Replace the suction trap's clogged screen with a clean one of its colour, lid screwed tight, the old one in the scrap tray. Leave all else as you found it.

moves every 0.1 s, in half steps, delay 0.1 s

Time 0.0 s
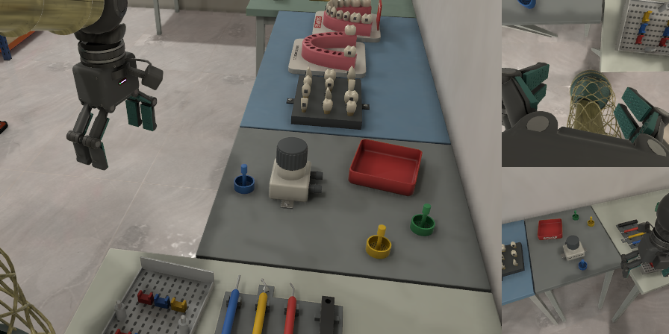C536 R448614425500600499455500411112e409520318

hold
B502500504
B508500516
B517500531
R505504501 B524501544
R504502502 B530502556
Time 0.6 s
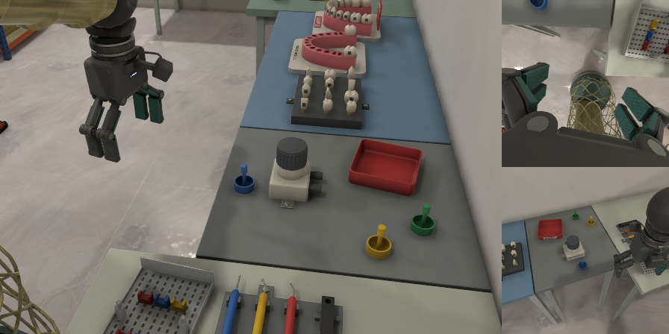C536 R452614431501600500460500408112e418520320

R500500504 B535502564
B537502567
B538502569
B537502568
B534502562
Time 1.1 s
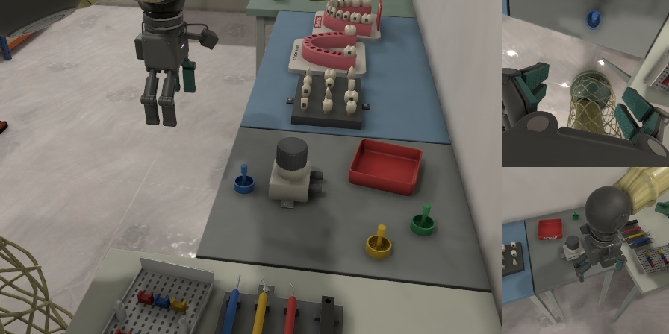C536 R467614458500600500485500401112e460520342

B529502553
B522501540
B515501525
B507500512
R498498497
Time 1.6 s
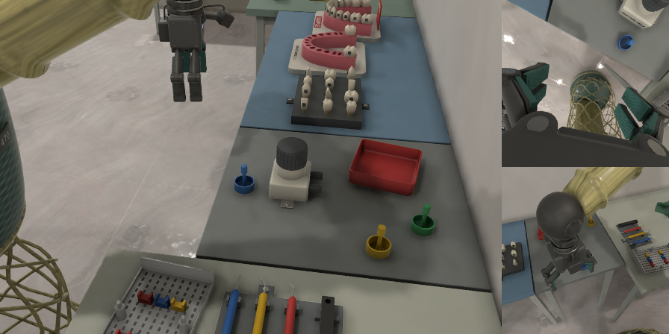C536 R472614477500600499501499400112e487520364

hold
hold
hold
hold
hold
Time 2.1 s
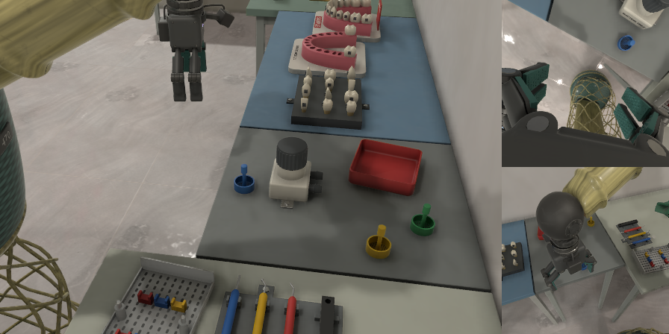C536 R472614477500600500501500400112e487520364

R505500497500528500474
R513500494501558502500
R520500490501582502500
R526500489500600500500
R531500486500608500500e467448504
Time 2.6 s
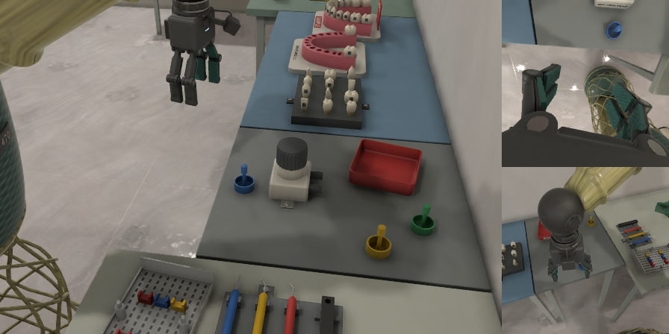C536 R475614475500600500453500412086e485516363

R536500483498608501500
R541500479498608501500
R546500479499608498500
R548500478499606498500e464452510
R546500479500606500500e463452516
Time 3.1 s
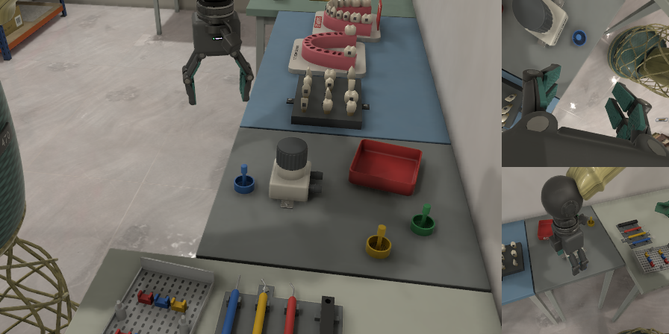C536 R486614470500600500400500496086e476503364

R546500479500608500500
R548500478499608498500
R548500478499608498500
R546500479500608500500e463462535
R545502477500606500500e461462540
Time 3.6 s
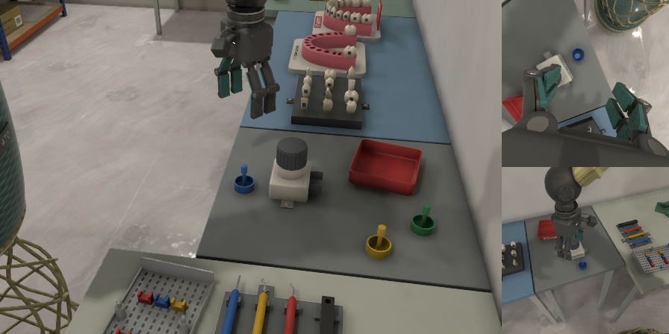C536 R499615464500600500447500585086e467491369

R548502478499606498500e463468546
R548504478499608498500e465474550
R544508480500608500500e468480555
R542512481500608500500e469484561
R538516482497606499500e471488567
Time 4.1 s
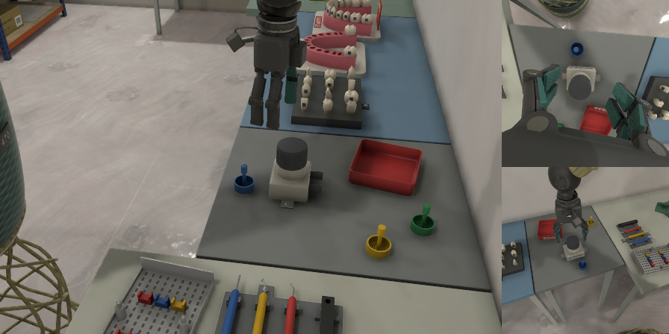C536 R512616457500600501547500588086e457483382

R531520486497604499500e473494568
R524522490499602498500e489502547
R516522492500602500500e504508521
R510522494500602500500e510510508
R505520497500590500500e509510506
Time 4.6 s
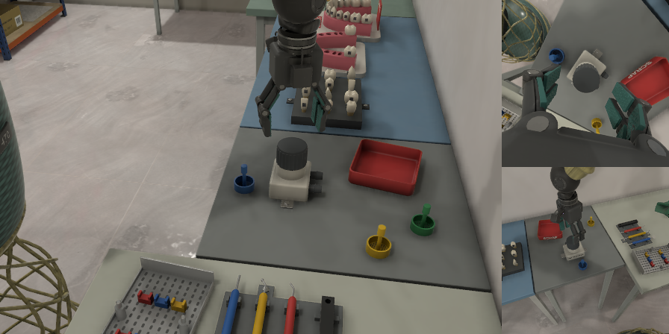C536 R519622454499600500600501507086e454483395

R500516500500572500500e506506506
R498510501499544498500e504504502
Re503502501
hold
hold
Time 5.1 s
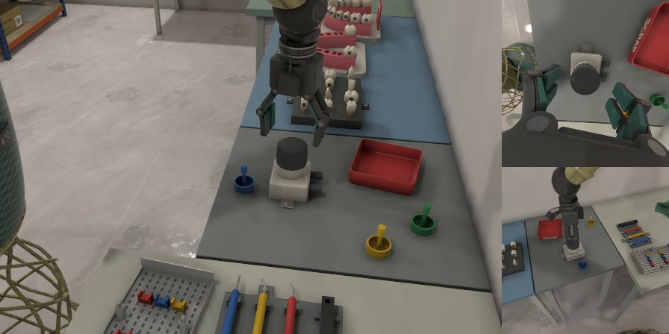C536 R520625454500600500593500463086e455485396

R500516500500500500487e515512491
R500532500e531522481
R499540498e536528478
R499538498e533526482
R498530501
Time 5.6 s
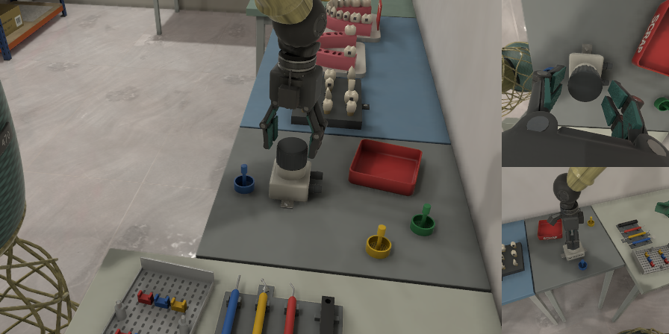C536 R520632454500600500593500463073e460489393

R499522503
R501512502
hold
hold
R497498499501500502474
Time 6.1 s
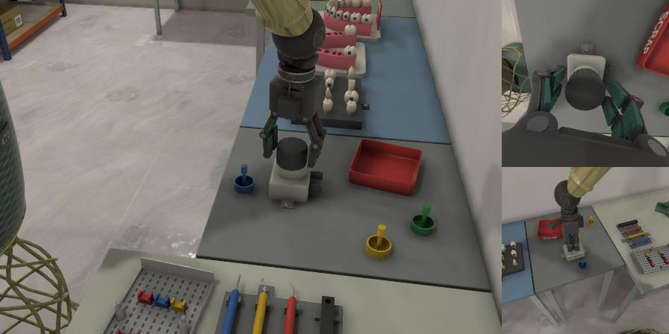C536 R520636454500600500593500463073e464492393

hold
R500500500
hold
hold
hold
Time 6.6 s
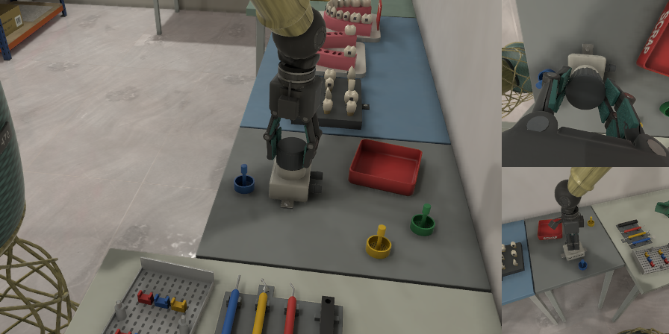C536 R520636454500600500593500463056e464492392

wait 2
R500500500500478500500
R500500500500450500500
R500500500500420500500
R498500501500396500500
R498500501502386499500
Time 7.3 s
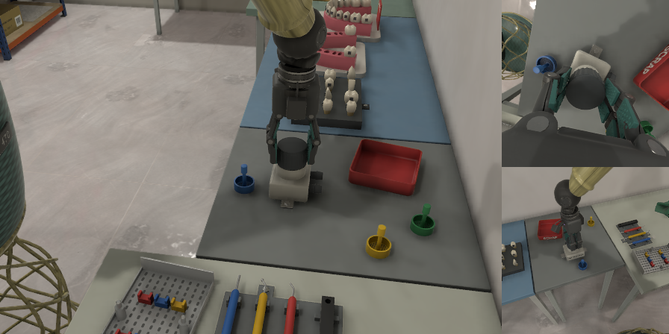C536 R520636454500600499600500507056e468495386

R498500501502386499500e540540431
R498500501503386501500
R498500501503386501500
R497500499503388501500e534550440
R497500499503388501500
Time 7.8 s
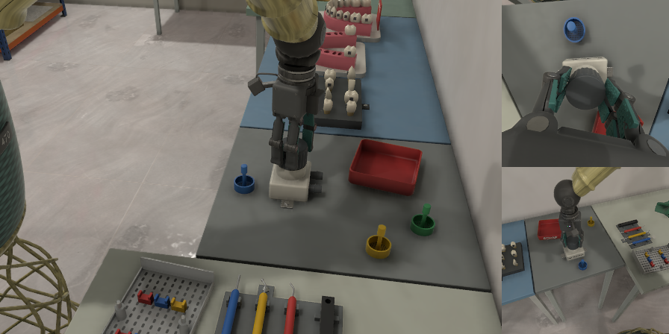C536 R520636454500600499540501592056e479506368

R497500499501388502500
R497500499501390502500
R497500499501392502500
R497500499501392502500e522546463
R496500498501392502500
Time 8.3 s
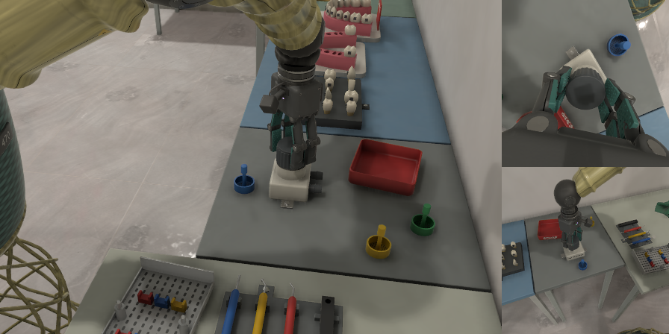C536 R520636454501600500440501580056e486520355

R496500498501390502500
R496500498501392502500
R498500497501396502500
R498500497501396502500
R498500497500396500500
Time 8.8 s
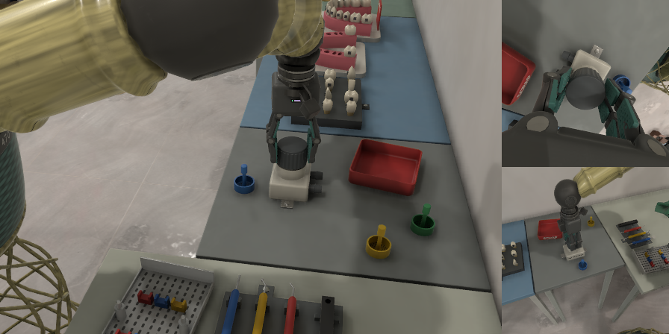C536 R520635454501600500400501491056e491531348

R498500497500396500500
R498500497500396500500
R498500497500396500500
R499500498500396500500
R499500498500396500500
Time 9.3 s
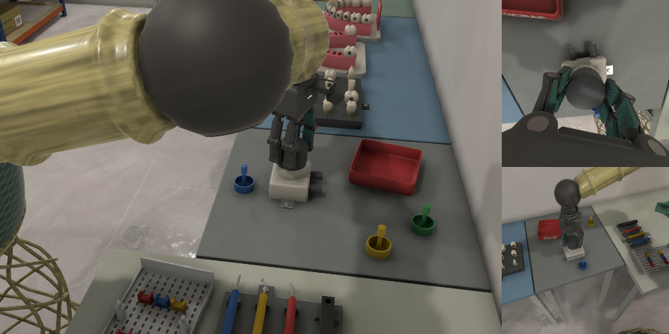C536 R520635454500600500453500412056e494541343

R499500498500396500500
R499500498500398500500
R499500498500398500500
R499500498500398500500
R499500498502398499500
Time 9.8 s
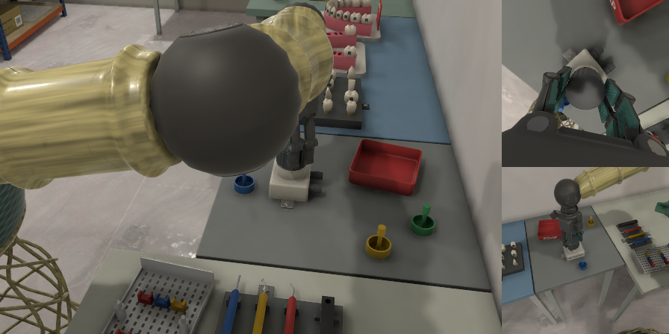C536 R520635454500600500548500412056e495548341

R499500498502398499500
R499500498500414500500
R500500500500454500500
hold
hold
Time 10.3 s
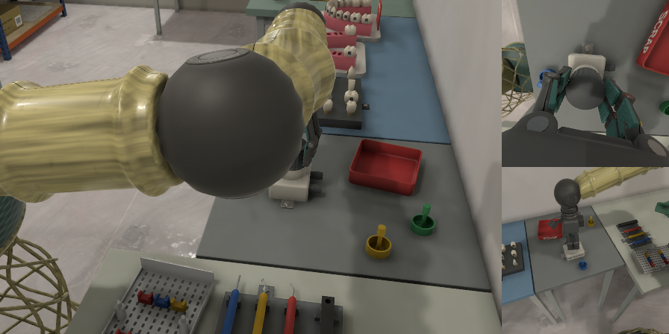C536 R520635454500600500593500464056e496553339

R497502499500500500511
hold
R500500500
hold
R500498500500502500500
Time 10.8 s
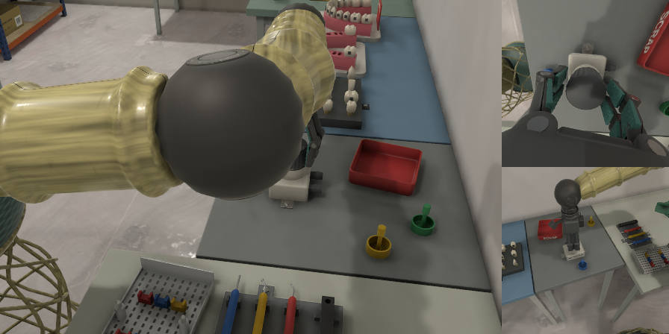C536 R520635454500600500593500464068e496553339

R498500501500534500500
R501500502500576500500
R501498502500598500500
R499498503500602500500
R498500501500600500500
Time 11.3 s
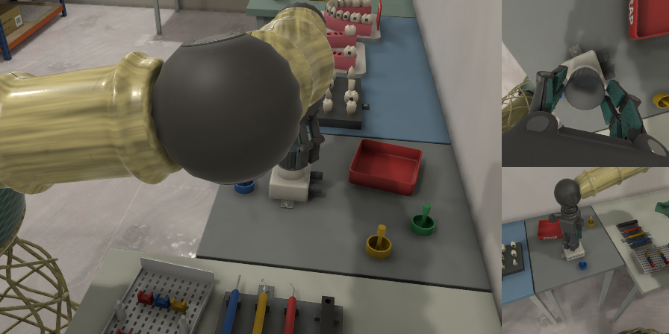C536 R520635454500600500558500418068e496550340

R500500500500600500500
R500500500500602500500
R500498500500602500500
R500498500500602500500
R500500500500600500500
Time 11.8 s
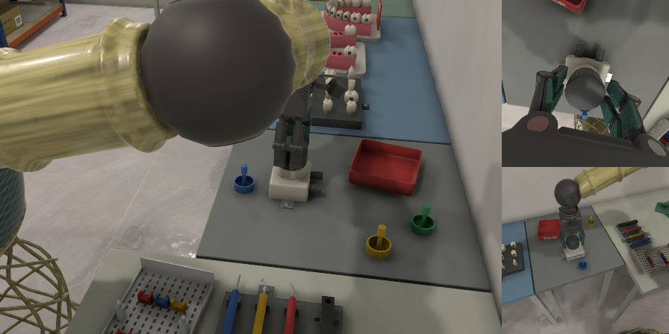C536 R520635454500600500465500406068e494542342

R498500501501600502500
R498500501501600502500
R500498500498602501500
R500498500498602501500
R500498500500602500500
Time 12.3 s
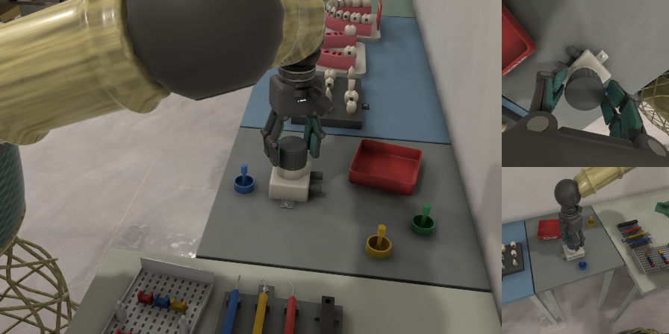C536 R520635454500600500403500477068e492534346

R500500500500604500500
R500500500500606500500
R499500503500608500500
R498498501500606500500
R500498500498604501500
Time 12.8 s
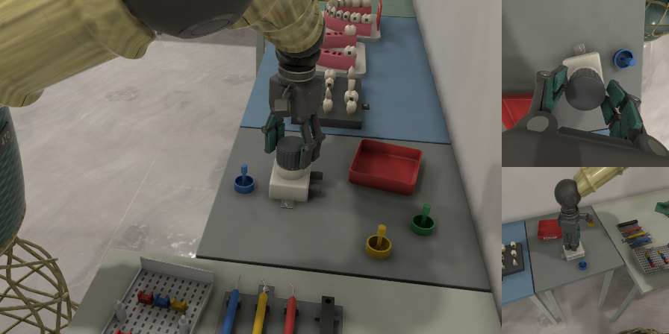C536 R520635454500600500429500570068e488524352

R500498500498606501500
R500500500500608500500e474450542
R500500500500610500500
R498498501500612500500
R500498500500612500500
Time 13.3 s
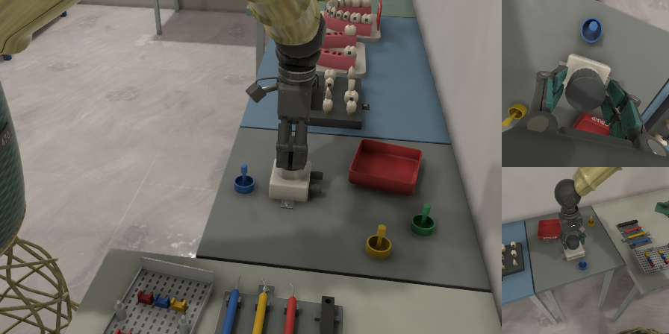C536 R520635454500600500525500597068e482512362

R500498500498612501500
R500498500498614501500
R500500500500616500500e458452573
R498500501500616500500
R499498503498616501500
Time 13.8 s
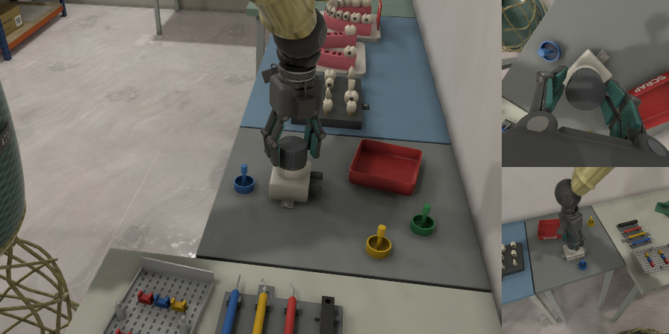C536 R520635454500600500598500521068e473499378

R500498500498600501481
R502500499499556498500
R500500500500516500500
hold
R500500500500484500500
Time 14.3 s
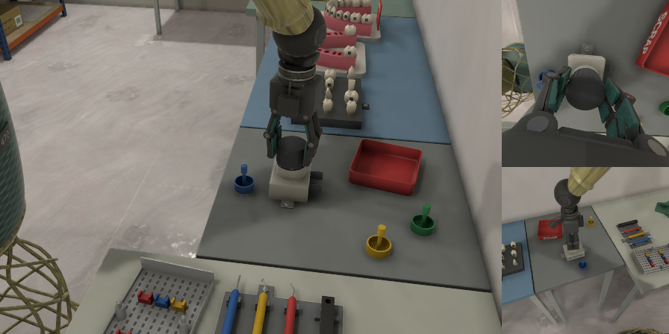C536 R520635454500600500593500463057e465492391

R500500500500440500500
R500500500500400500500
R499500498500384500500
R500500500500382500500e543542429
R500500500502382499500
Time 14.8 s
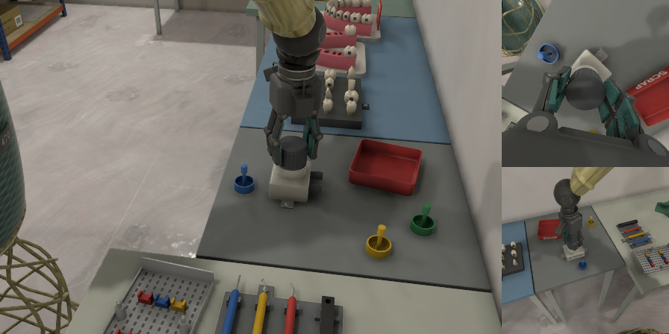C536 R520635454500600499593500537057e472498379

R500500500503384501500
R500500500501386502500e535550439
R500500500501388502500
R500500500501388502500
R500500500501390502500
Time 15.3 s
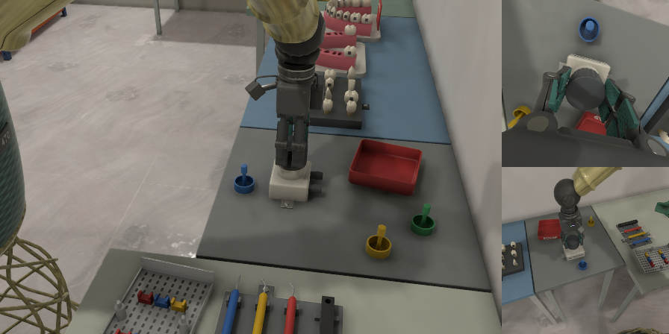C536 R520635454500600499509501600057e482511362

R500500500501392502500
R500500500501394502500e521544466
R500500500501394502500
R500500500501394502500
R500500500501394502500
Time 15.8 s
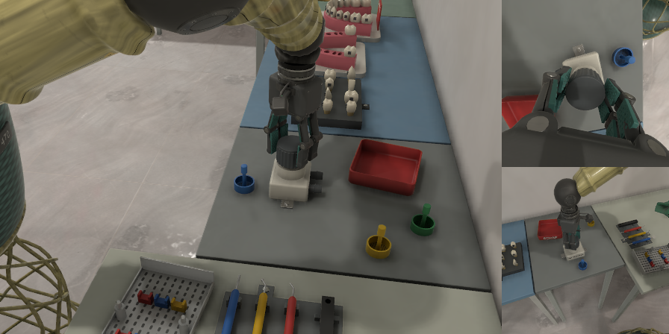C536 R520635454500600500419501558057e488524352

R500500500501394502500
R500500500501396502500
R498500501500398500500
R497500499500398500500
R497500499501398502500
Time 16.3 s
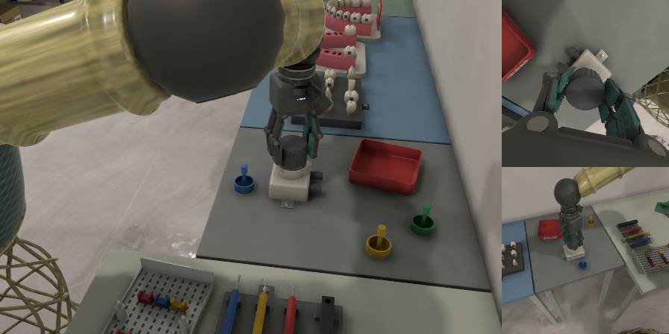C536 R520635454500600500407500463057e492535346

R497500499500398500500
R497500499500398500500
R497500499500400500500
R497500499500400500500
R497500499500398500500
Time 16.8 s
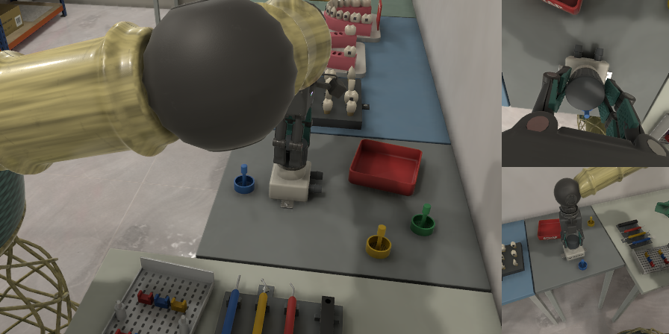C536 R520635454500600500478500402057e494543342

R497500499500398500500
R497500499500398500500
R497498499500398500500
R497496499500398500500
R497494499500400500500
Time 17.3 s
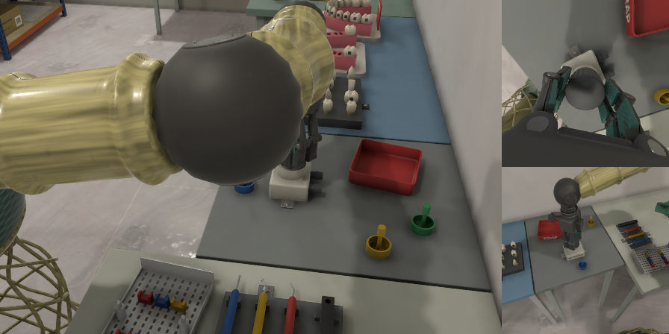C536 R520634454500600500569500428057e496550340

R497492499501426502500
R497494499501466502500
hold
hold
R500498500500500500500
hold
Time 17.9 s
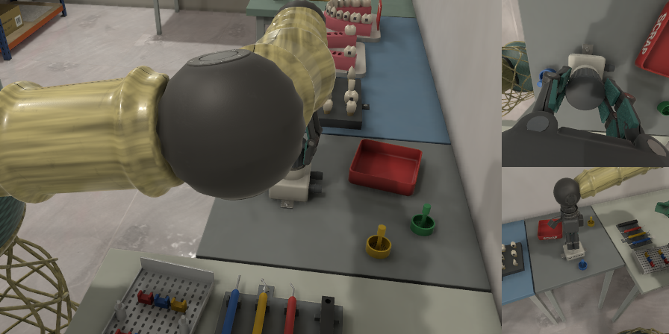C536 R520634454500600500593500464057e496553339

hold
hold
R500500500500500500500
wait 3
R500500500500500500510
hold
hold
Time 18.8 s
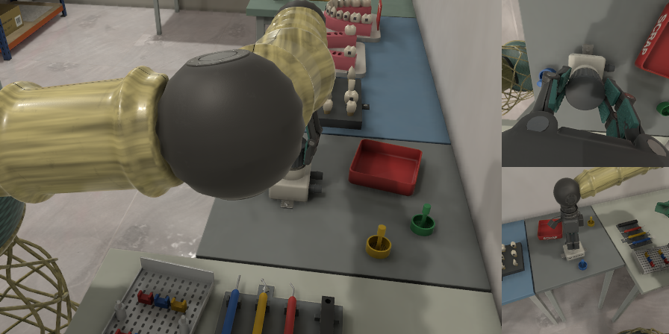C536 R520634454500600499594500465063e496553339

hold
R498500501500502500500
R498498501500530500500
R498496501500566500500
R497494499500586500500
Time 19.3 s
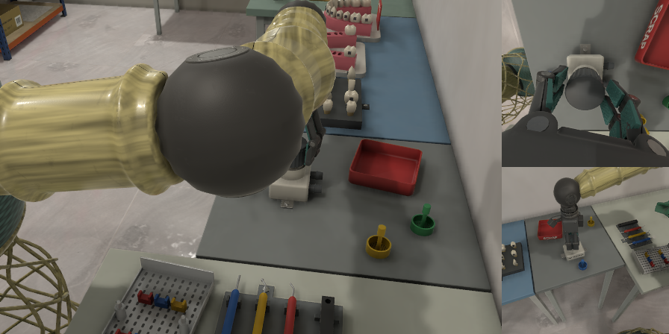C536 R520634454500600500587500450067e496552339

R500496500500596500500
R500498500500600500500
R500500500500600500500
R498500501500600500500
R500500500501602502500
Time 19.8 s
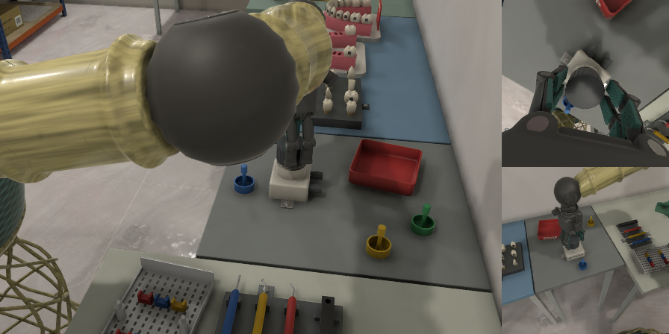C536 R520634454500600500512500401067e495546341

R500500500501602502500
R500500500500602500500
R500500500498600501500
R498500501498600501500
R500500500500602500500
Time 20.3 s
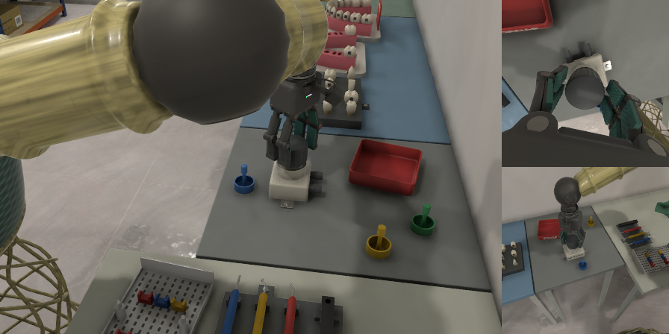C536 R520634454500600500424500435067e493538344

R500498500500602500500
R500498500500602500500
R501500502500604500500
R498500501500606500500
R498500501498606501500
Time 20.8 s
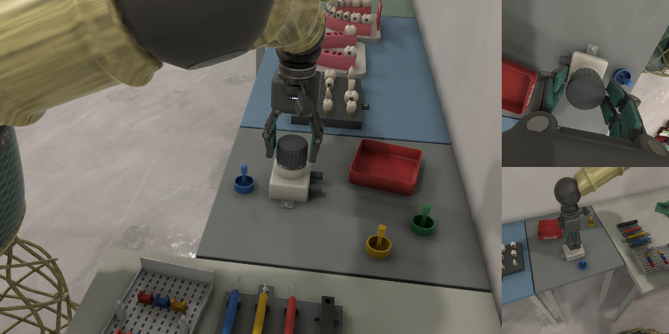C536 R520634454500600500404500528067e490529348

R500500500498606501500
R500500500500604500500
R500498500500604500500
R500498500500608500500
R499500503500610500500
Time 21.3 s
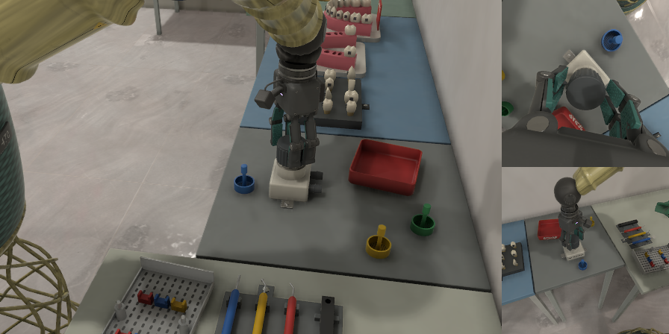C536 R520634454500600500474500597067e486518355

R498500501500610500500
R500500500498612501500
R500500500498612501500
R500500500500614500500e461448563
R500500500500616500500
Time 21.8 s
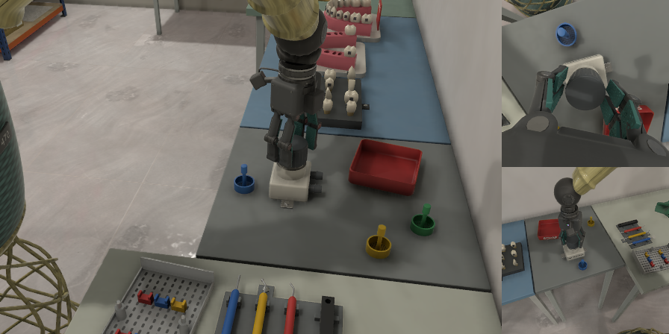C536 R520635454500600500573500568067e479506367

R498498501498616501500
R500500500498616501500
R500500500500612500482
R500498500499576498500
R500498500499528498500
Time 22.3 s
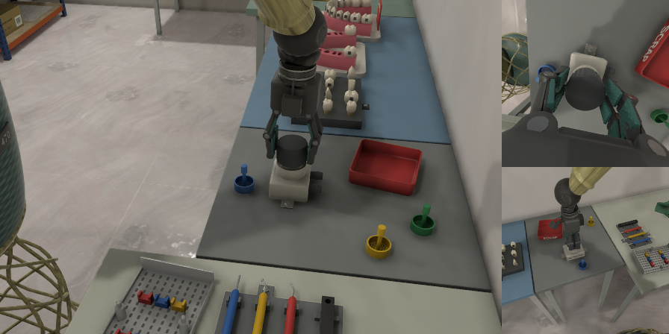C536 R520635454500600500595500469057e467494386

R500500500500504500500
R500500500500496500500
R500500500500458500500
R500500500500412500490
R500498500500388500500e541534433
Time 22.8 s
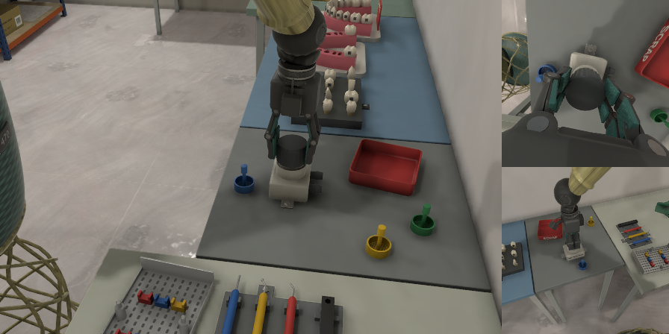C536 R520635454500600500599500484056e467494386

R500498500500382500500
R500500500500382500500
R500500500502384499500
R500500500503384501500e536550440
R500500500501388502500
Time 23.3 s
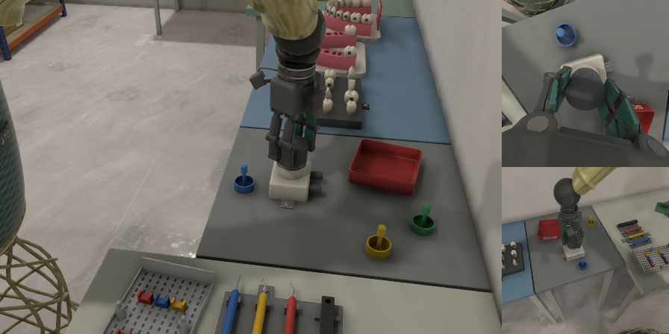C536 R520635454500600499557500582056e478505368

R500500500502388499500
R500500500503388501500
R500500500501390502500
R500500500501394502500
R500500500501396502500
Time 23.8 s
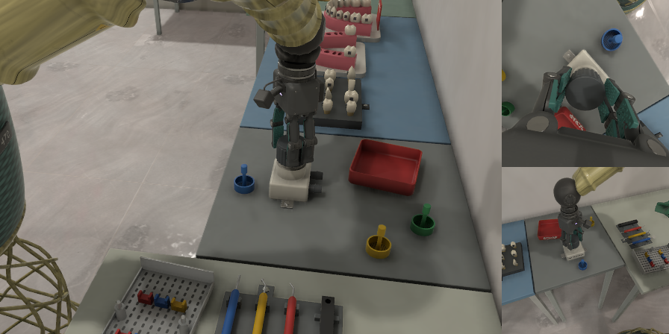C536 R520634454500600499456501590056e486519355

R500500500501394502500
R500500500501394502500
R500500500501394502500
R500500500501394502500
R500500500501396502500
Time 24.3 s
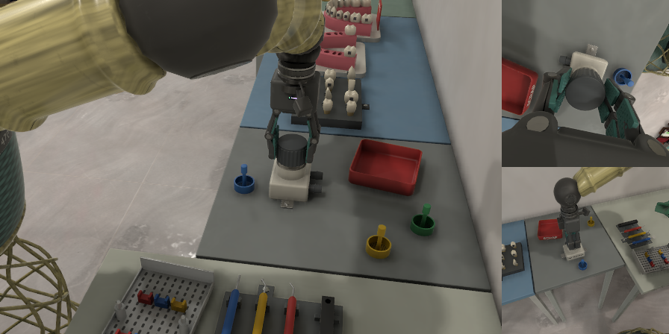C536 R520634454500600500400501509056e491531347

R500500500501398502500
R500500500501398502500
R500500500501398502500
R500500500501398502500
R500500500501398502500
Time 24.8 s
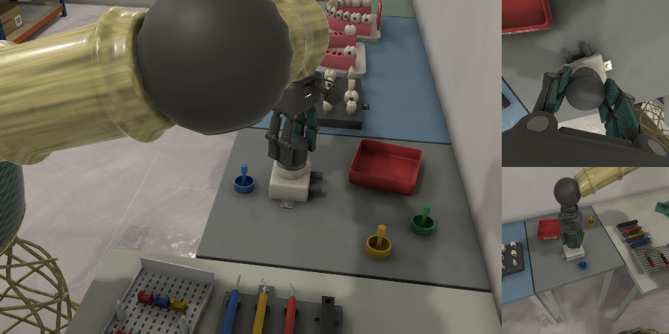C536 R520634454500600500437500422056e494540343

R500500500500400500500
R499500498500400500500
R499500498500400500500
R499498498500398500500
R500498500500398500500
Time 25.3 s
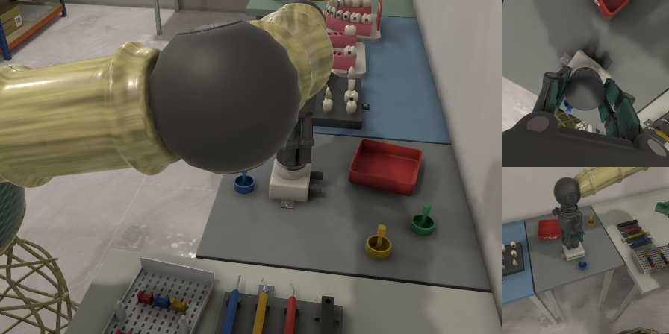C536 R520634454500600500529500404056e495547340

R500496500500398500500
R499494498500398500500
R499492498500412500500
R499492498500450500500
hold
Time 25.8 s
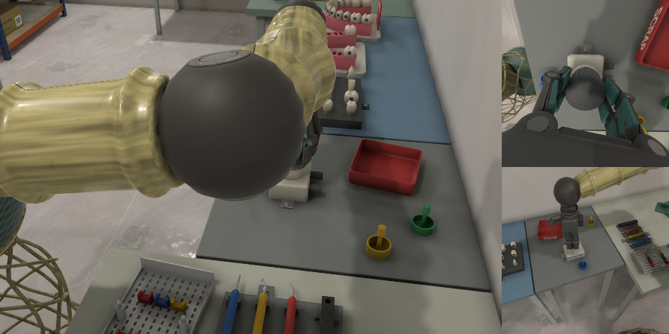C536 R520634454500600500592500461056e496553339

hold
R500498500500500500500
hold
hold
hold
hold
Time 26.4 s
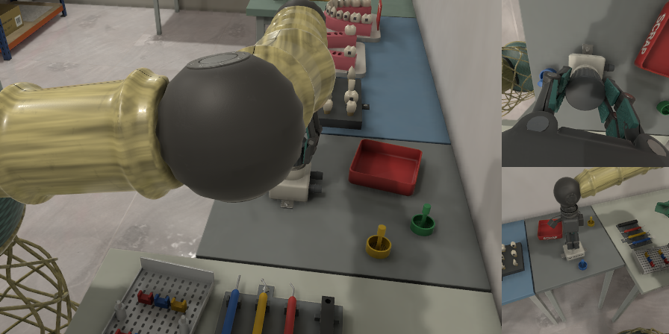C536 R520634454500600500593500465056e496553339

R500500500500500500500
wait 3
R500500500500500500511
hold
R500500500500502500500
hold
R498498501500516500500
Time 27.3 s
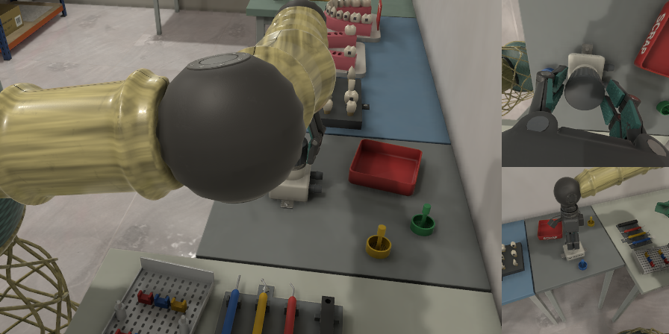C536 R520634454500600500593500464067e496553339

R498496501500552500500
R498494501500582500500
R498494501500596500500
R500498500500600500500
R500500500500600500500
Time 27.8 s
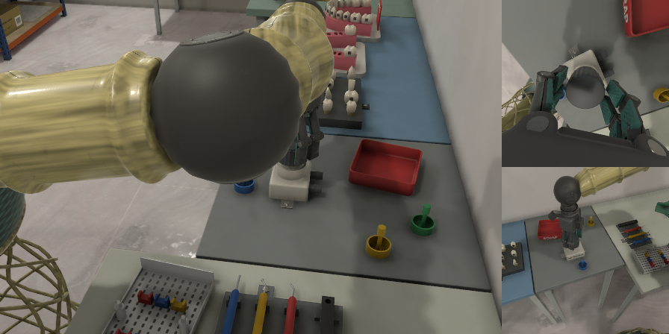C536 R520633454500600500553500415067e496549340

R500500500500602500500
R498500501501602502500
R498500501501602502500
R500500500498602501500
R500500500498600501500
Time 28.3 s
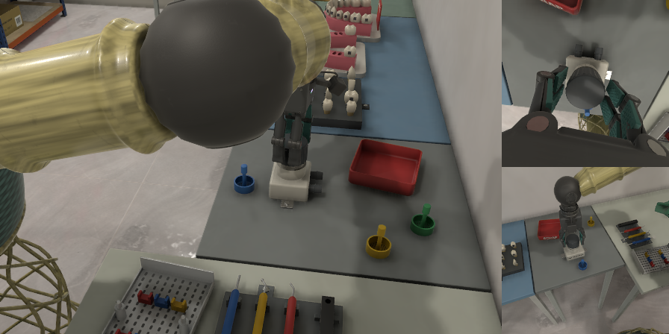C536 R520633454500600500459500409067e494542342

R500500500500600500500
R500500500500602500500
R500498500500602500500
R500500500500600500500
R498500501500600500500
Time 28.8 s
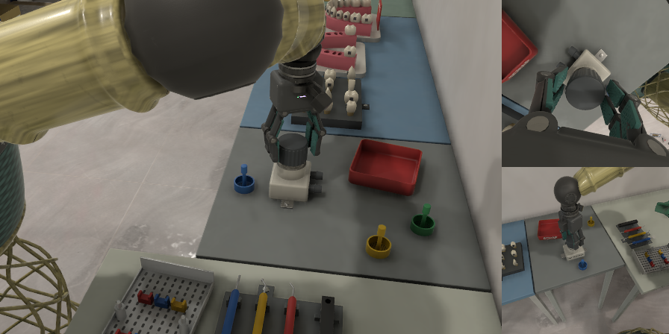C536 R520633454500600500402500482067e492534345

R500500500500602500500
R500498500500602500500
R498500501498604501500
R500500500498606501500
R500500500500606500500
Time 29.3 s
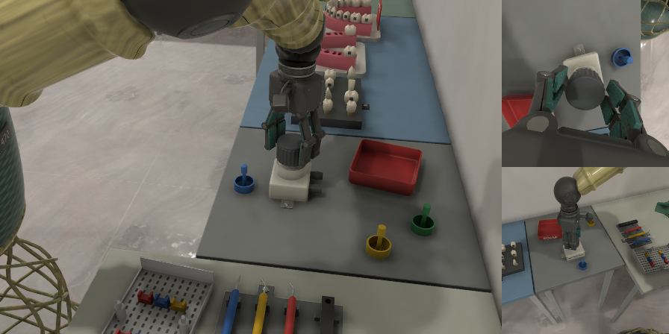C536 R520634454500600500432500573067e488524351

R500498500500606500500
R500498500500608500500
R499500503500610500500
R499500503500612500500
R500500500500612500500
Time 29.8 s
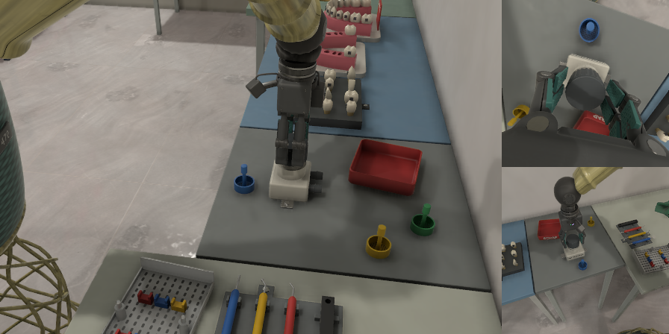C536 R520634454500600500529500596067e483512360

R499500498498614501500
R500500500498616501500
R501500502500616500500e458450570
R500500500500616500500
R498498501498614501500
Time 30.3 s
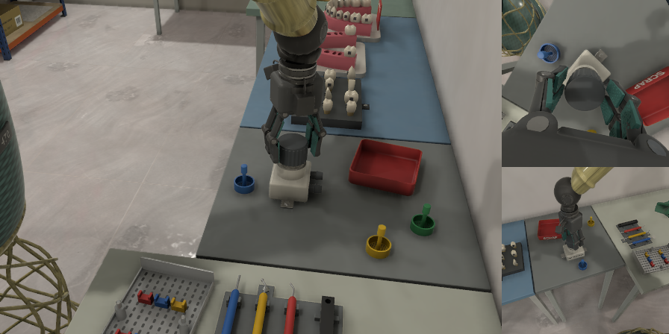C536 R520634454500600500599500517067e473499375

R500498500498594501482
R500500500499548498500
hold
hold
R500500500500476500500
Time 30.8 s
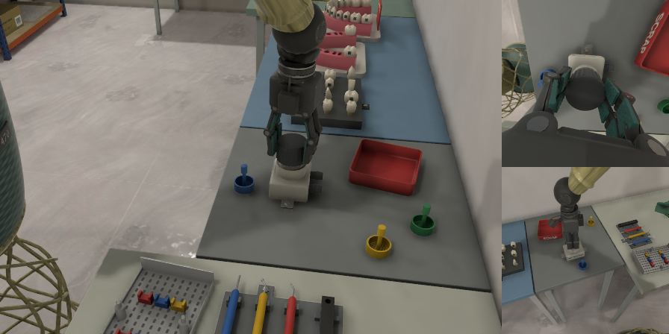C536 R520634454500600500593500462056e466493388

R500500500500428500500
R500500500500394500490
R500500500500384500500
R500500500501382502500
R500500500501382502500e541550433
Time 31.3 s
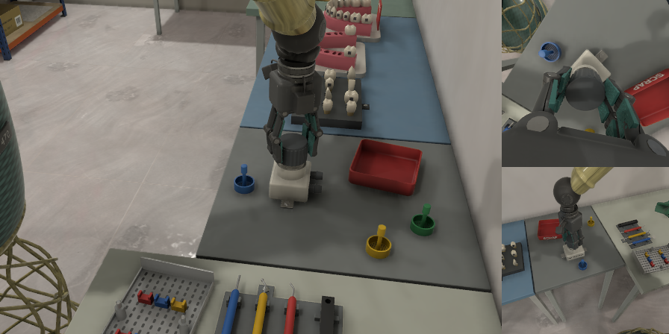C536 R520634454500600499591500541056e474499375

R500500500501384502500
R500500500501386502500
R500500500501388502500
R500500500501390502500
R500500500501390502500
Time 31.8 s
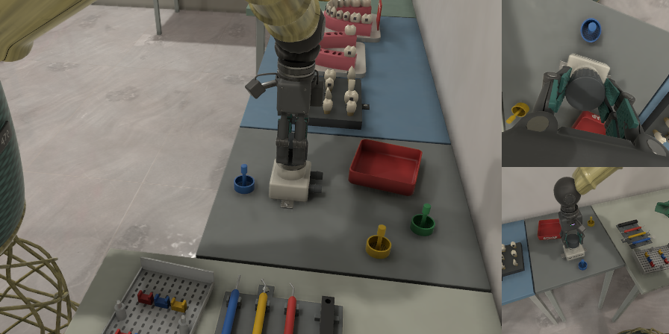C536 R520634454500600500505500600056e483513359

R500500500501392502500e521546466
R500500500501394502500
R500500500500394500500
R500500500500394500500
R500500500501394502500
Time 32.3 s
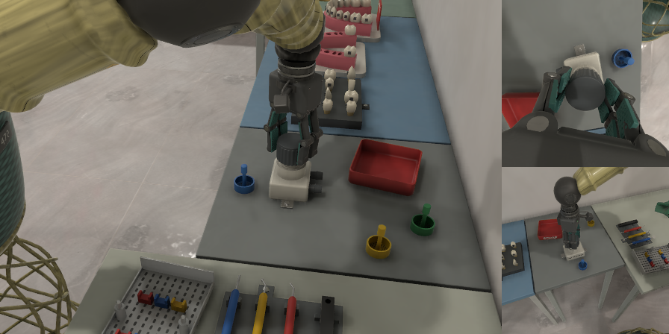C536 R520633454501600500417501555056e489525350

R498500501500398500500
R498500501500400500500
R498500501500398500500
R500500500500398500500
R500500500500398500500
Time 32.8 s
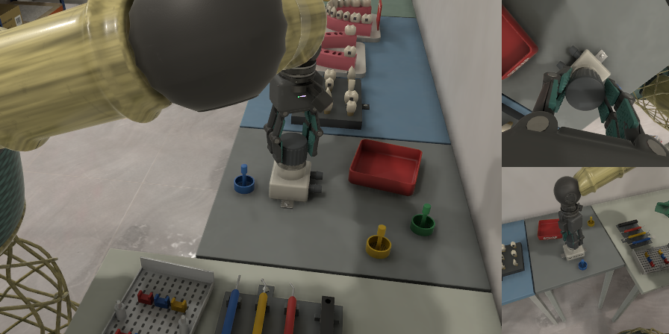C536 R520633454500600500408500461056e492536344

R498500501500398500500
R498500501500400500500
R498500501500400500500
R500500500500398500500
R500500500500398500500
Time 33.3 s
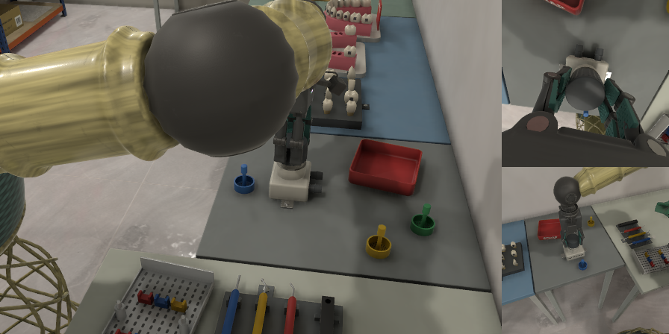C536 R520633454500600500481500402056e495544342

R498498501500398500500
R498498501500398500500
R499496498500398500500
R499494498500400500500
R497494499500402500500
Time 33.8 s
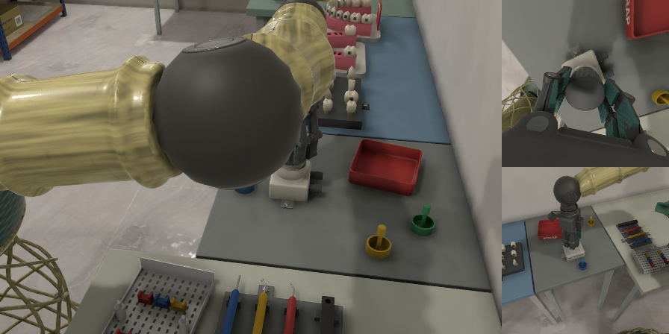C536 R520633454500600500571500429056e496550339

R498496501500430500500
R501498502500470500500
hold
hold
R500478500500502500500
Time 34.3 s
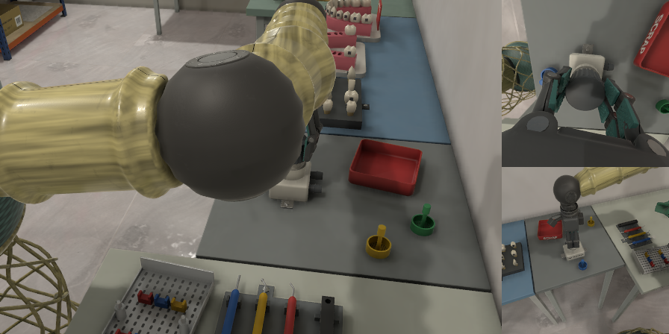C536 R520632454500600500593500464056e496553339

R501460495500504500500
R513460468500512500500
R526472439500522500500
R538490416501524502500
R543508408500524500500
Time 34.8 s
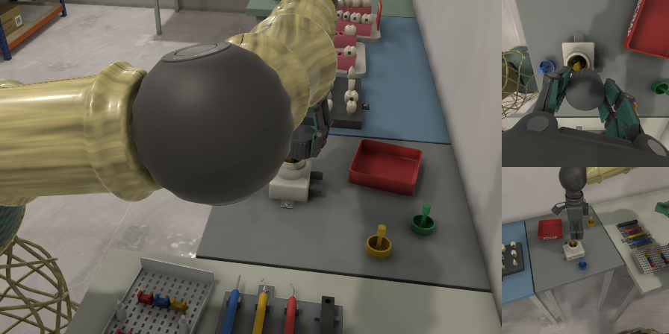C536 R524625445500600500588500453056e494549332

R540534415500526500500
R533556428500524500500
R522574451497518499500e496542467
R512578474499514498500e503542486
R504566491499510498500e505532497
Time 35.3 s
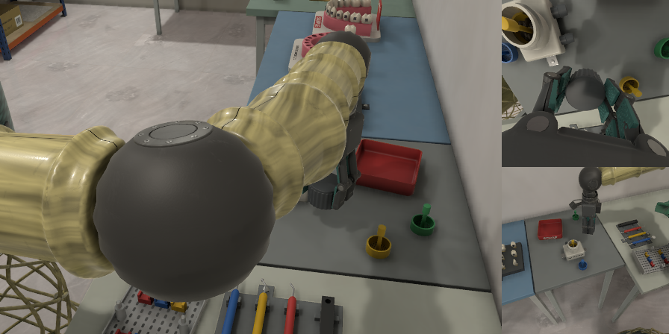C536 R532638426500600500577500436056e490555317

R501546497
R500522500
hold
R498500501
hold
hold
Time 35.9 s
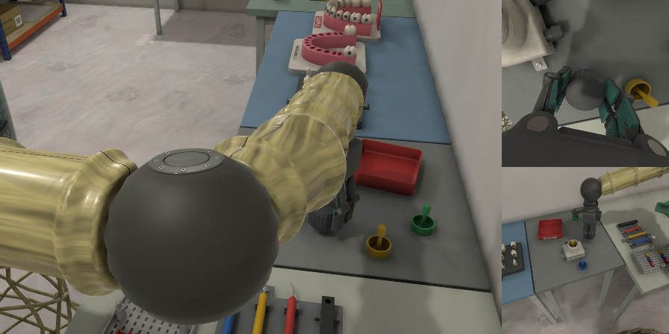C536 R533647425500600500575500434056e490561316

hold
R500512500
R498526501
R498522501
R500510500500502500515
hold
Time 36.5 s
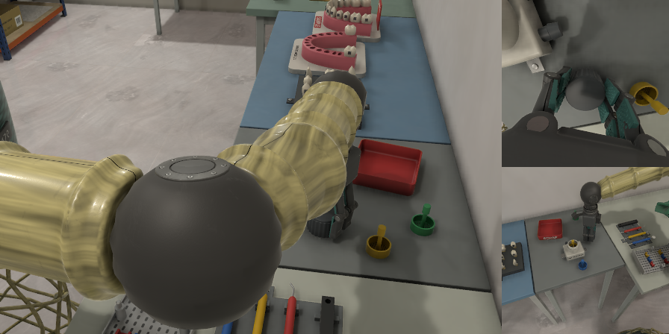C536 R533651425500600500575500434056e491562317

hold
hold
hold
hold
R500476500500498500500
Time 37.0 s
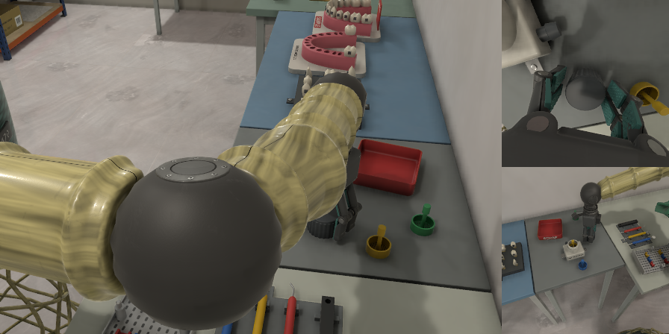C536 R533651425500600500574500433071e491563317

R501450502
R498426504500498500500
R494416509500496500500
R490410525500492500500
R479418546499490503479
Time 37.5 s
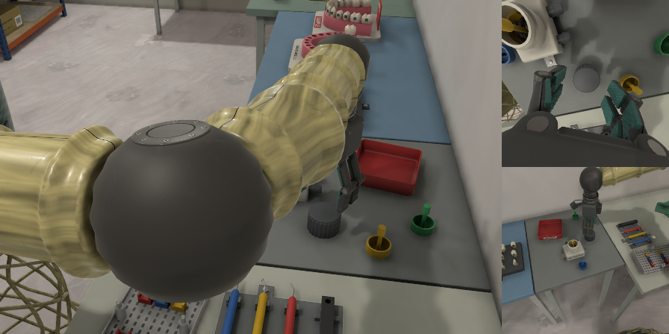C536 R532634426500600500576500435071e489555316

R468450571498488501500
R463480588500488500500
R461498589500488500500
R465502577500488500500e520506563
R473506559500488500500
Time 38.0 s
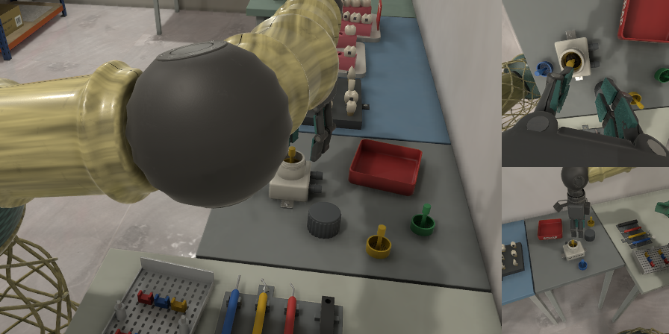C536 R523625447500600499583500445050e493548331

R482510539503490501500
R491506520503494501500
R496502505
hold
hold
R500516500500500500478
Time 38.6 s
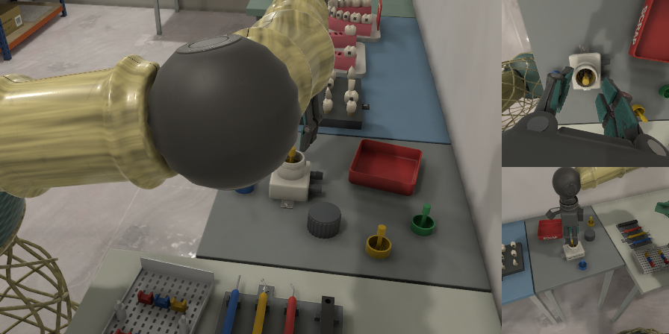C536 R520626454500600500587500450050e495550338

R500532500
R500534500
R500526500
R500512500
hold
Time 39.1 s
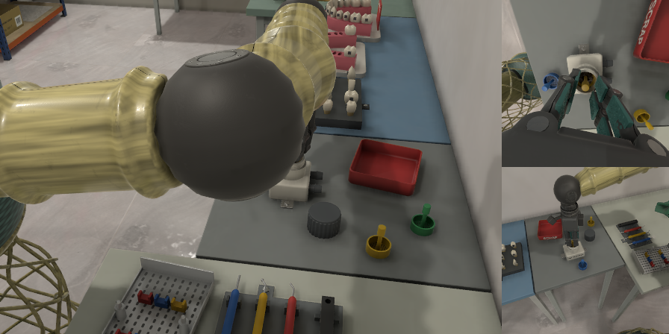C536 R520633454500600500587500450028e496553339

R500500500
R498500501500500500479
hold
hold
R500500500500500500497
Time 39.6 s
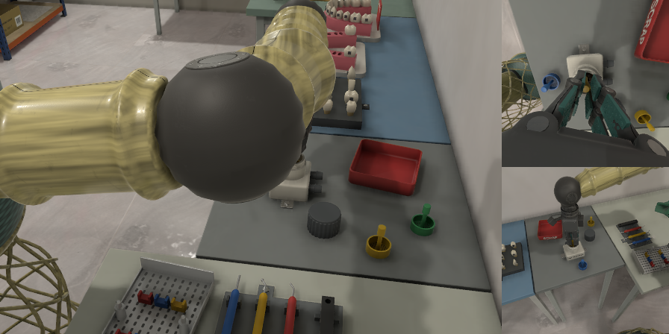C536 R520634454500600500587500450007e496553339

hold
hold
R500482500
R500464500
R500442500499502498500
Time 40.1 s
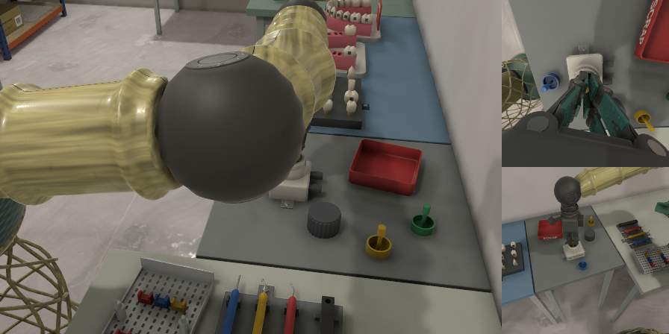C536 R520633454500600500587501450005e496553339

R504434502499504498500
R530442507500510500500
R560464515500516500500
R581500521498520501500
R590528525498520501500
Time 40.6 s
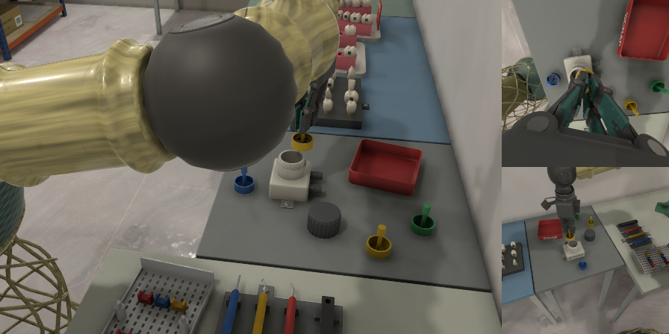C536 R527619455500600500583500444005e495546341

R595532524499520498500
R593528523501522497500
R593526523501522497500
R592528521501520497500
R584528522501520497500
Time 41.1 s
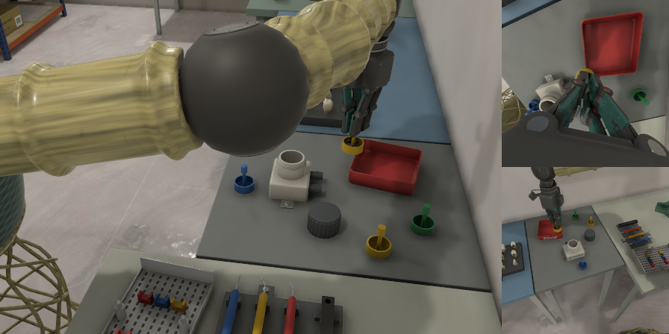C536 R552626462499600500569501428005e499554356

R570530518501520497500
R547530511499516498500
R527530507499512498500
R514518503
hold
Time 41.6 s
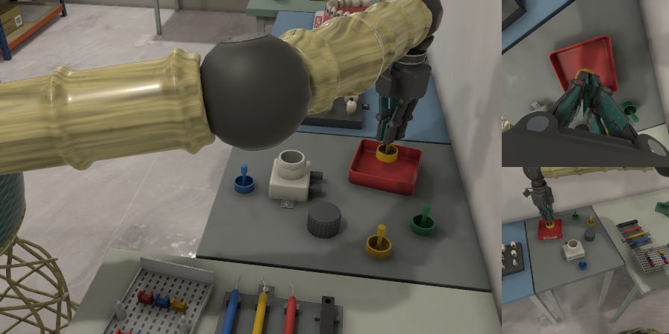C536 R569634465499600500557500418005e501561369

hold
hold
R500502500
hold
hold
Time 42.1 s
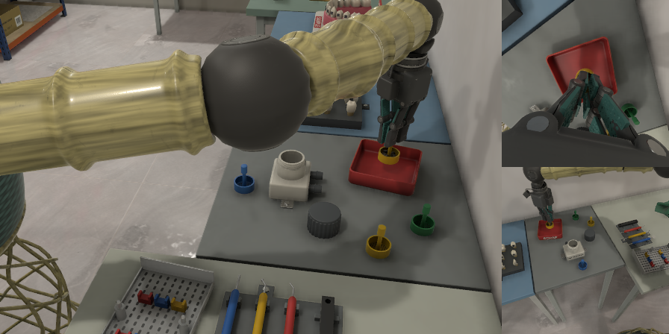C536 R570635466500600500556500417005e501562369

R498500501
hold
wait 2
R499516498
R499532498
R500534500
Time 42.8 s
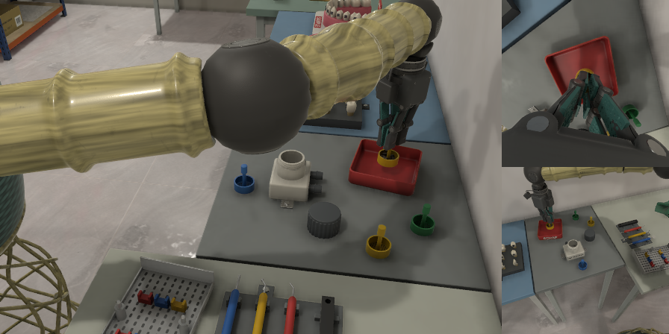C536 R569637465500600500557500418005e501562369

R500526500
R498514501
R498506501502502499520
hold
R500502500500500500500
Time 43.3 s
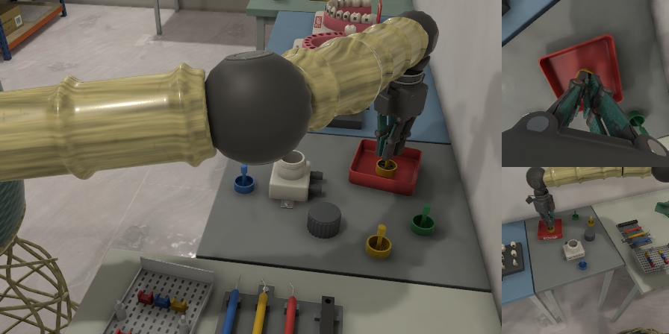C536 R570642466500600500556500417012e501566369

hold
hold
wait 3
R500498500
hold
hold
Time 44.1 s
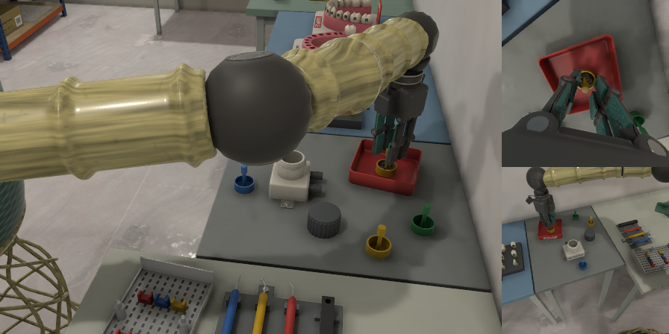C536 R570642466500600500556500417026e501566369

R498498501
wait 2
R500478500500500500524
R499458494
R491458466
R481470434
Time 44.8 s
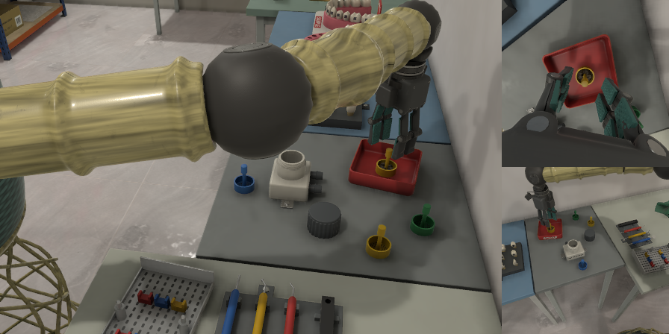C536 R569636464500600500556500417050e501563368

R478482410500498500500
R475492401
R473498397
R473500397
R473498397
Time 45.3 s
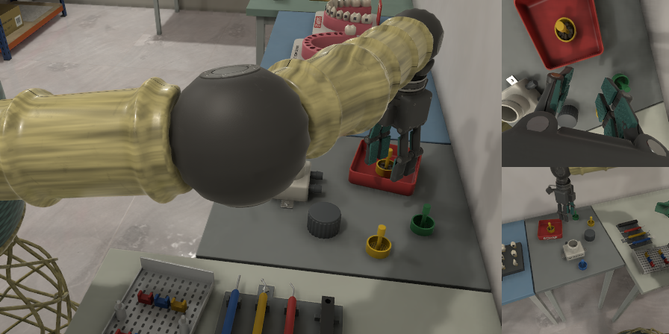C536 R562633439501600500557500418050e498557342

R473498397
R475502405499498503500
R478506417
R484514439
R488516461
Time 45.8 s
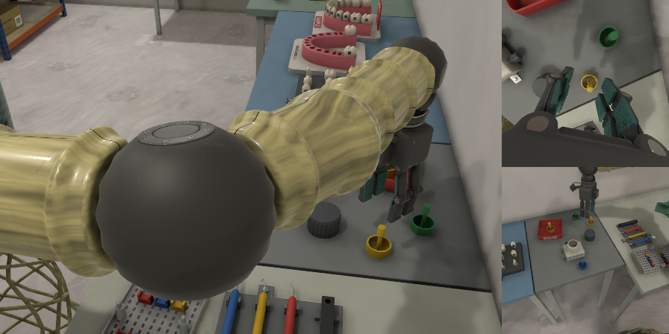C536 R555634414500600501558500418050e490556317

R494512483
R500504496
hold
hold
R500516500500500500478
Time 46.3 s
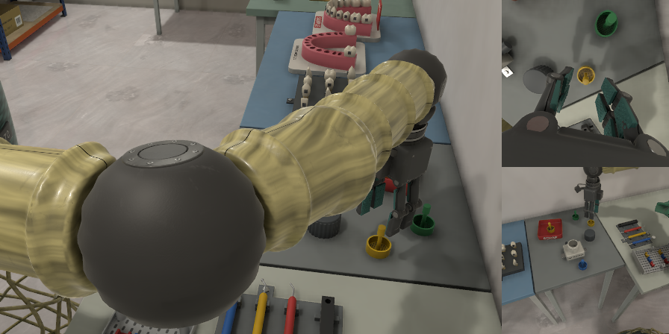C536 R554636410500600500558500418050e488557313

R502532499
R502534499
R500526500
R498512501499500498500
hold
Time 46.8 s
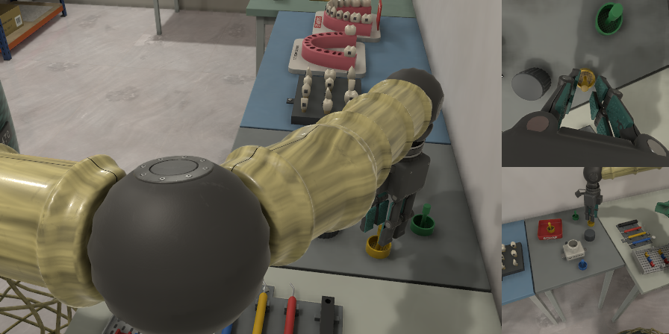C536 R554643410500600500558500418028e489560313

hold
R500500500500500500479
hold
hold
hold
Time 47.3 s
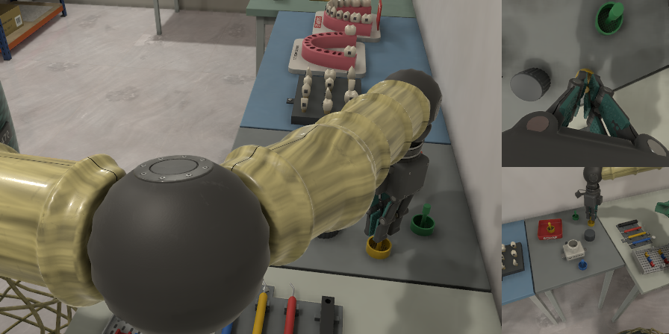C536 R554643410500600500558500418007e489560313

R499498503500500500497
hold
R500500500
hold
hold
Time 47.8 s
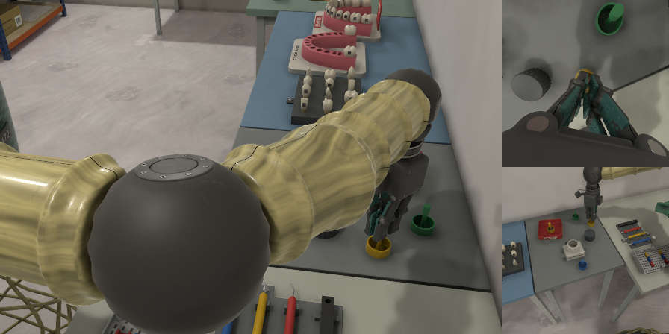C536 R554643410500600500558500418005e489560313

R498480501
R498458504500498500500
R494436509500494500500
R484430519500490500500
R468442540500486500500
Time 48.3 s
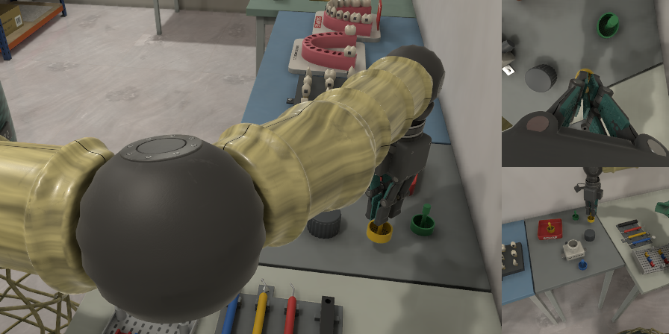C536 R553633411500600500560500420005e488556313

R451458562498484501500
R443474572498484501500
R441482576500482500500
R439486577501482502500
R441486576501482502500
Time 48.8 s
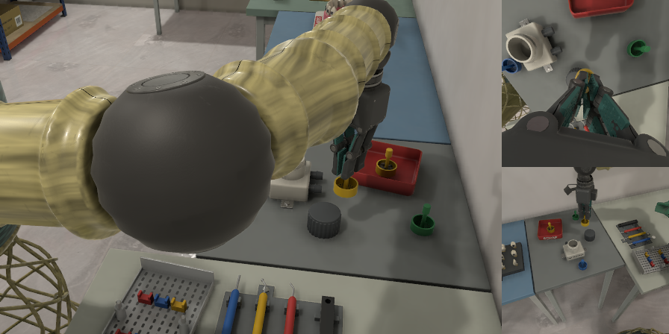C536 R539624429501600500572499431005e490548321

R441486576500482500500e514494546
R440488574500482500500
R445492567501482502500
R454496559501484502500
R467508541500486500500
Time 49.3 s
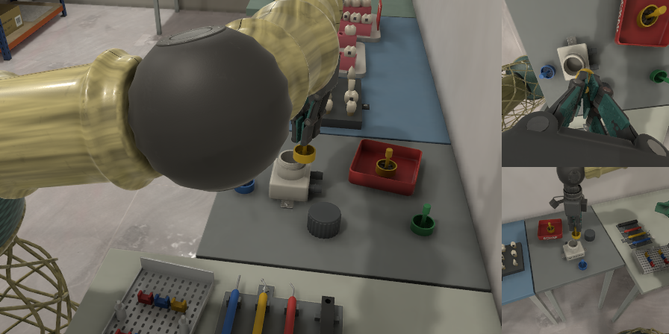C536 R524621449500600500583500444005e493546333

R479514527500488500500
R489510513
hold
hold
hold
R500506500
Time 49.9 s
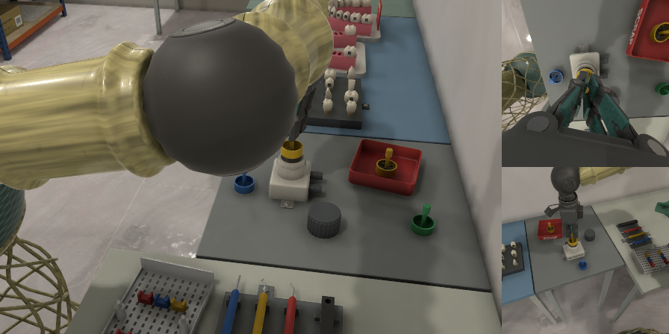C536 R520623454500600499586500450005e495547339

R499510498
R499514498
R500516500
R500522500500498500500
R500532500
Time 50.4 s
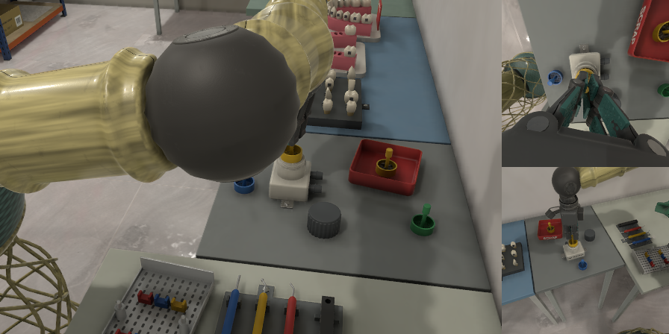C536 R520625454500600500586500450005e495548339

R499538498
R499534498
R498516501
R498508501500500500520
hold
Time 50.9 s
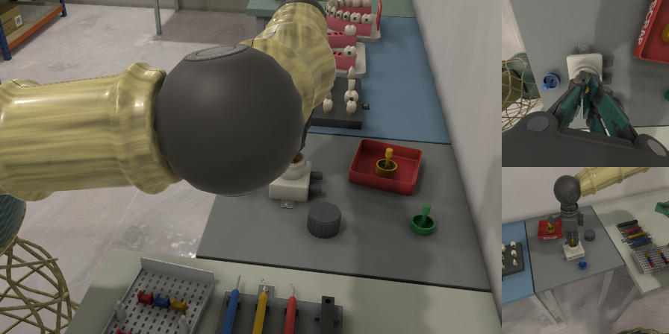C536 R520633454500600500587500450005e496552339

hold
hold
hold
hold
hold
R500480500500502500540
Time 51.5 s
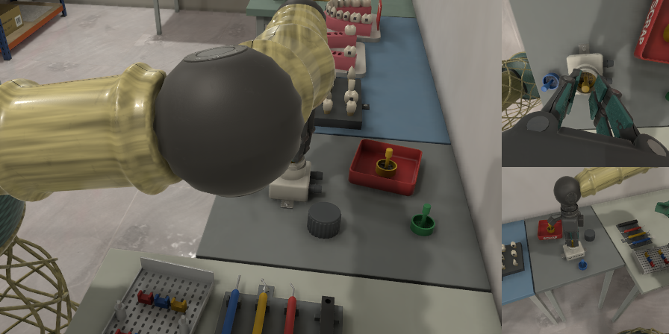C536 R520633454500600500587500450026e496552339

R501462495500502500540
R511464472500506500540
R523480449500510500540
R533496428500512500519
R537508419500514500500
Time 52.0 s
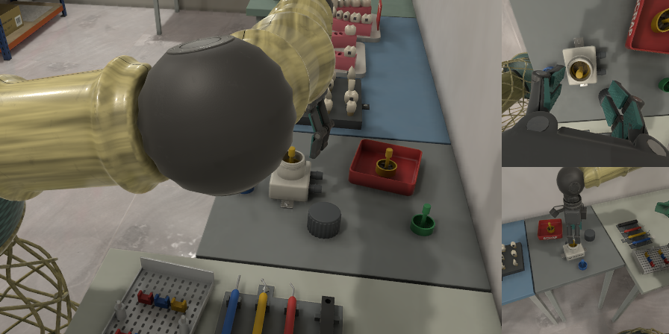C536 R522627448500600500584500446083e494549333

R535516420500514500500
R534526425500512500500
R526538442500512500500
R517546462500510500500
R509544480497506499500
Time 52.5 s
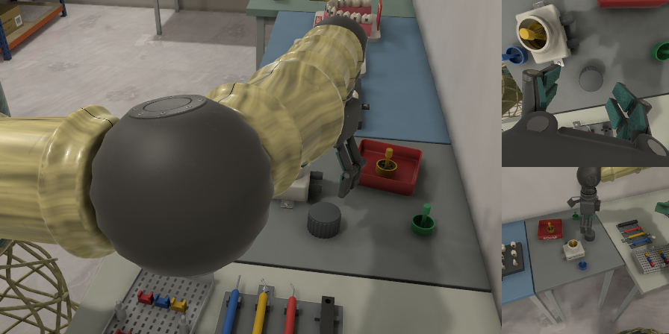C536 R531633427500600501577501436086e489552318

R503534493497504499500
R500518500500502500500
R500506500
hold
hold
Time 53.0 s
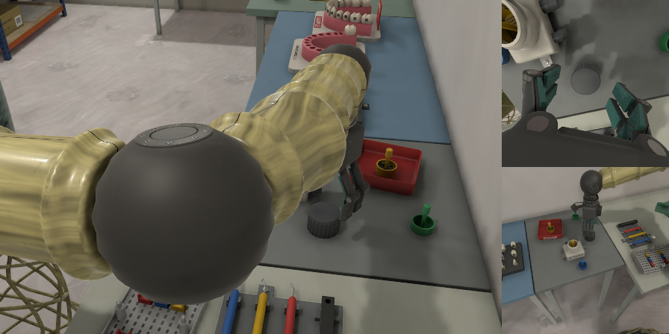C536 R533640425500600500575500434086e489556316

R500516500500500500487e503512501
R500532500e504522500
R500540500e505524501
R498540501e506520506
R498532501e504516502
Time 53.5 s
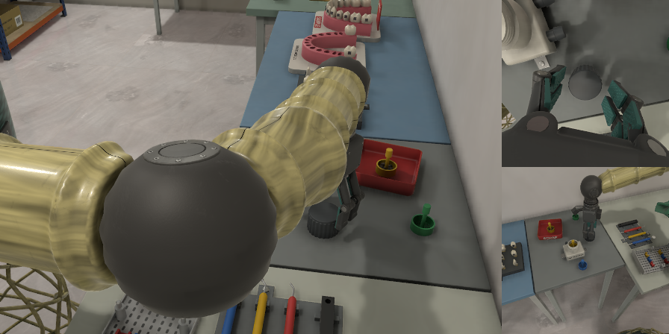C536 R533646424499600500575501434073e490559316

R498522501e502514499
R500510500
hold
R501498502499500498475
hold
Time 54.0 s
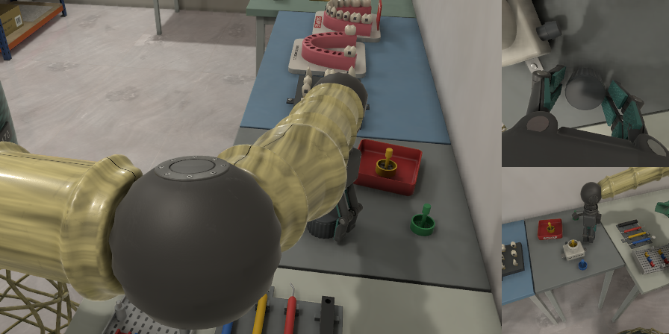C536 R533651424500600500575500434073e491562317

hold
hold
hold
hold
R500476500500500500490
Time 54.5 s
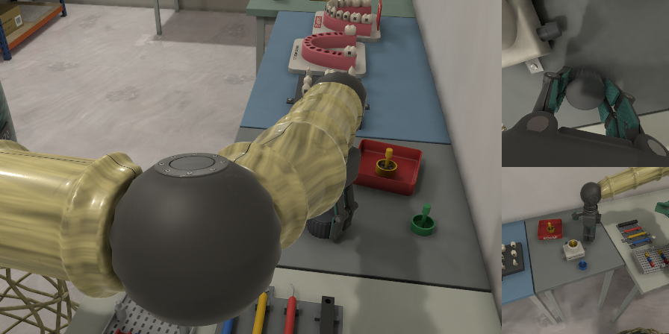C536 R533651425500600500575500434056e491562317

R498450504500498500500
R490434522500490500500
R479432543500482500500
R471438564500478500500
R464444578500478500500
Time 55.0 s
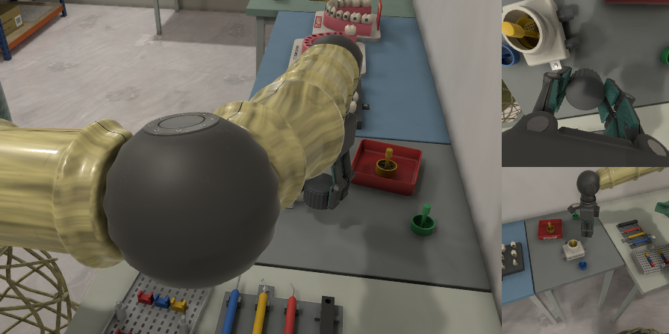C536 R530637431500600500581500441056e491555319

R461448582500478500500
R463454581501478502500
R469476568501478502500
R477498554500480500500
R487514529500488500500
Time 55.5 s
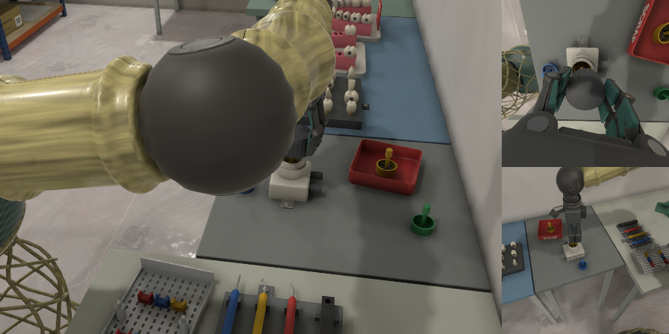C536 R521626452500600500591500459056e494549335

R496522509
R499520498500498500500
R501516497
hold
hold
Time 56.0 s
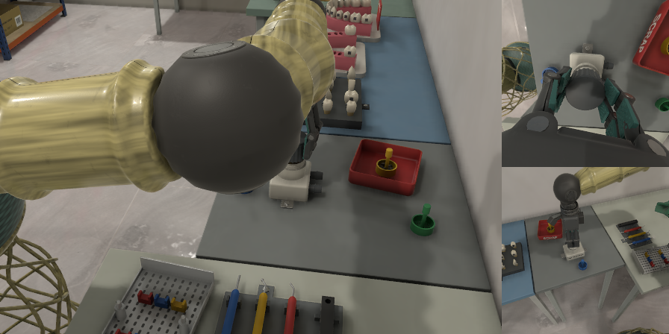C536 R520631454500600499593500463056e496551339

hold
hold
R498504501
R498510501
R498512501
R500510500502506499500
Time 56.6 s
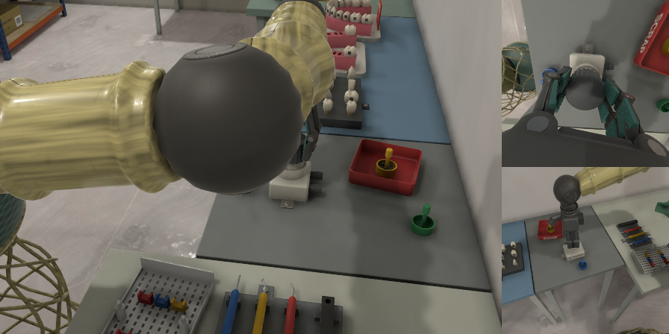C536 R520632454500600499593500463056e496552339

R498506501502542499500e501504497
R497506499500582500500
R498506501500598500500
R498506501500602500500
R498506501500602500500
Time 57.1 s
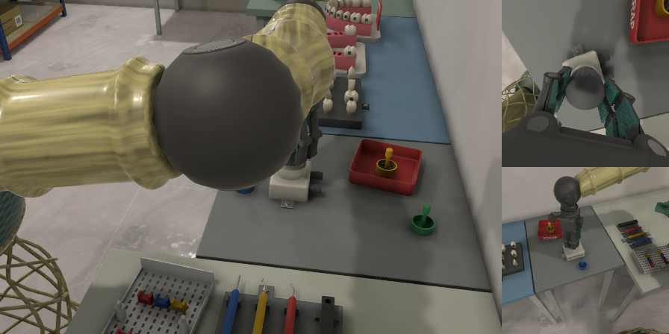C536 R520633454500600500563500422056e496550340

R497506499500602500500
R497504499500602500500
R499504498501602502500
R499504498501602502500
R499504498501602502500
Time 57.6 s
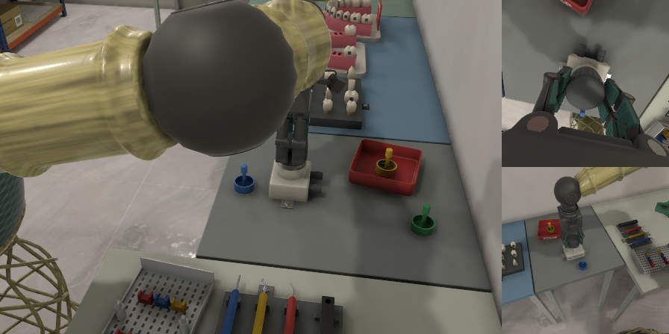C536 R520633454500600500471500404056e494543342

R499504498501602502500
R497504499501604502500
R499504498501604502500
R499504498501602502500
R499504498501602502500
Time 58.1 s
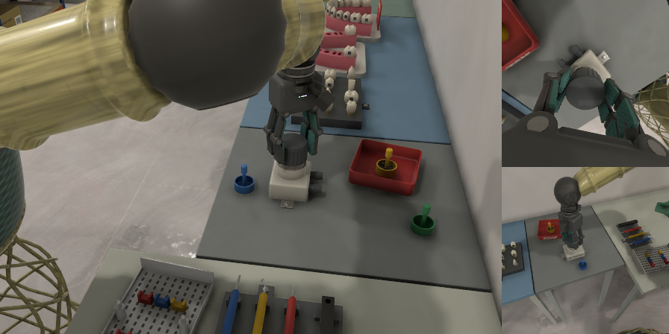C536 R520634454501600500404501471056e492535345

R499504498501604502500
R497504499499604503500
R497504499499606503500
R497504499501606502500
R497504499501606502500
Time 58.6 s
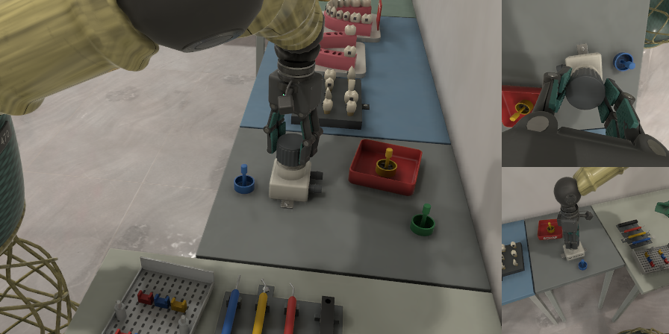C536 R520634454501600500423501564056e489525350

R497504499501608502500
R497504499501608502500
R497504499501608502500
R497504499501610502500
R497502499503612501500e470452544
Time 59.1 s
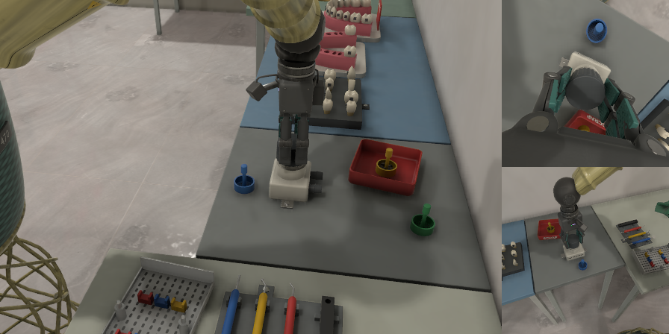C536 R520634454501600499514501599056e484514359

R497502499503614501500
R498502501503618501500
R498502501500618500500
R498502501500618500500e455450572
R498502501500616500500
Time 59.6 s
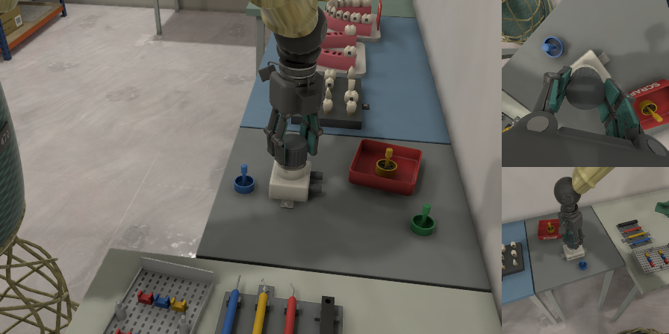C536 R520634454500600500595500532056e475501373

R498502501500602500500
R498502501500558500500
hold
R500502500500502500500
hold
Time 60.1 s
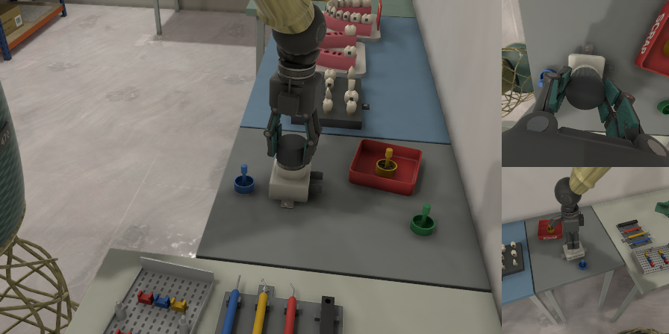C536 R520634454500600501593500463056e467493386

hold
R498502501500498500511
hold
hold
hold
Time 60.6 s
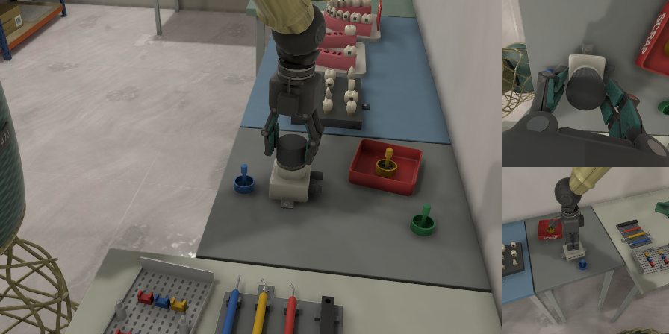C536 R519634454500600501593500463067e467493386

R500500500500486500500
R500500500500440500500
R500500500500400500500
R502500499500386500500
R502500499500384500500
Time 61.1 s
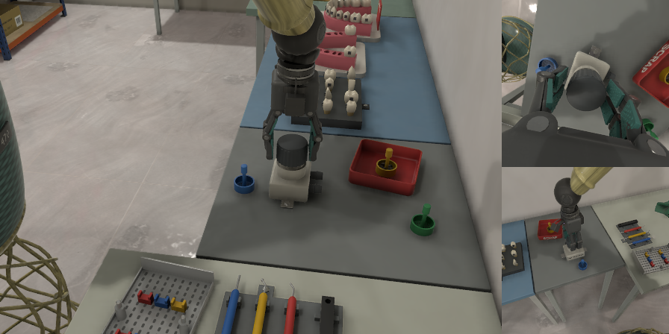C536 R519634454500600500600500505067e472498378

R500500500499384498500e536544440
R498500501502386499500
R498500501500386500500
R500500500500390500500
R500500500500392500500e523544460
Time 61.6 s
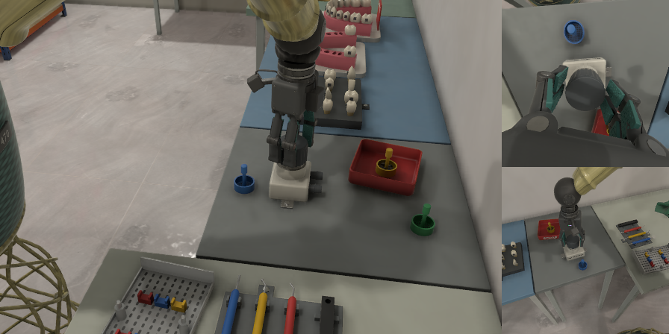C536 R520634454500600500540500592067e482511361

R500500500500394500500
R498500501500394500500
R500500500502394499500
R500500500502394499500
R498500501500396500500
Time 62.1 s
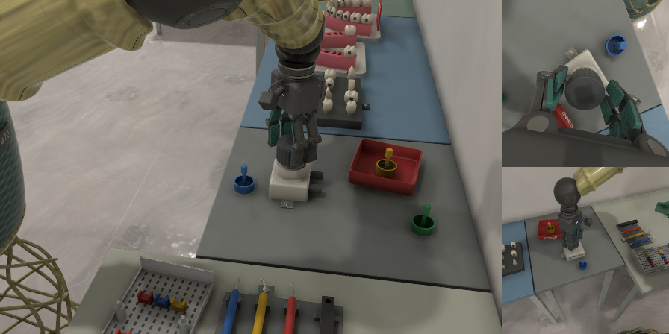C536 R520634454500600500441500581067e488524351

R498500501500396500500
R500500500500396500500
R500502500500398500500
R500500500500400500500
R500500500500400500500
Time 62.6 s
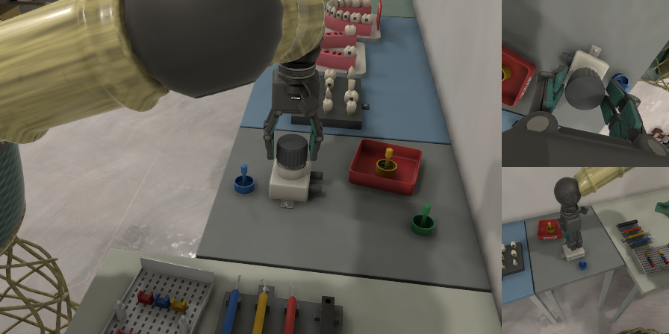C536 R520634454500600500400500494067e492535345

R498500501500398500500
R498500501502398499500
R500500500502400499500
R500500500500400500500
R500500500499400498500
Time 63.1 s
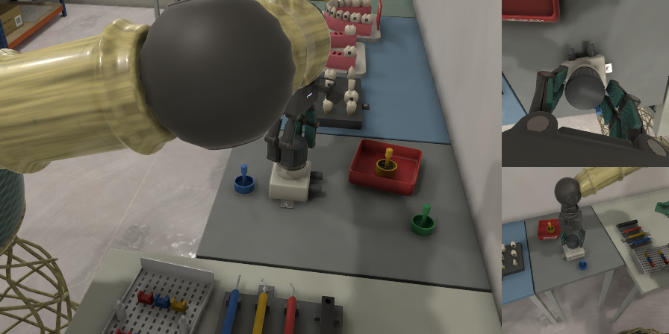C536 R520634454500600501448501414067e494543341

R498500501500400500500
R498500501500398500500
R501500502502398499500
R500500500500398500500
R498500501500398500500
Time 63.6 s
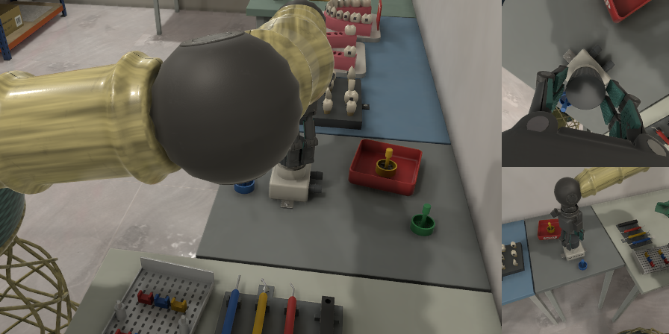C536 R520634454500600501542500409067e496550339

R498500501502400499500
R500500500501420497482
R500500500499460498500
R500500500500490500500
R498500501
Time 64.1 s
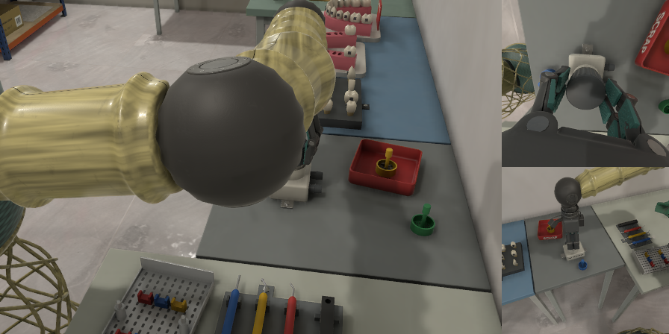C536 R520634454500600500593500463056e496554339

hold
hold
R498500501500520500490
R498500501500560500500
R498500501499590503500
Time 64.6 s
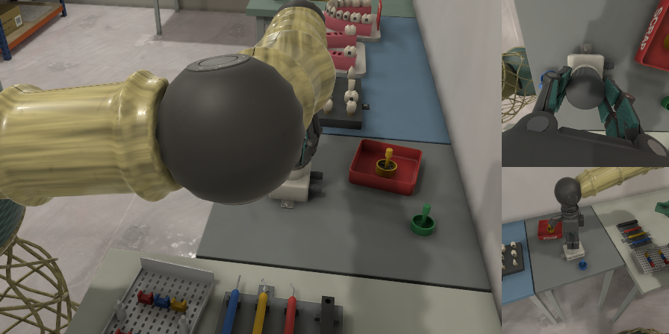C536 R520634454501600500588500452056e496553339

R498500501499600503500
R498500501501602502500
R498500501501602502500
R500500500501602502500
R500500500501600502500
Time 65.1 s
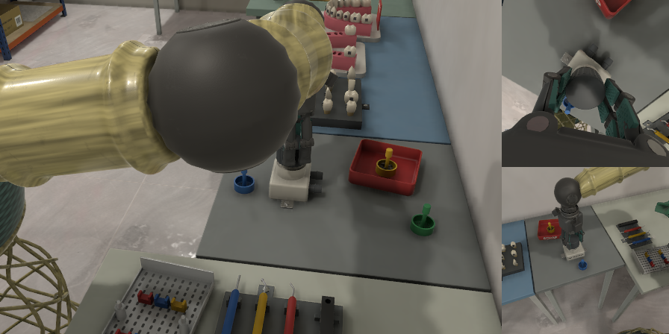C536 R520634454501600500511500401056e495547340

R500500500501602502500e496484505
R500500500501602502500
R500500500501602502500
R499500498501602502500
R499500498501602502500
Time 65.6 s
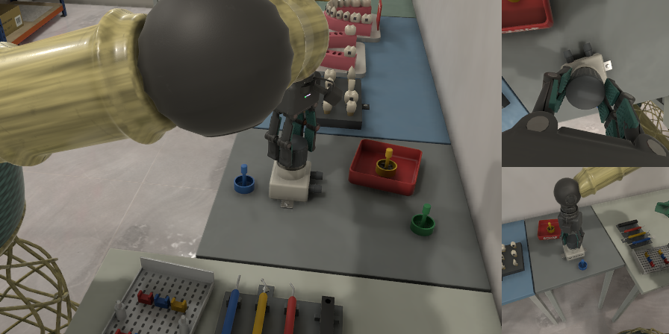C536 R520634454501600500424500435056e494541343

R499500498501600502500
R499500498501600502500
R499500498501602502500
R499500498499604503500
R499500498499604503500
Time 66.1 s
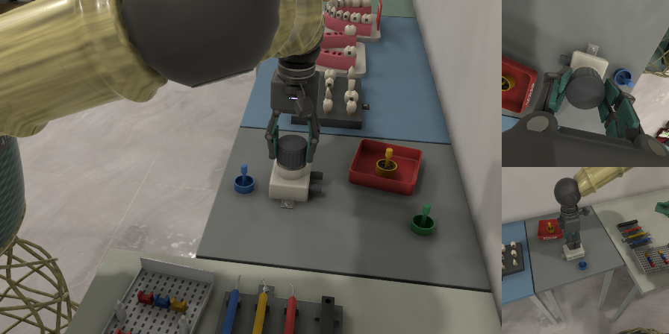C536 R520634454501600500404501527056e491532347

R499500498499604503500
R497500499501606502500
R497500499501606502500
R497500499501604502500
R497500499501606502500
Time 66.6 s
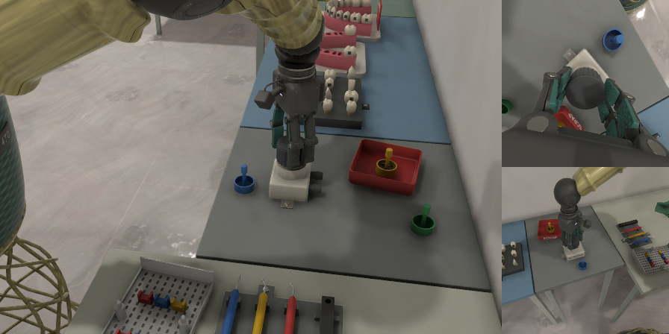C536 R520634454501600500471501596056e487521353

R497500499501608502500
R497500499501610502500
R497500499501612502500e472450543
R497500499501614502500
R498500501500616500500
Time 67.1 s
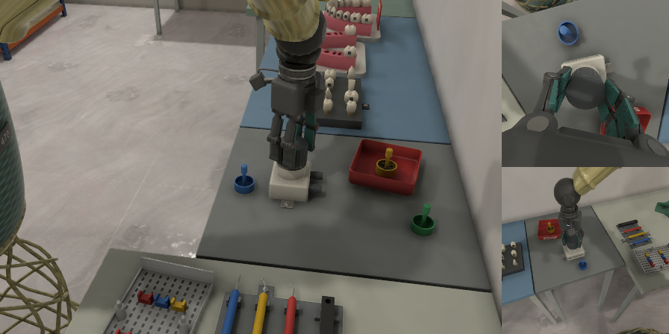C536 R520635454500600500570500572056e481509364

R498500501500618500500
R498500501500616500500
R498500501500616500500e453454573
R498500501500584500500
R499500503500536500500
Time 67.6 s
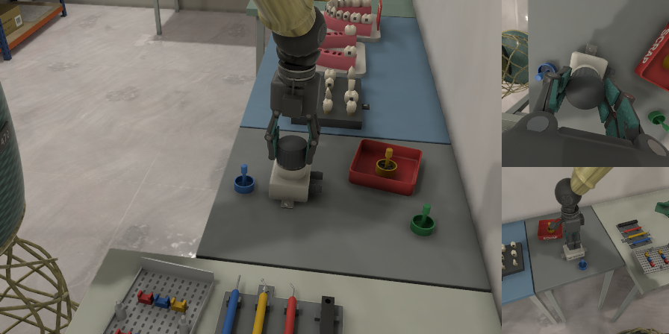C536 R520635454500600501596500471056e470496381

hold
hold
hold
R500500500500500500500
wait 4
R498500501500500500511
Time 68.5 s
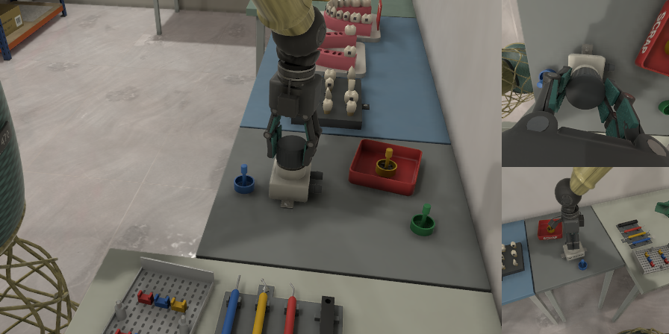C536 R520635454500600501593500463056e468494384

hold
hold
hold
R500500500500476500500
R501500502500430500500
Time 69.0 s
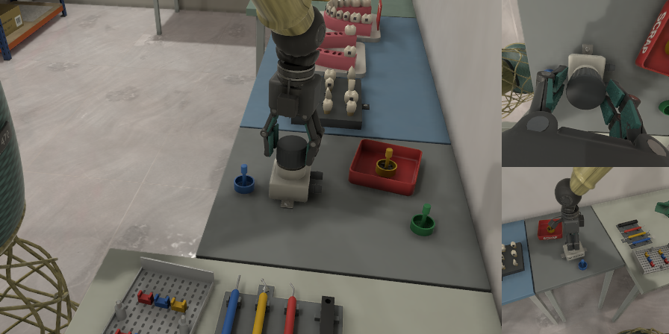C536 R519635454500600500594500465067e468494384

R500500500500396500500
R502500499500384500500
R500500500500384500500
R498500501500384500500e534546444
R498500501502384499500
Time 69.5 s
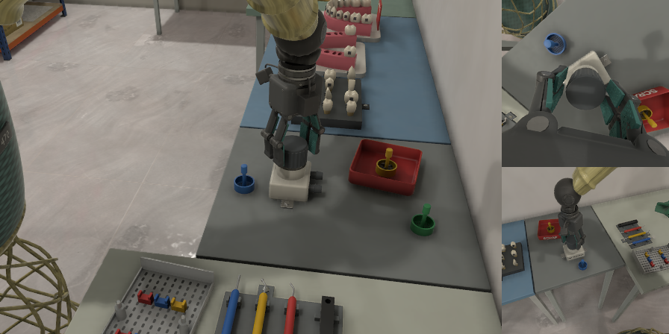C536 R520635454500600500580500560067e478505368

R500500500502386499500
R500500500500390500500
R500500500500394500500
R498500501500394500500
R498500501502394499500
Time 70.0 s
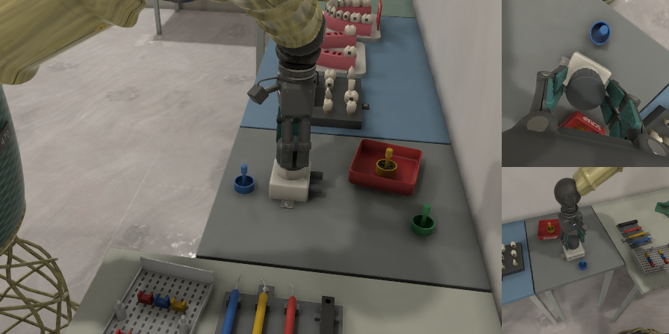C536 R520635454500600500485500599067e486519355

R500500500502394499500
R500502500500394500500
R500502500500396500500
R500500500502396499500
R498500501502398499500
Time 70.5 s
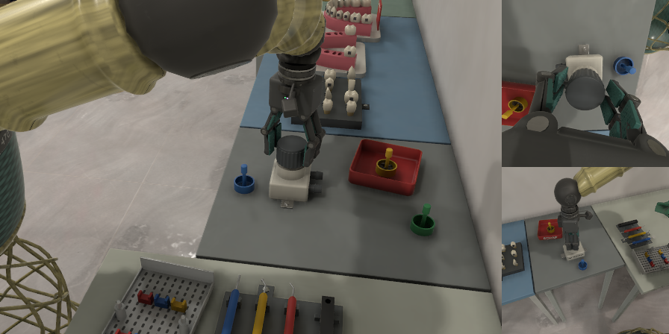C536 R520635454500600500408500539067e491531347

R498500501500400500500
R501500502499398498500
R501500502499398498500
R498500501500400500500
R499500498500400500500
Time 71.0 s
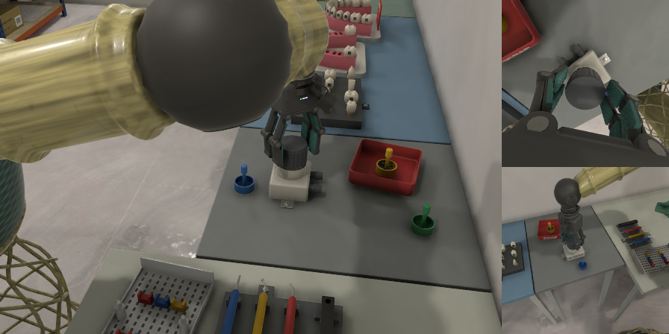C536 R520635454500600500416500445067e494540343

R500500500500400500500
R500500500500398500500
R498502501500398500500
R500500500500398500500
R500500500502398499500
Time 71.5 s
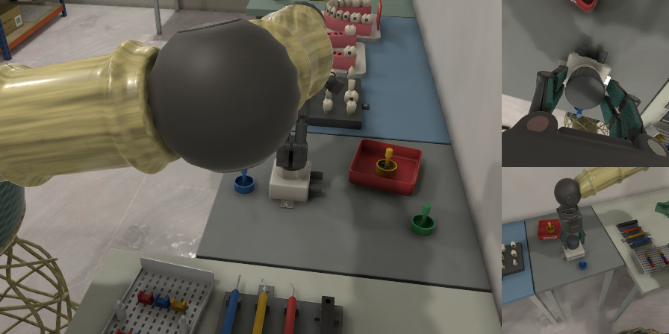C536 R520635454500600500499500400067e495547341

R498500501502400499500
R498500501500400500500
R501500502500400500500
R501500502500400500482
R499500498499426498500
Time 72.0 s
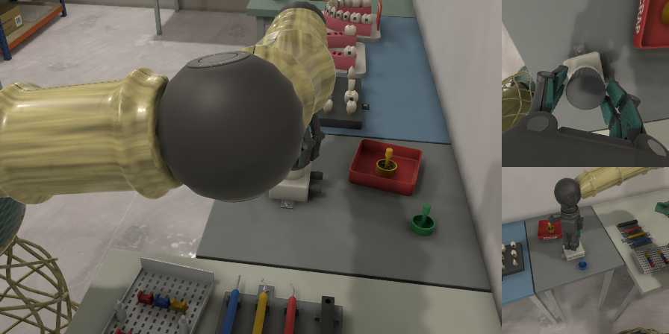C536 R520635454500600500582500442066e496553339

R497500499502468499500
R498500501500494500500
hold
R498500501500528500500
R498500501500570500490
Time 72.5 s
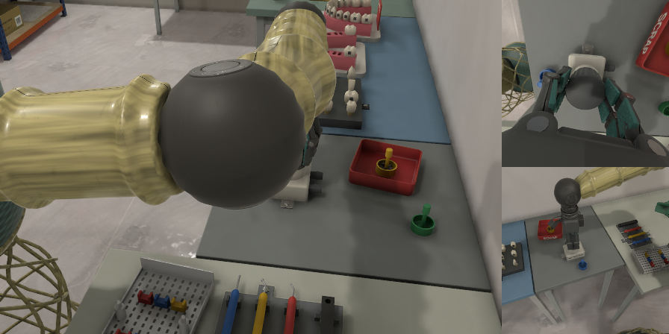C536 R520635454500600500592500461057e497555339

R498500501500594500500
R498500501500600500500
R498500501500600500500
R498500501498602501500
R500500500498602501500e497484507
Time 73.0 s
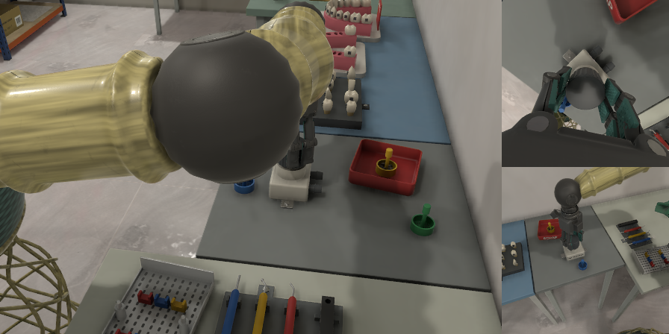C536 R520635454500600500527500404057e496549340

R500500500499602503500
R499500498499602503500
R499500498498600501500
R499500498498602501500
R499500498499602503500
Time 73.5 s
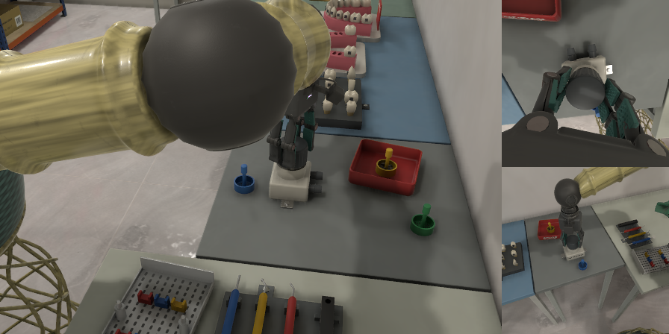C536 R520635454501600500435501424057e494543342

R499500498499600503500
R499500498499600503500
R499500498499602503500
R499500498499602503500
R497500499499602503500
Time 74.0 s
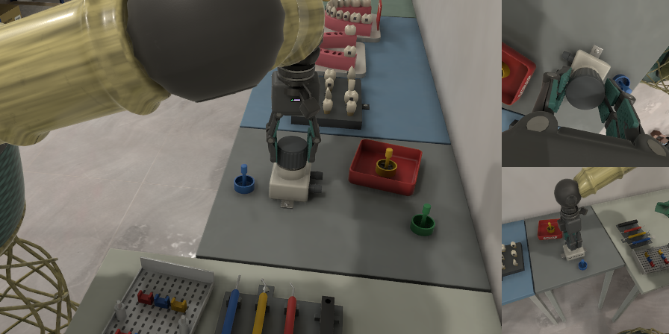C536 R520635454501600500401501511057e492535346

R497500499501604502500
R497500499501606502500
R497500499501606502500
R497500499501606502500
R497500499501606502500
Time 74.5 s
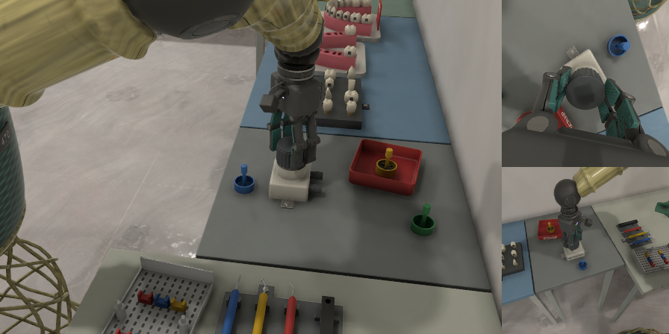C536 R520635454501600499456501590057e489524352

R497500499502606503500
R497500499501608502500
R497500499503610501500
R497500499503612501500
R498500501502612499500
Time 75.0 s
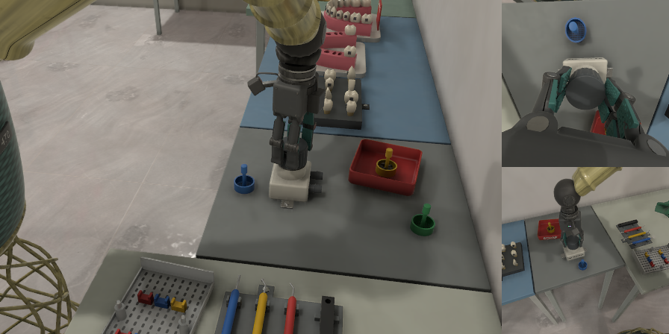C536 R520635454500600500556500583057e483513360

R498500501500612500500
R498500501500614500500e460446562
R498500501500616500500
R498500501500616500500
R498500501498582501500
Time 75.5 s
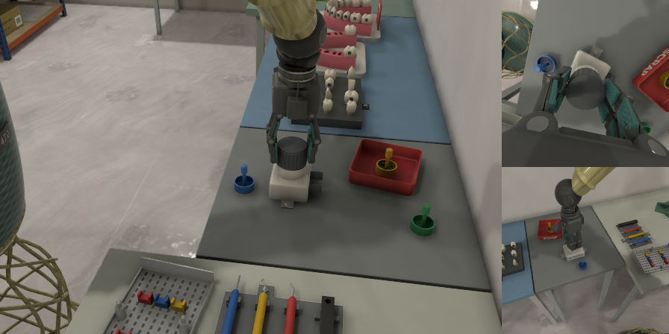C536 R520635454500600501599500488057e474500375

R498500501498532501500
hold
hold
R500498500498500501510
hold
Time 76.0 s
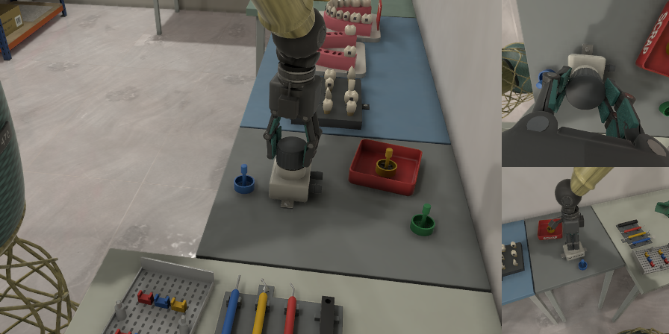C536 R520635454500600501593500463056e470496382

hold
hold
R498500501500484500500
R498500501500440500500
R500502500500400500500
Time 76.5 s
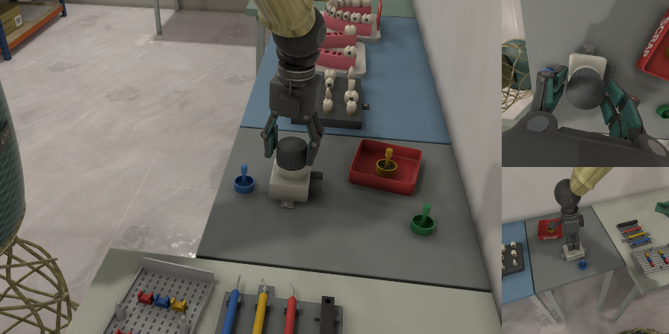C536 R519635454500600500597500474067e471496381

R503502498502386499500
R502500499502386499500
R498498501500386500500
R498500501500388500500e530546453
R500502500500390500500
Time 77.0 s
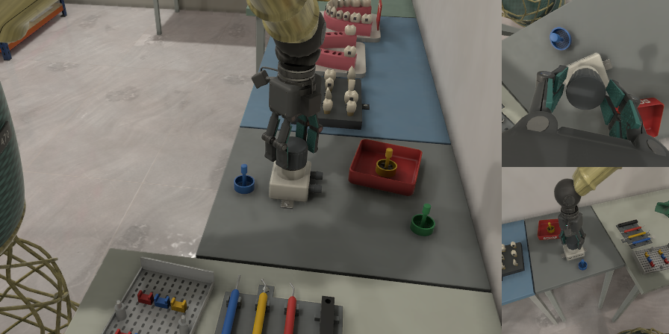C536 R520635454500600500568500573067e481509364

R500500500502390499500
R500500500502392499500
R498500501500394500500
R498500501500396500500
R499500503502396499500
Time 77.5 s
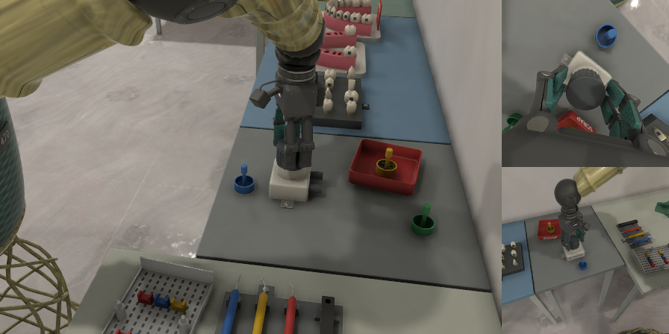C536 R520635454500600500471500596067e488522353

R500500500502394499500
R499502498500394500500
R500502500500414500480
R499500503500458500500
R498500501500490500500
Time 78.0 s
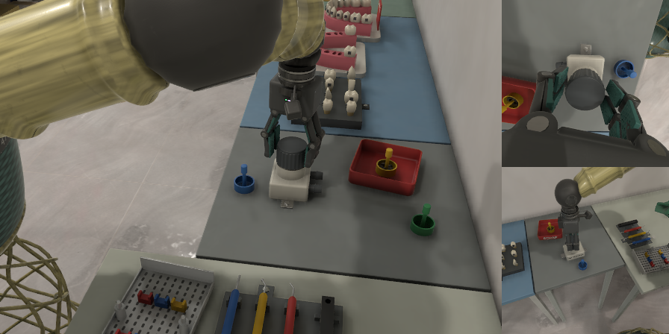C536 R520636454500600500408500538061e492533347

R498498501
hold
hold
R498498501500520500500
R498500501500562500500
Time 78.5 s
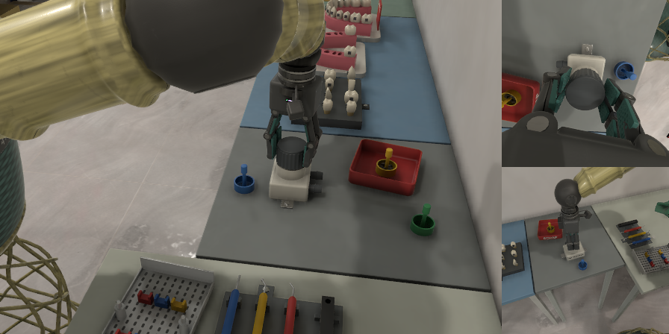C536 R520635454500600500408500539056e492533346

R498500501500594500500
R498500501498602501500
R498500501498602501500
R500500500498604501500
R500500500498604501500e479452534
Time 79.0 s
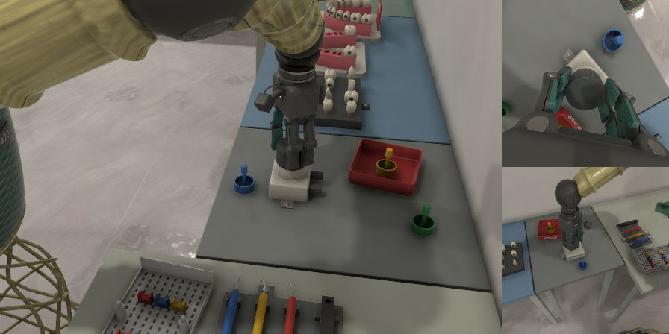C536 R520636454500600500472500596056e489525351

R500500500498606501500
R500500500499608503500
R500500500499610503500
R500500500498610501500
R500500500498610501500
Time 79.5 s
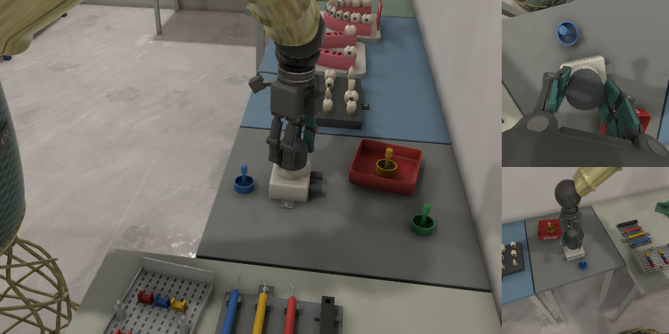C536 R520636454500600501569499572056e483512361

R500500500498606501500
R499500498498596501500
R499500498498582501500e470464551
R499500498499564503500
R499500498499544503500
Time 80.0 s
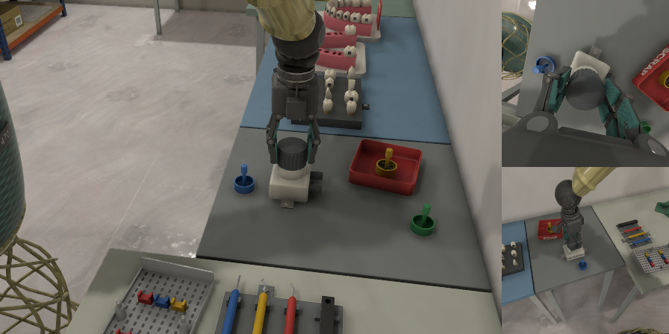C536 R520636454501600501600499492056e474500375

R498500497498526501500
hold
hold
R498500501500506500517
hold
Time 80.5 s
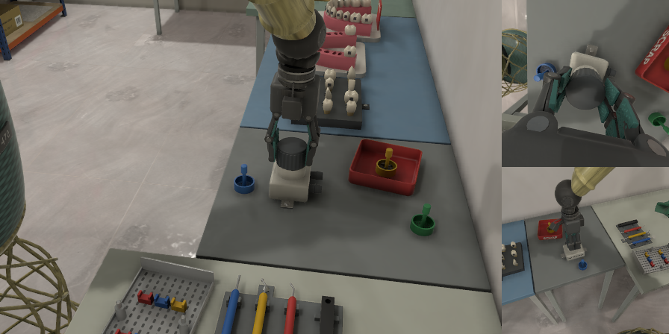C536 R520636454500600500598500480055e473498378

hold
R501498502
R501494502500502500517
R500478500500500500500
R500456500
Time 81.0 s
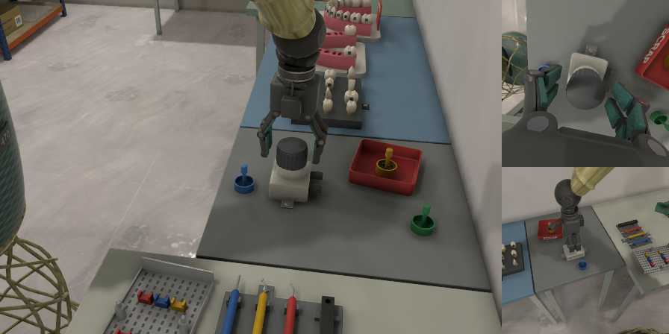C536 R520635454500600500597500477091e472498378

R499436498
R500426500
R500428500
R500438500
R500452500
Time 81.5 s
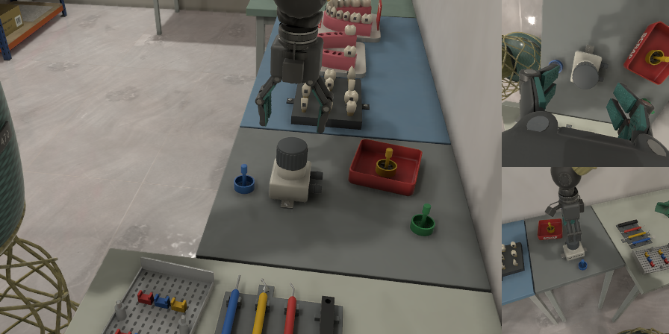C536 R520617454500600501597500477090e466491373

R500466500
R500482500
hold
hold
hold
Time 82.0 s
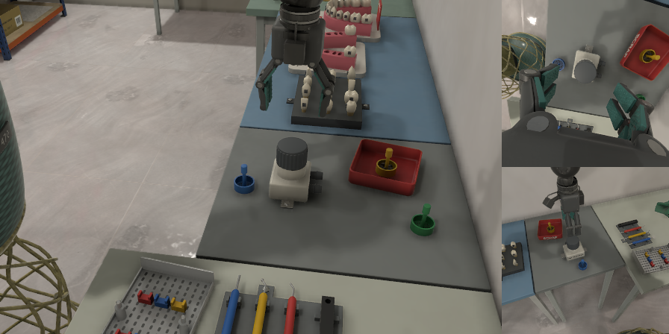C536 R520611454500600500597500477090e464488370

hold
hold
hold
hold
hold
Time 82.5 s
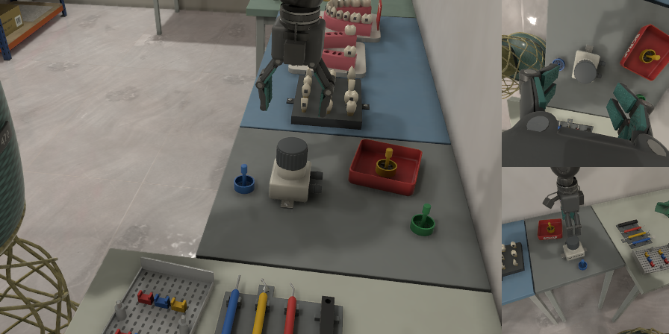C536 R520611454500600500597500477090e464488370

done
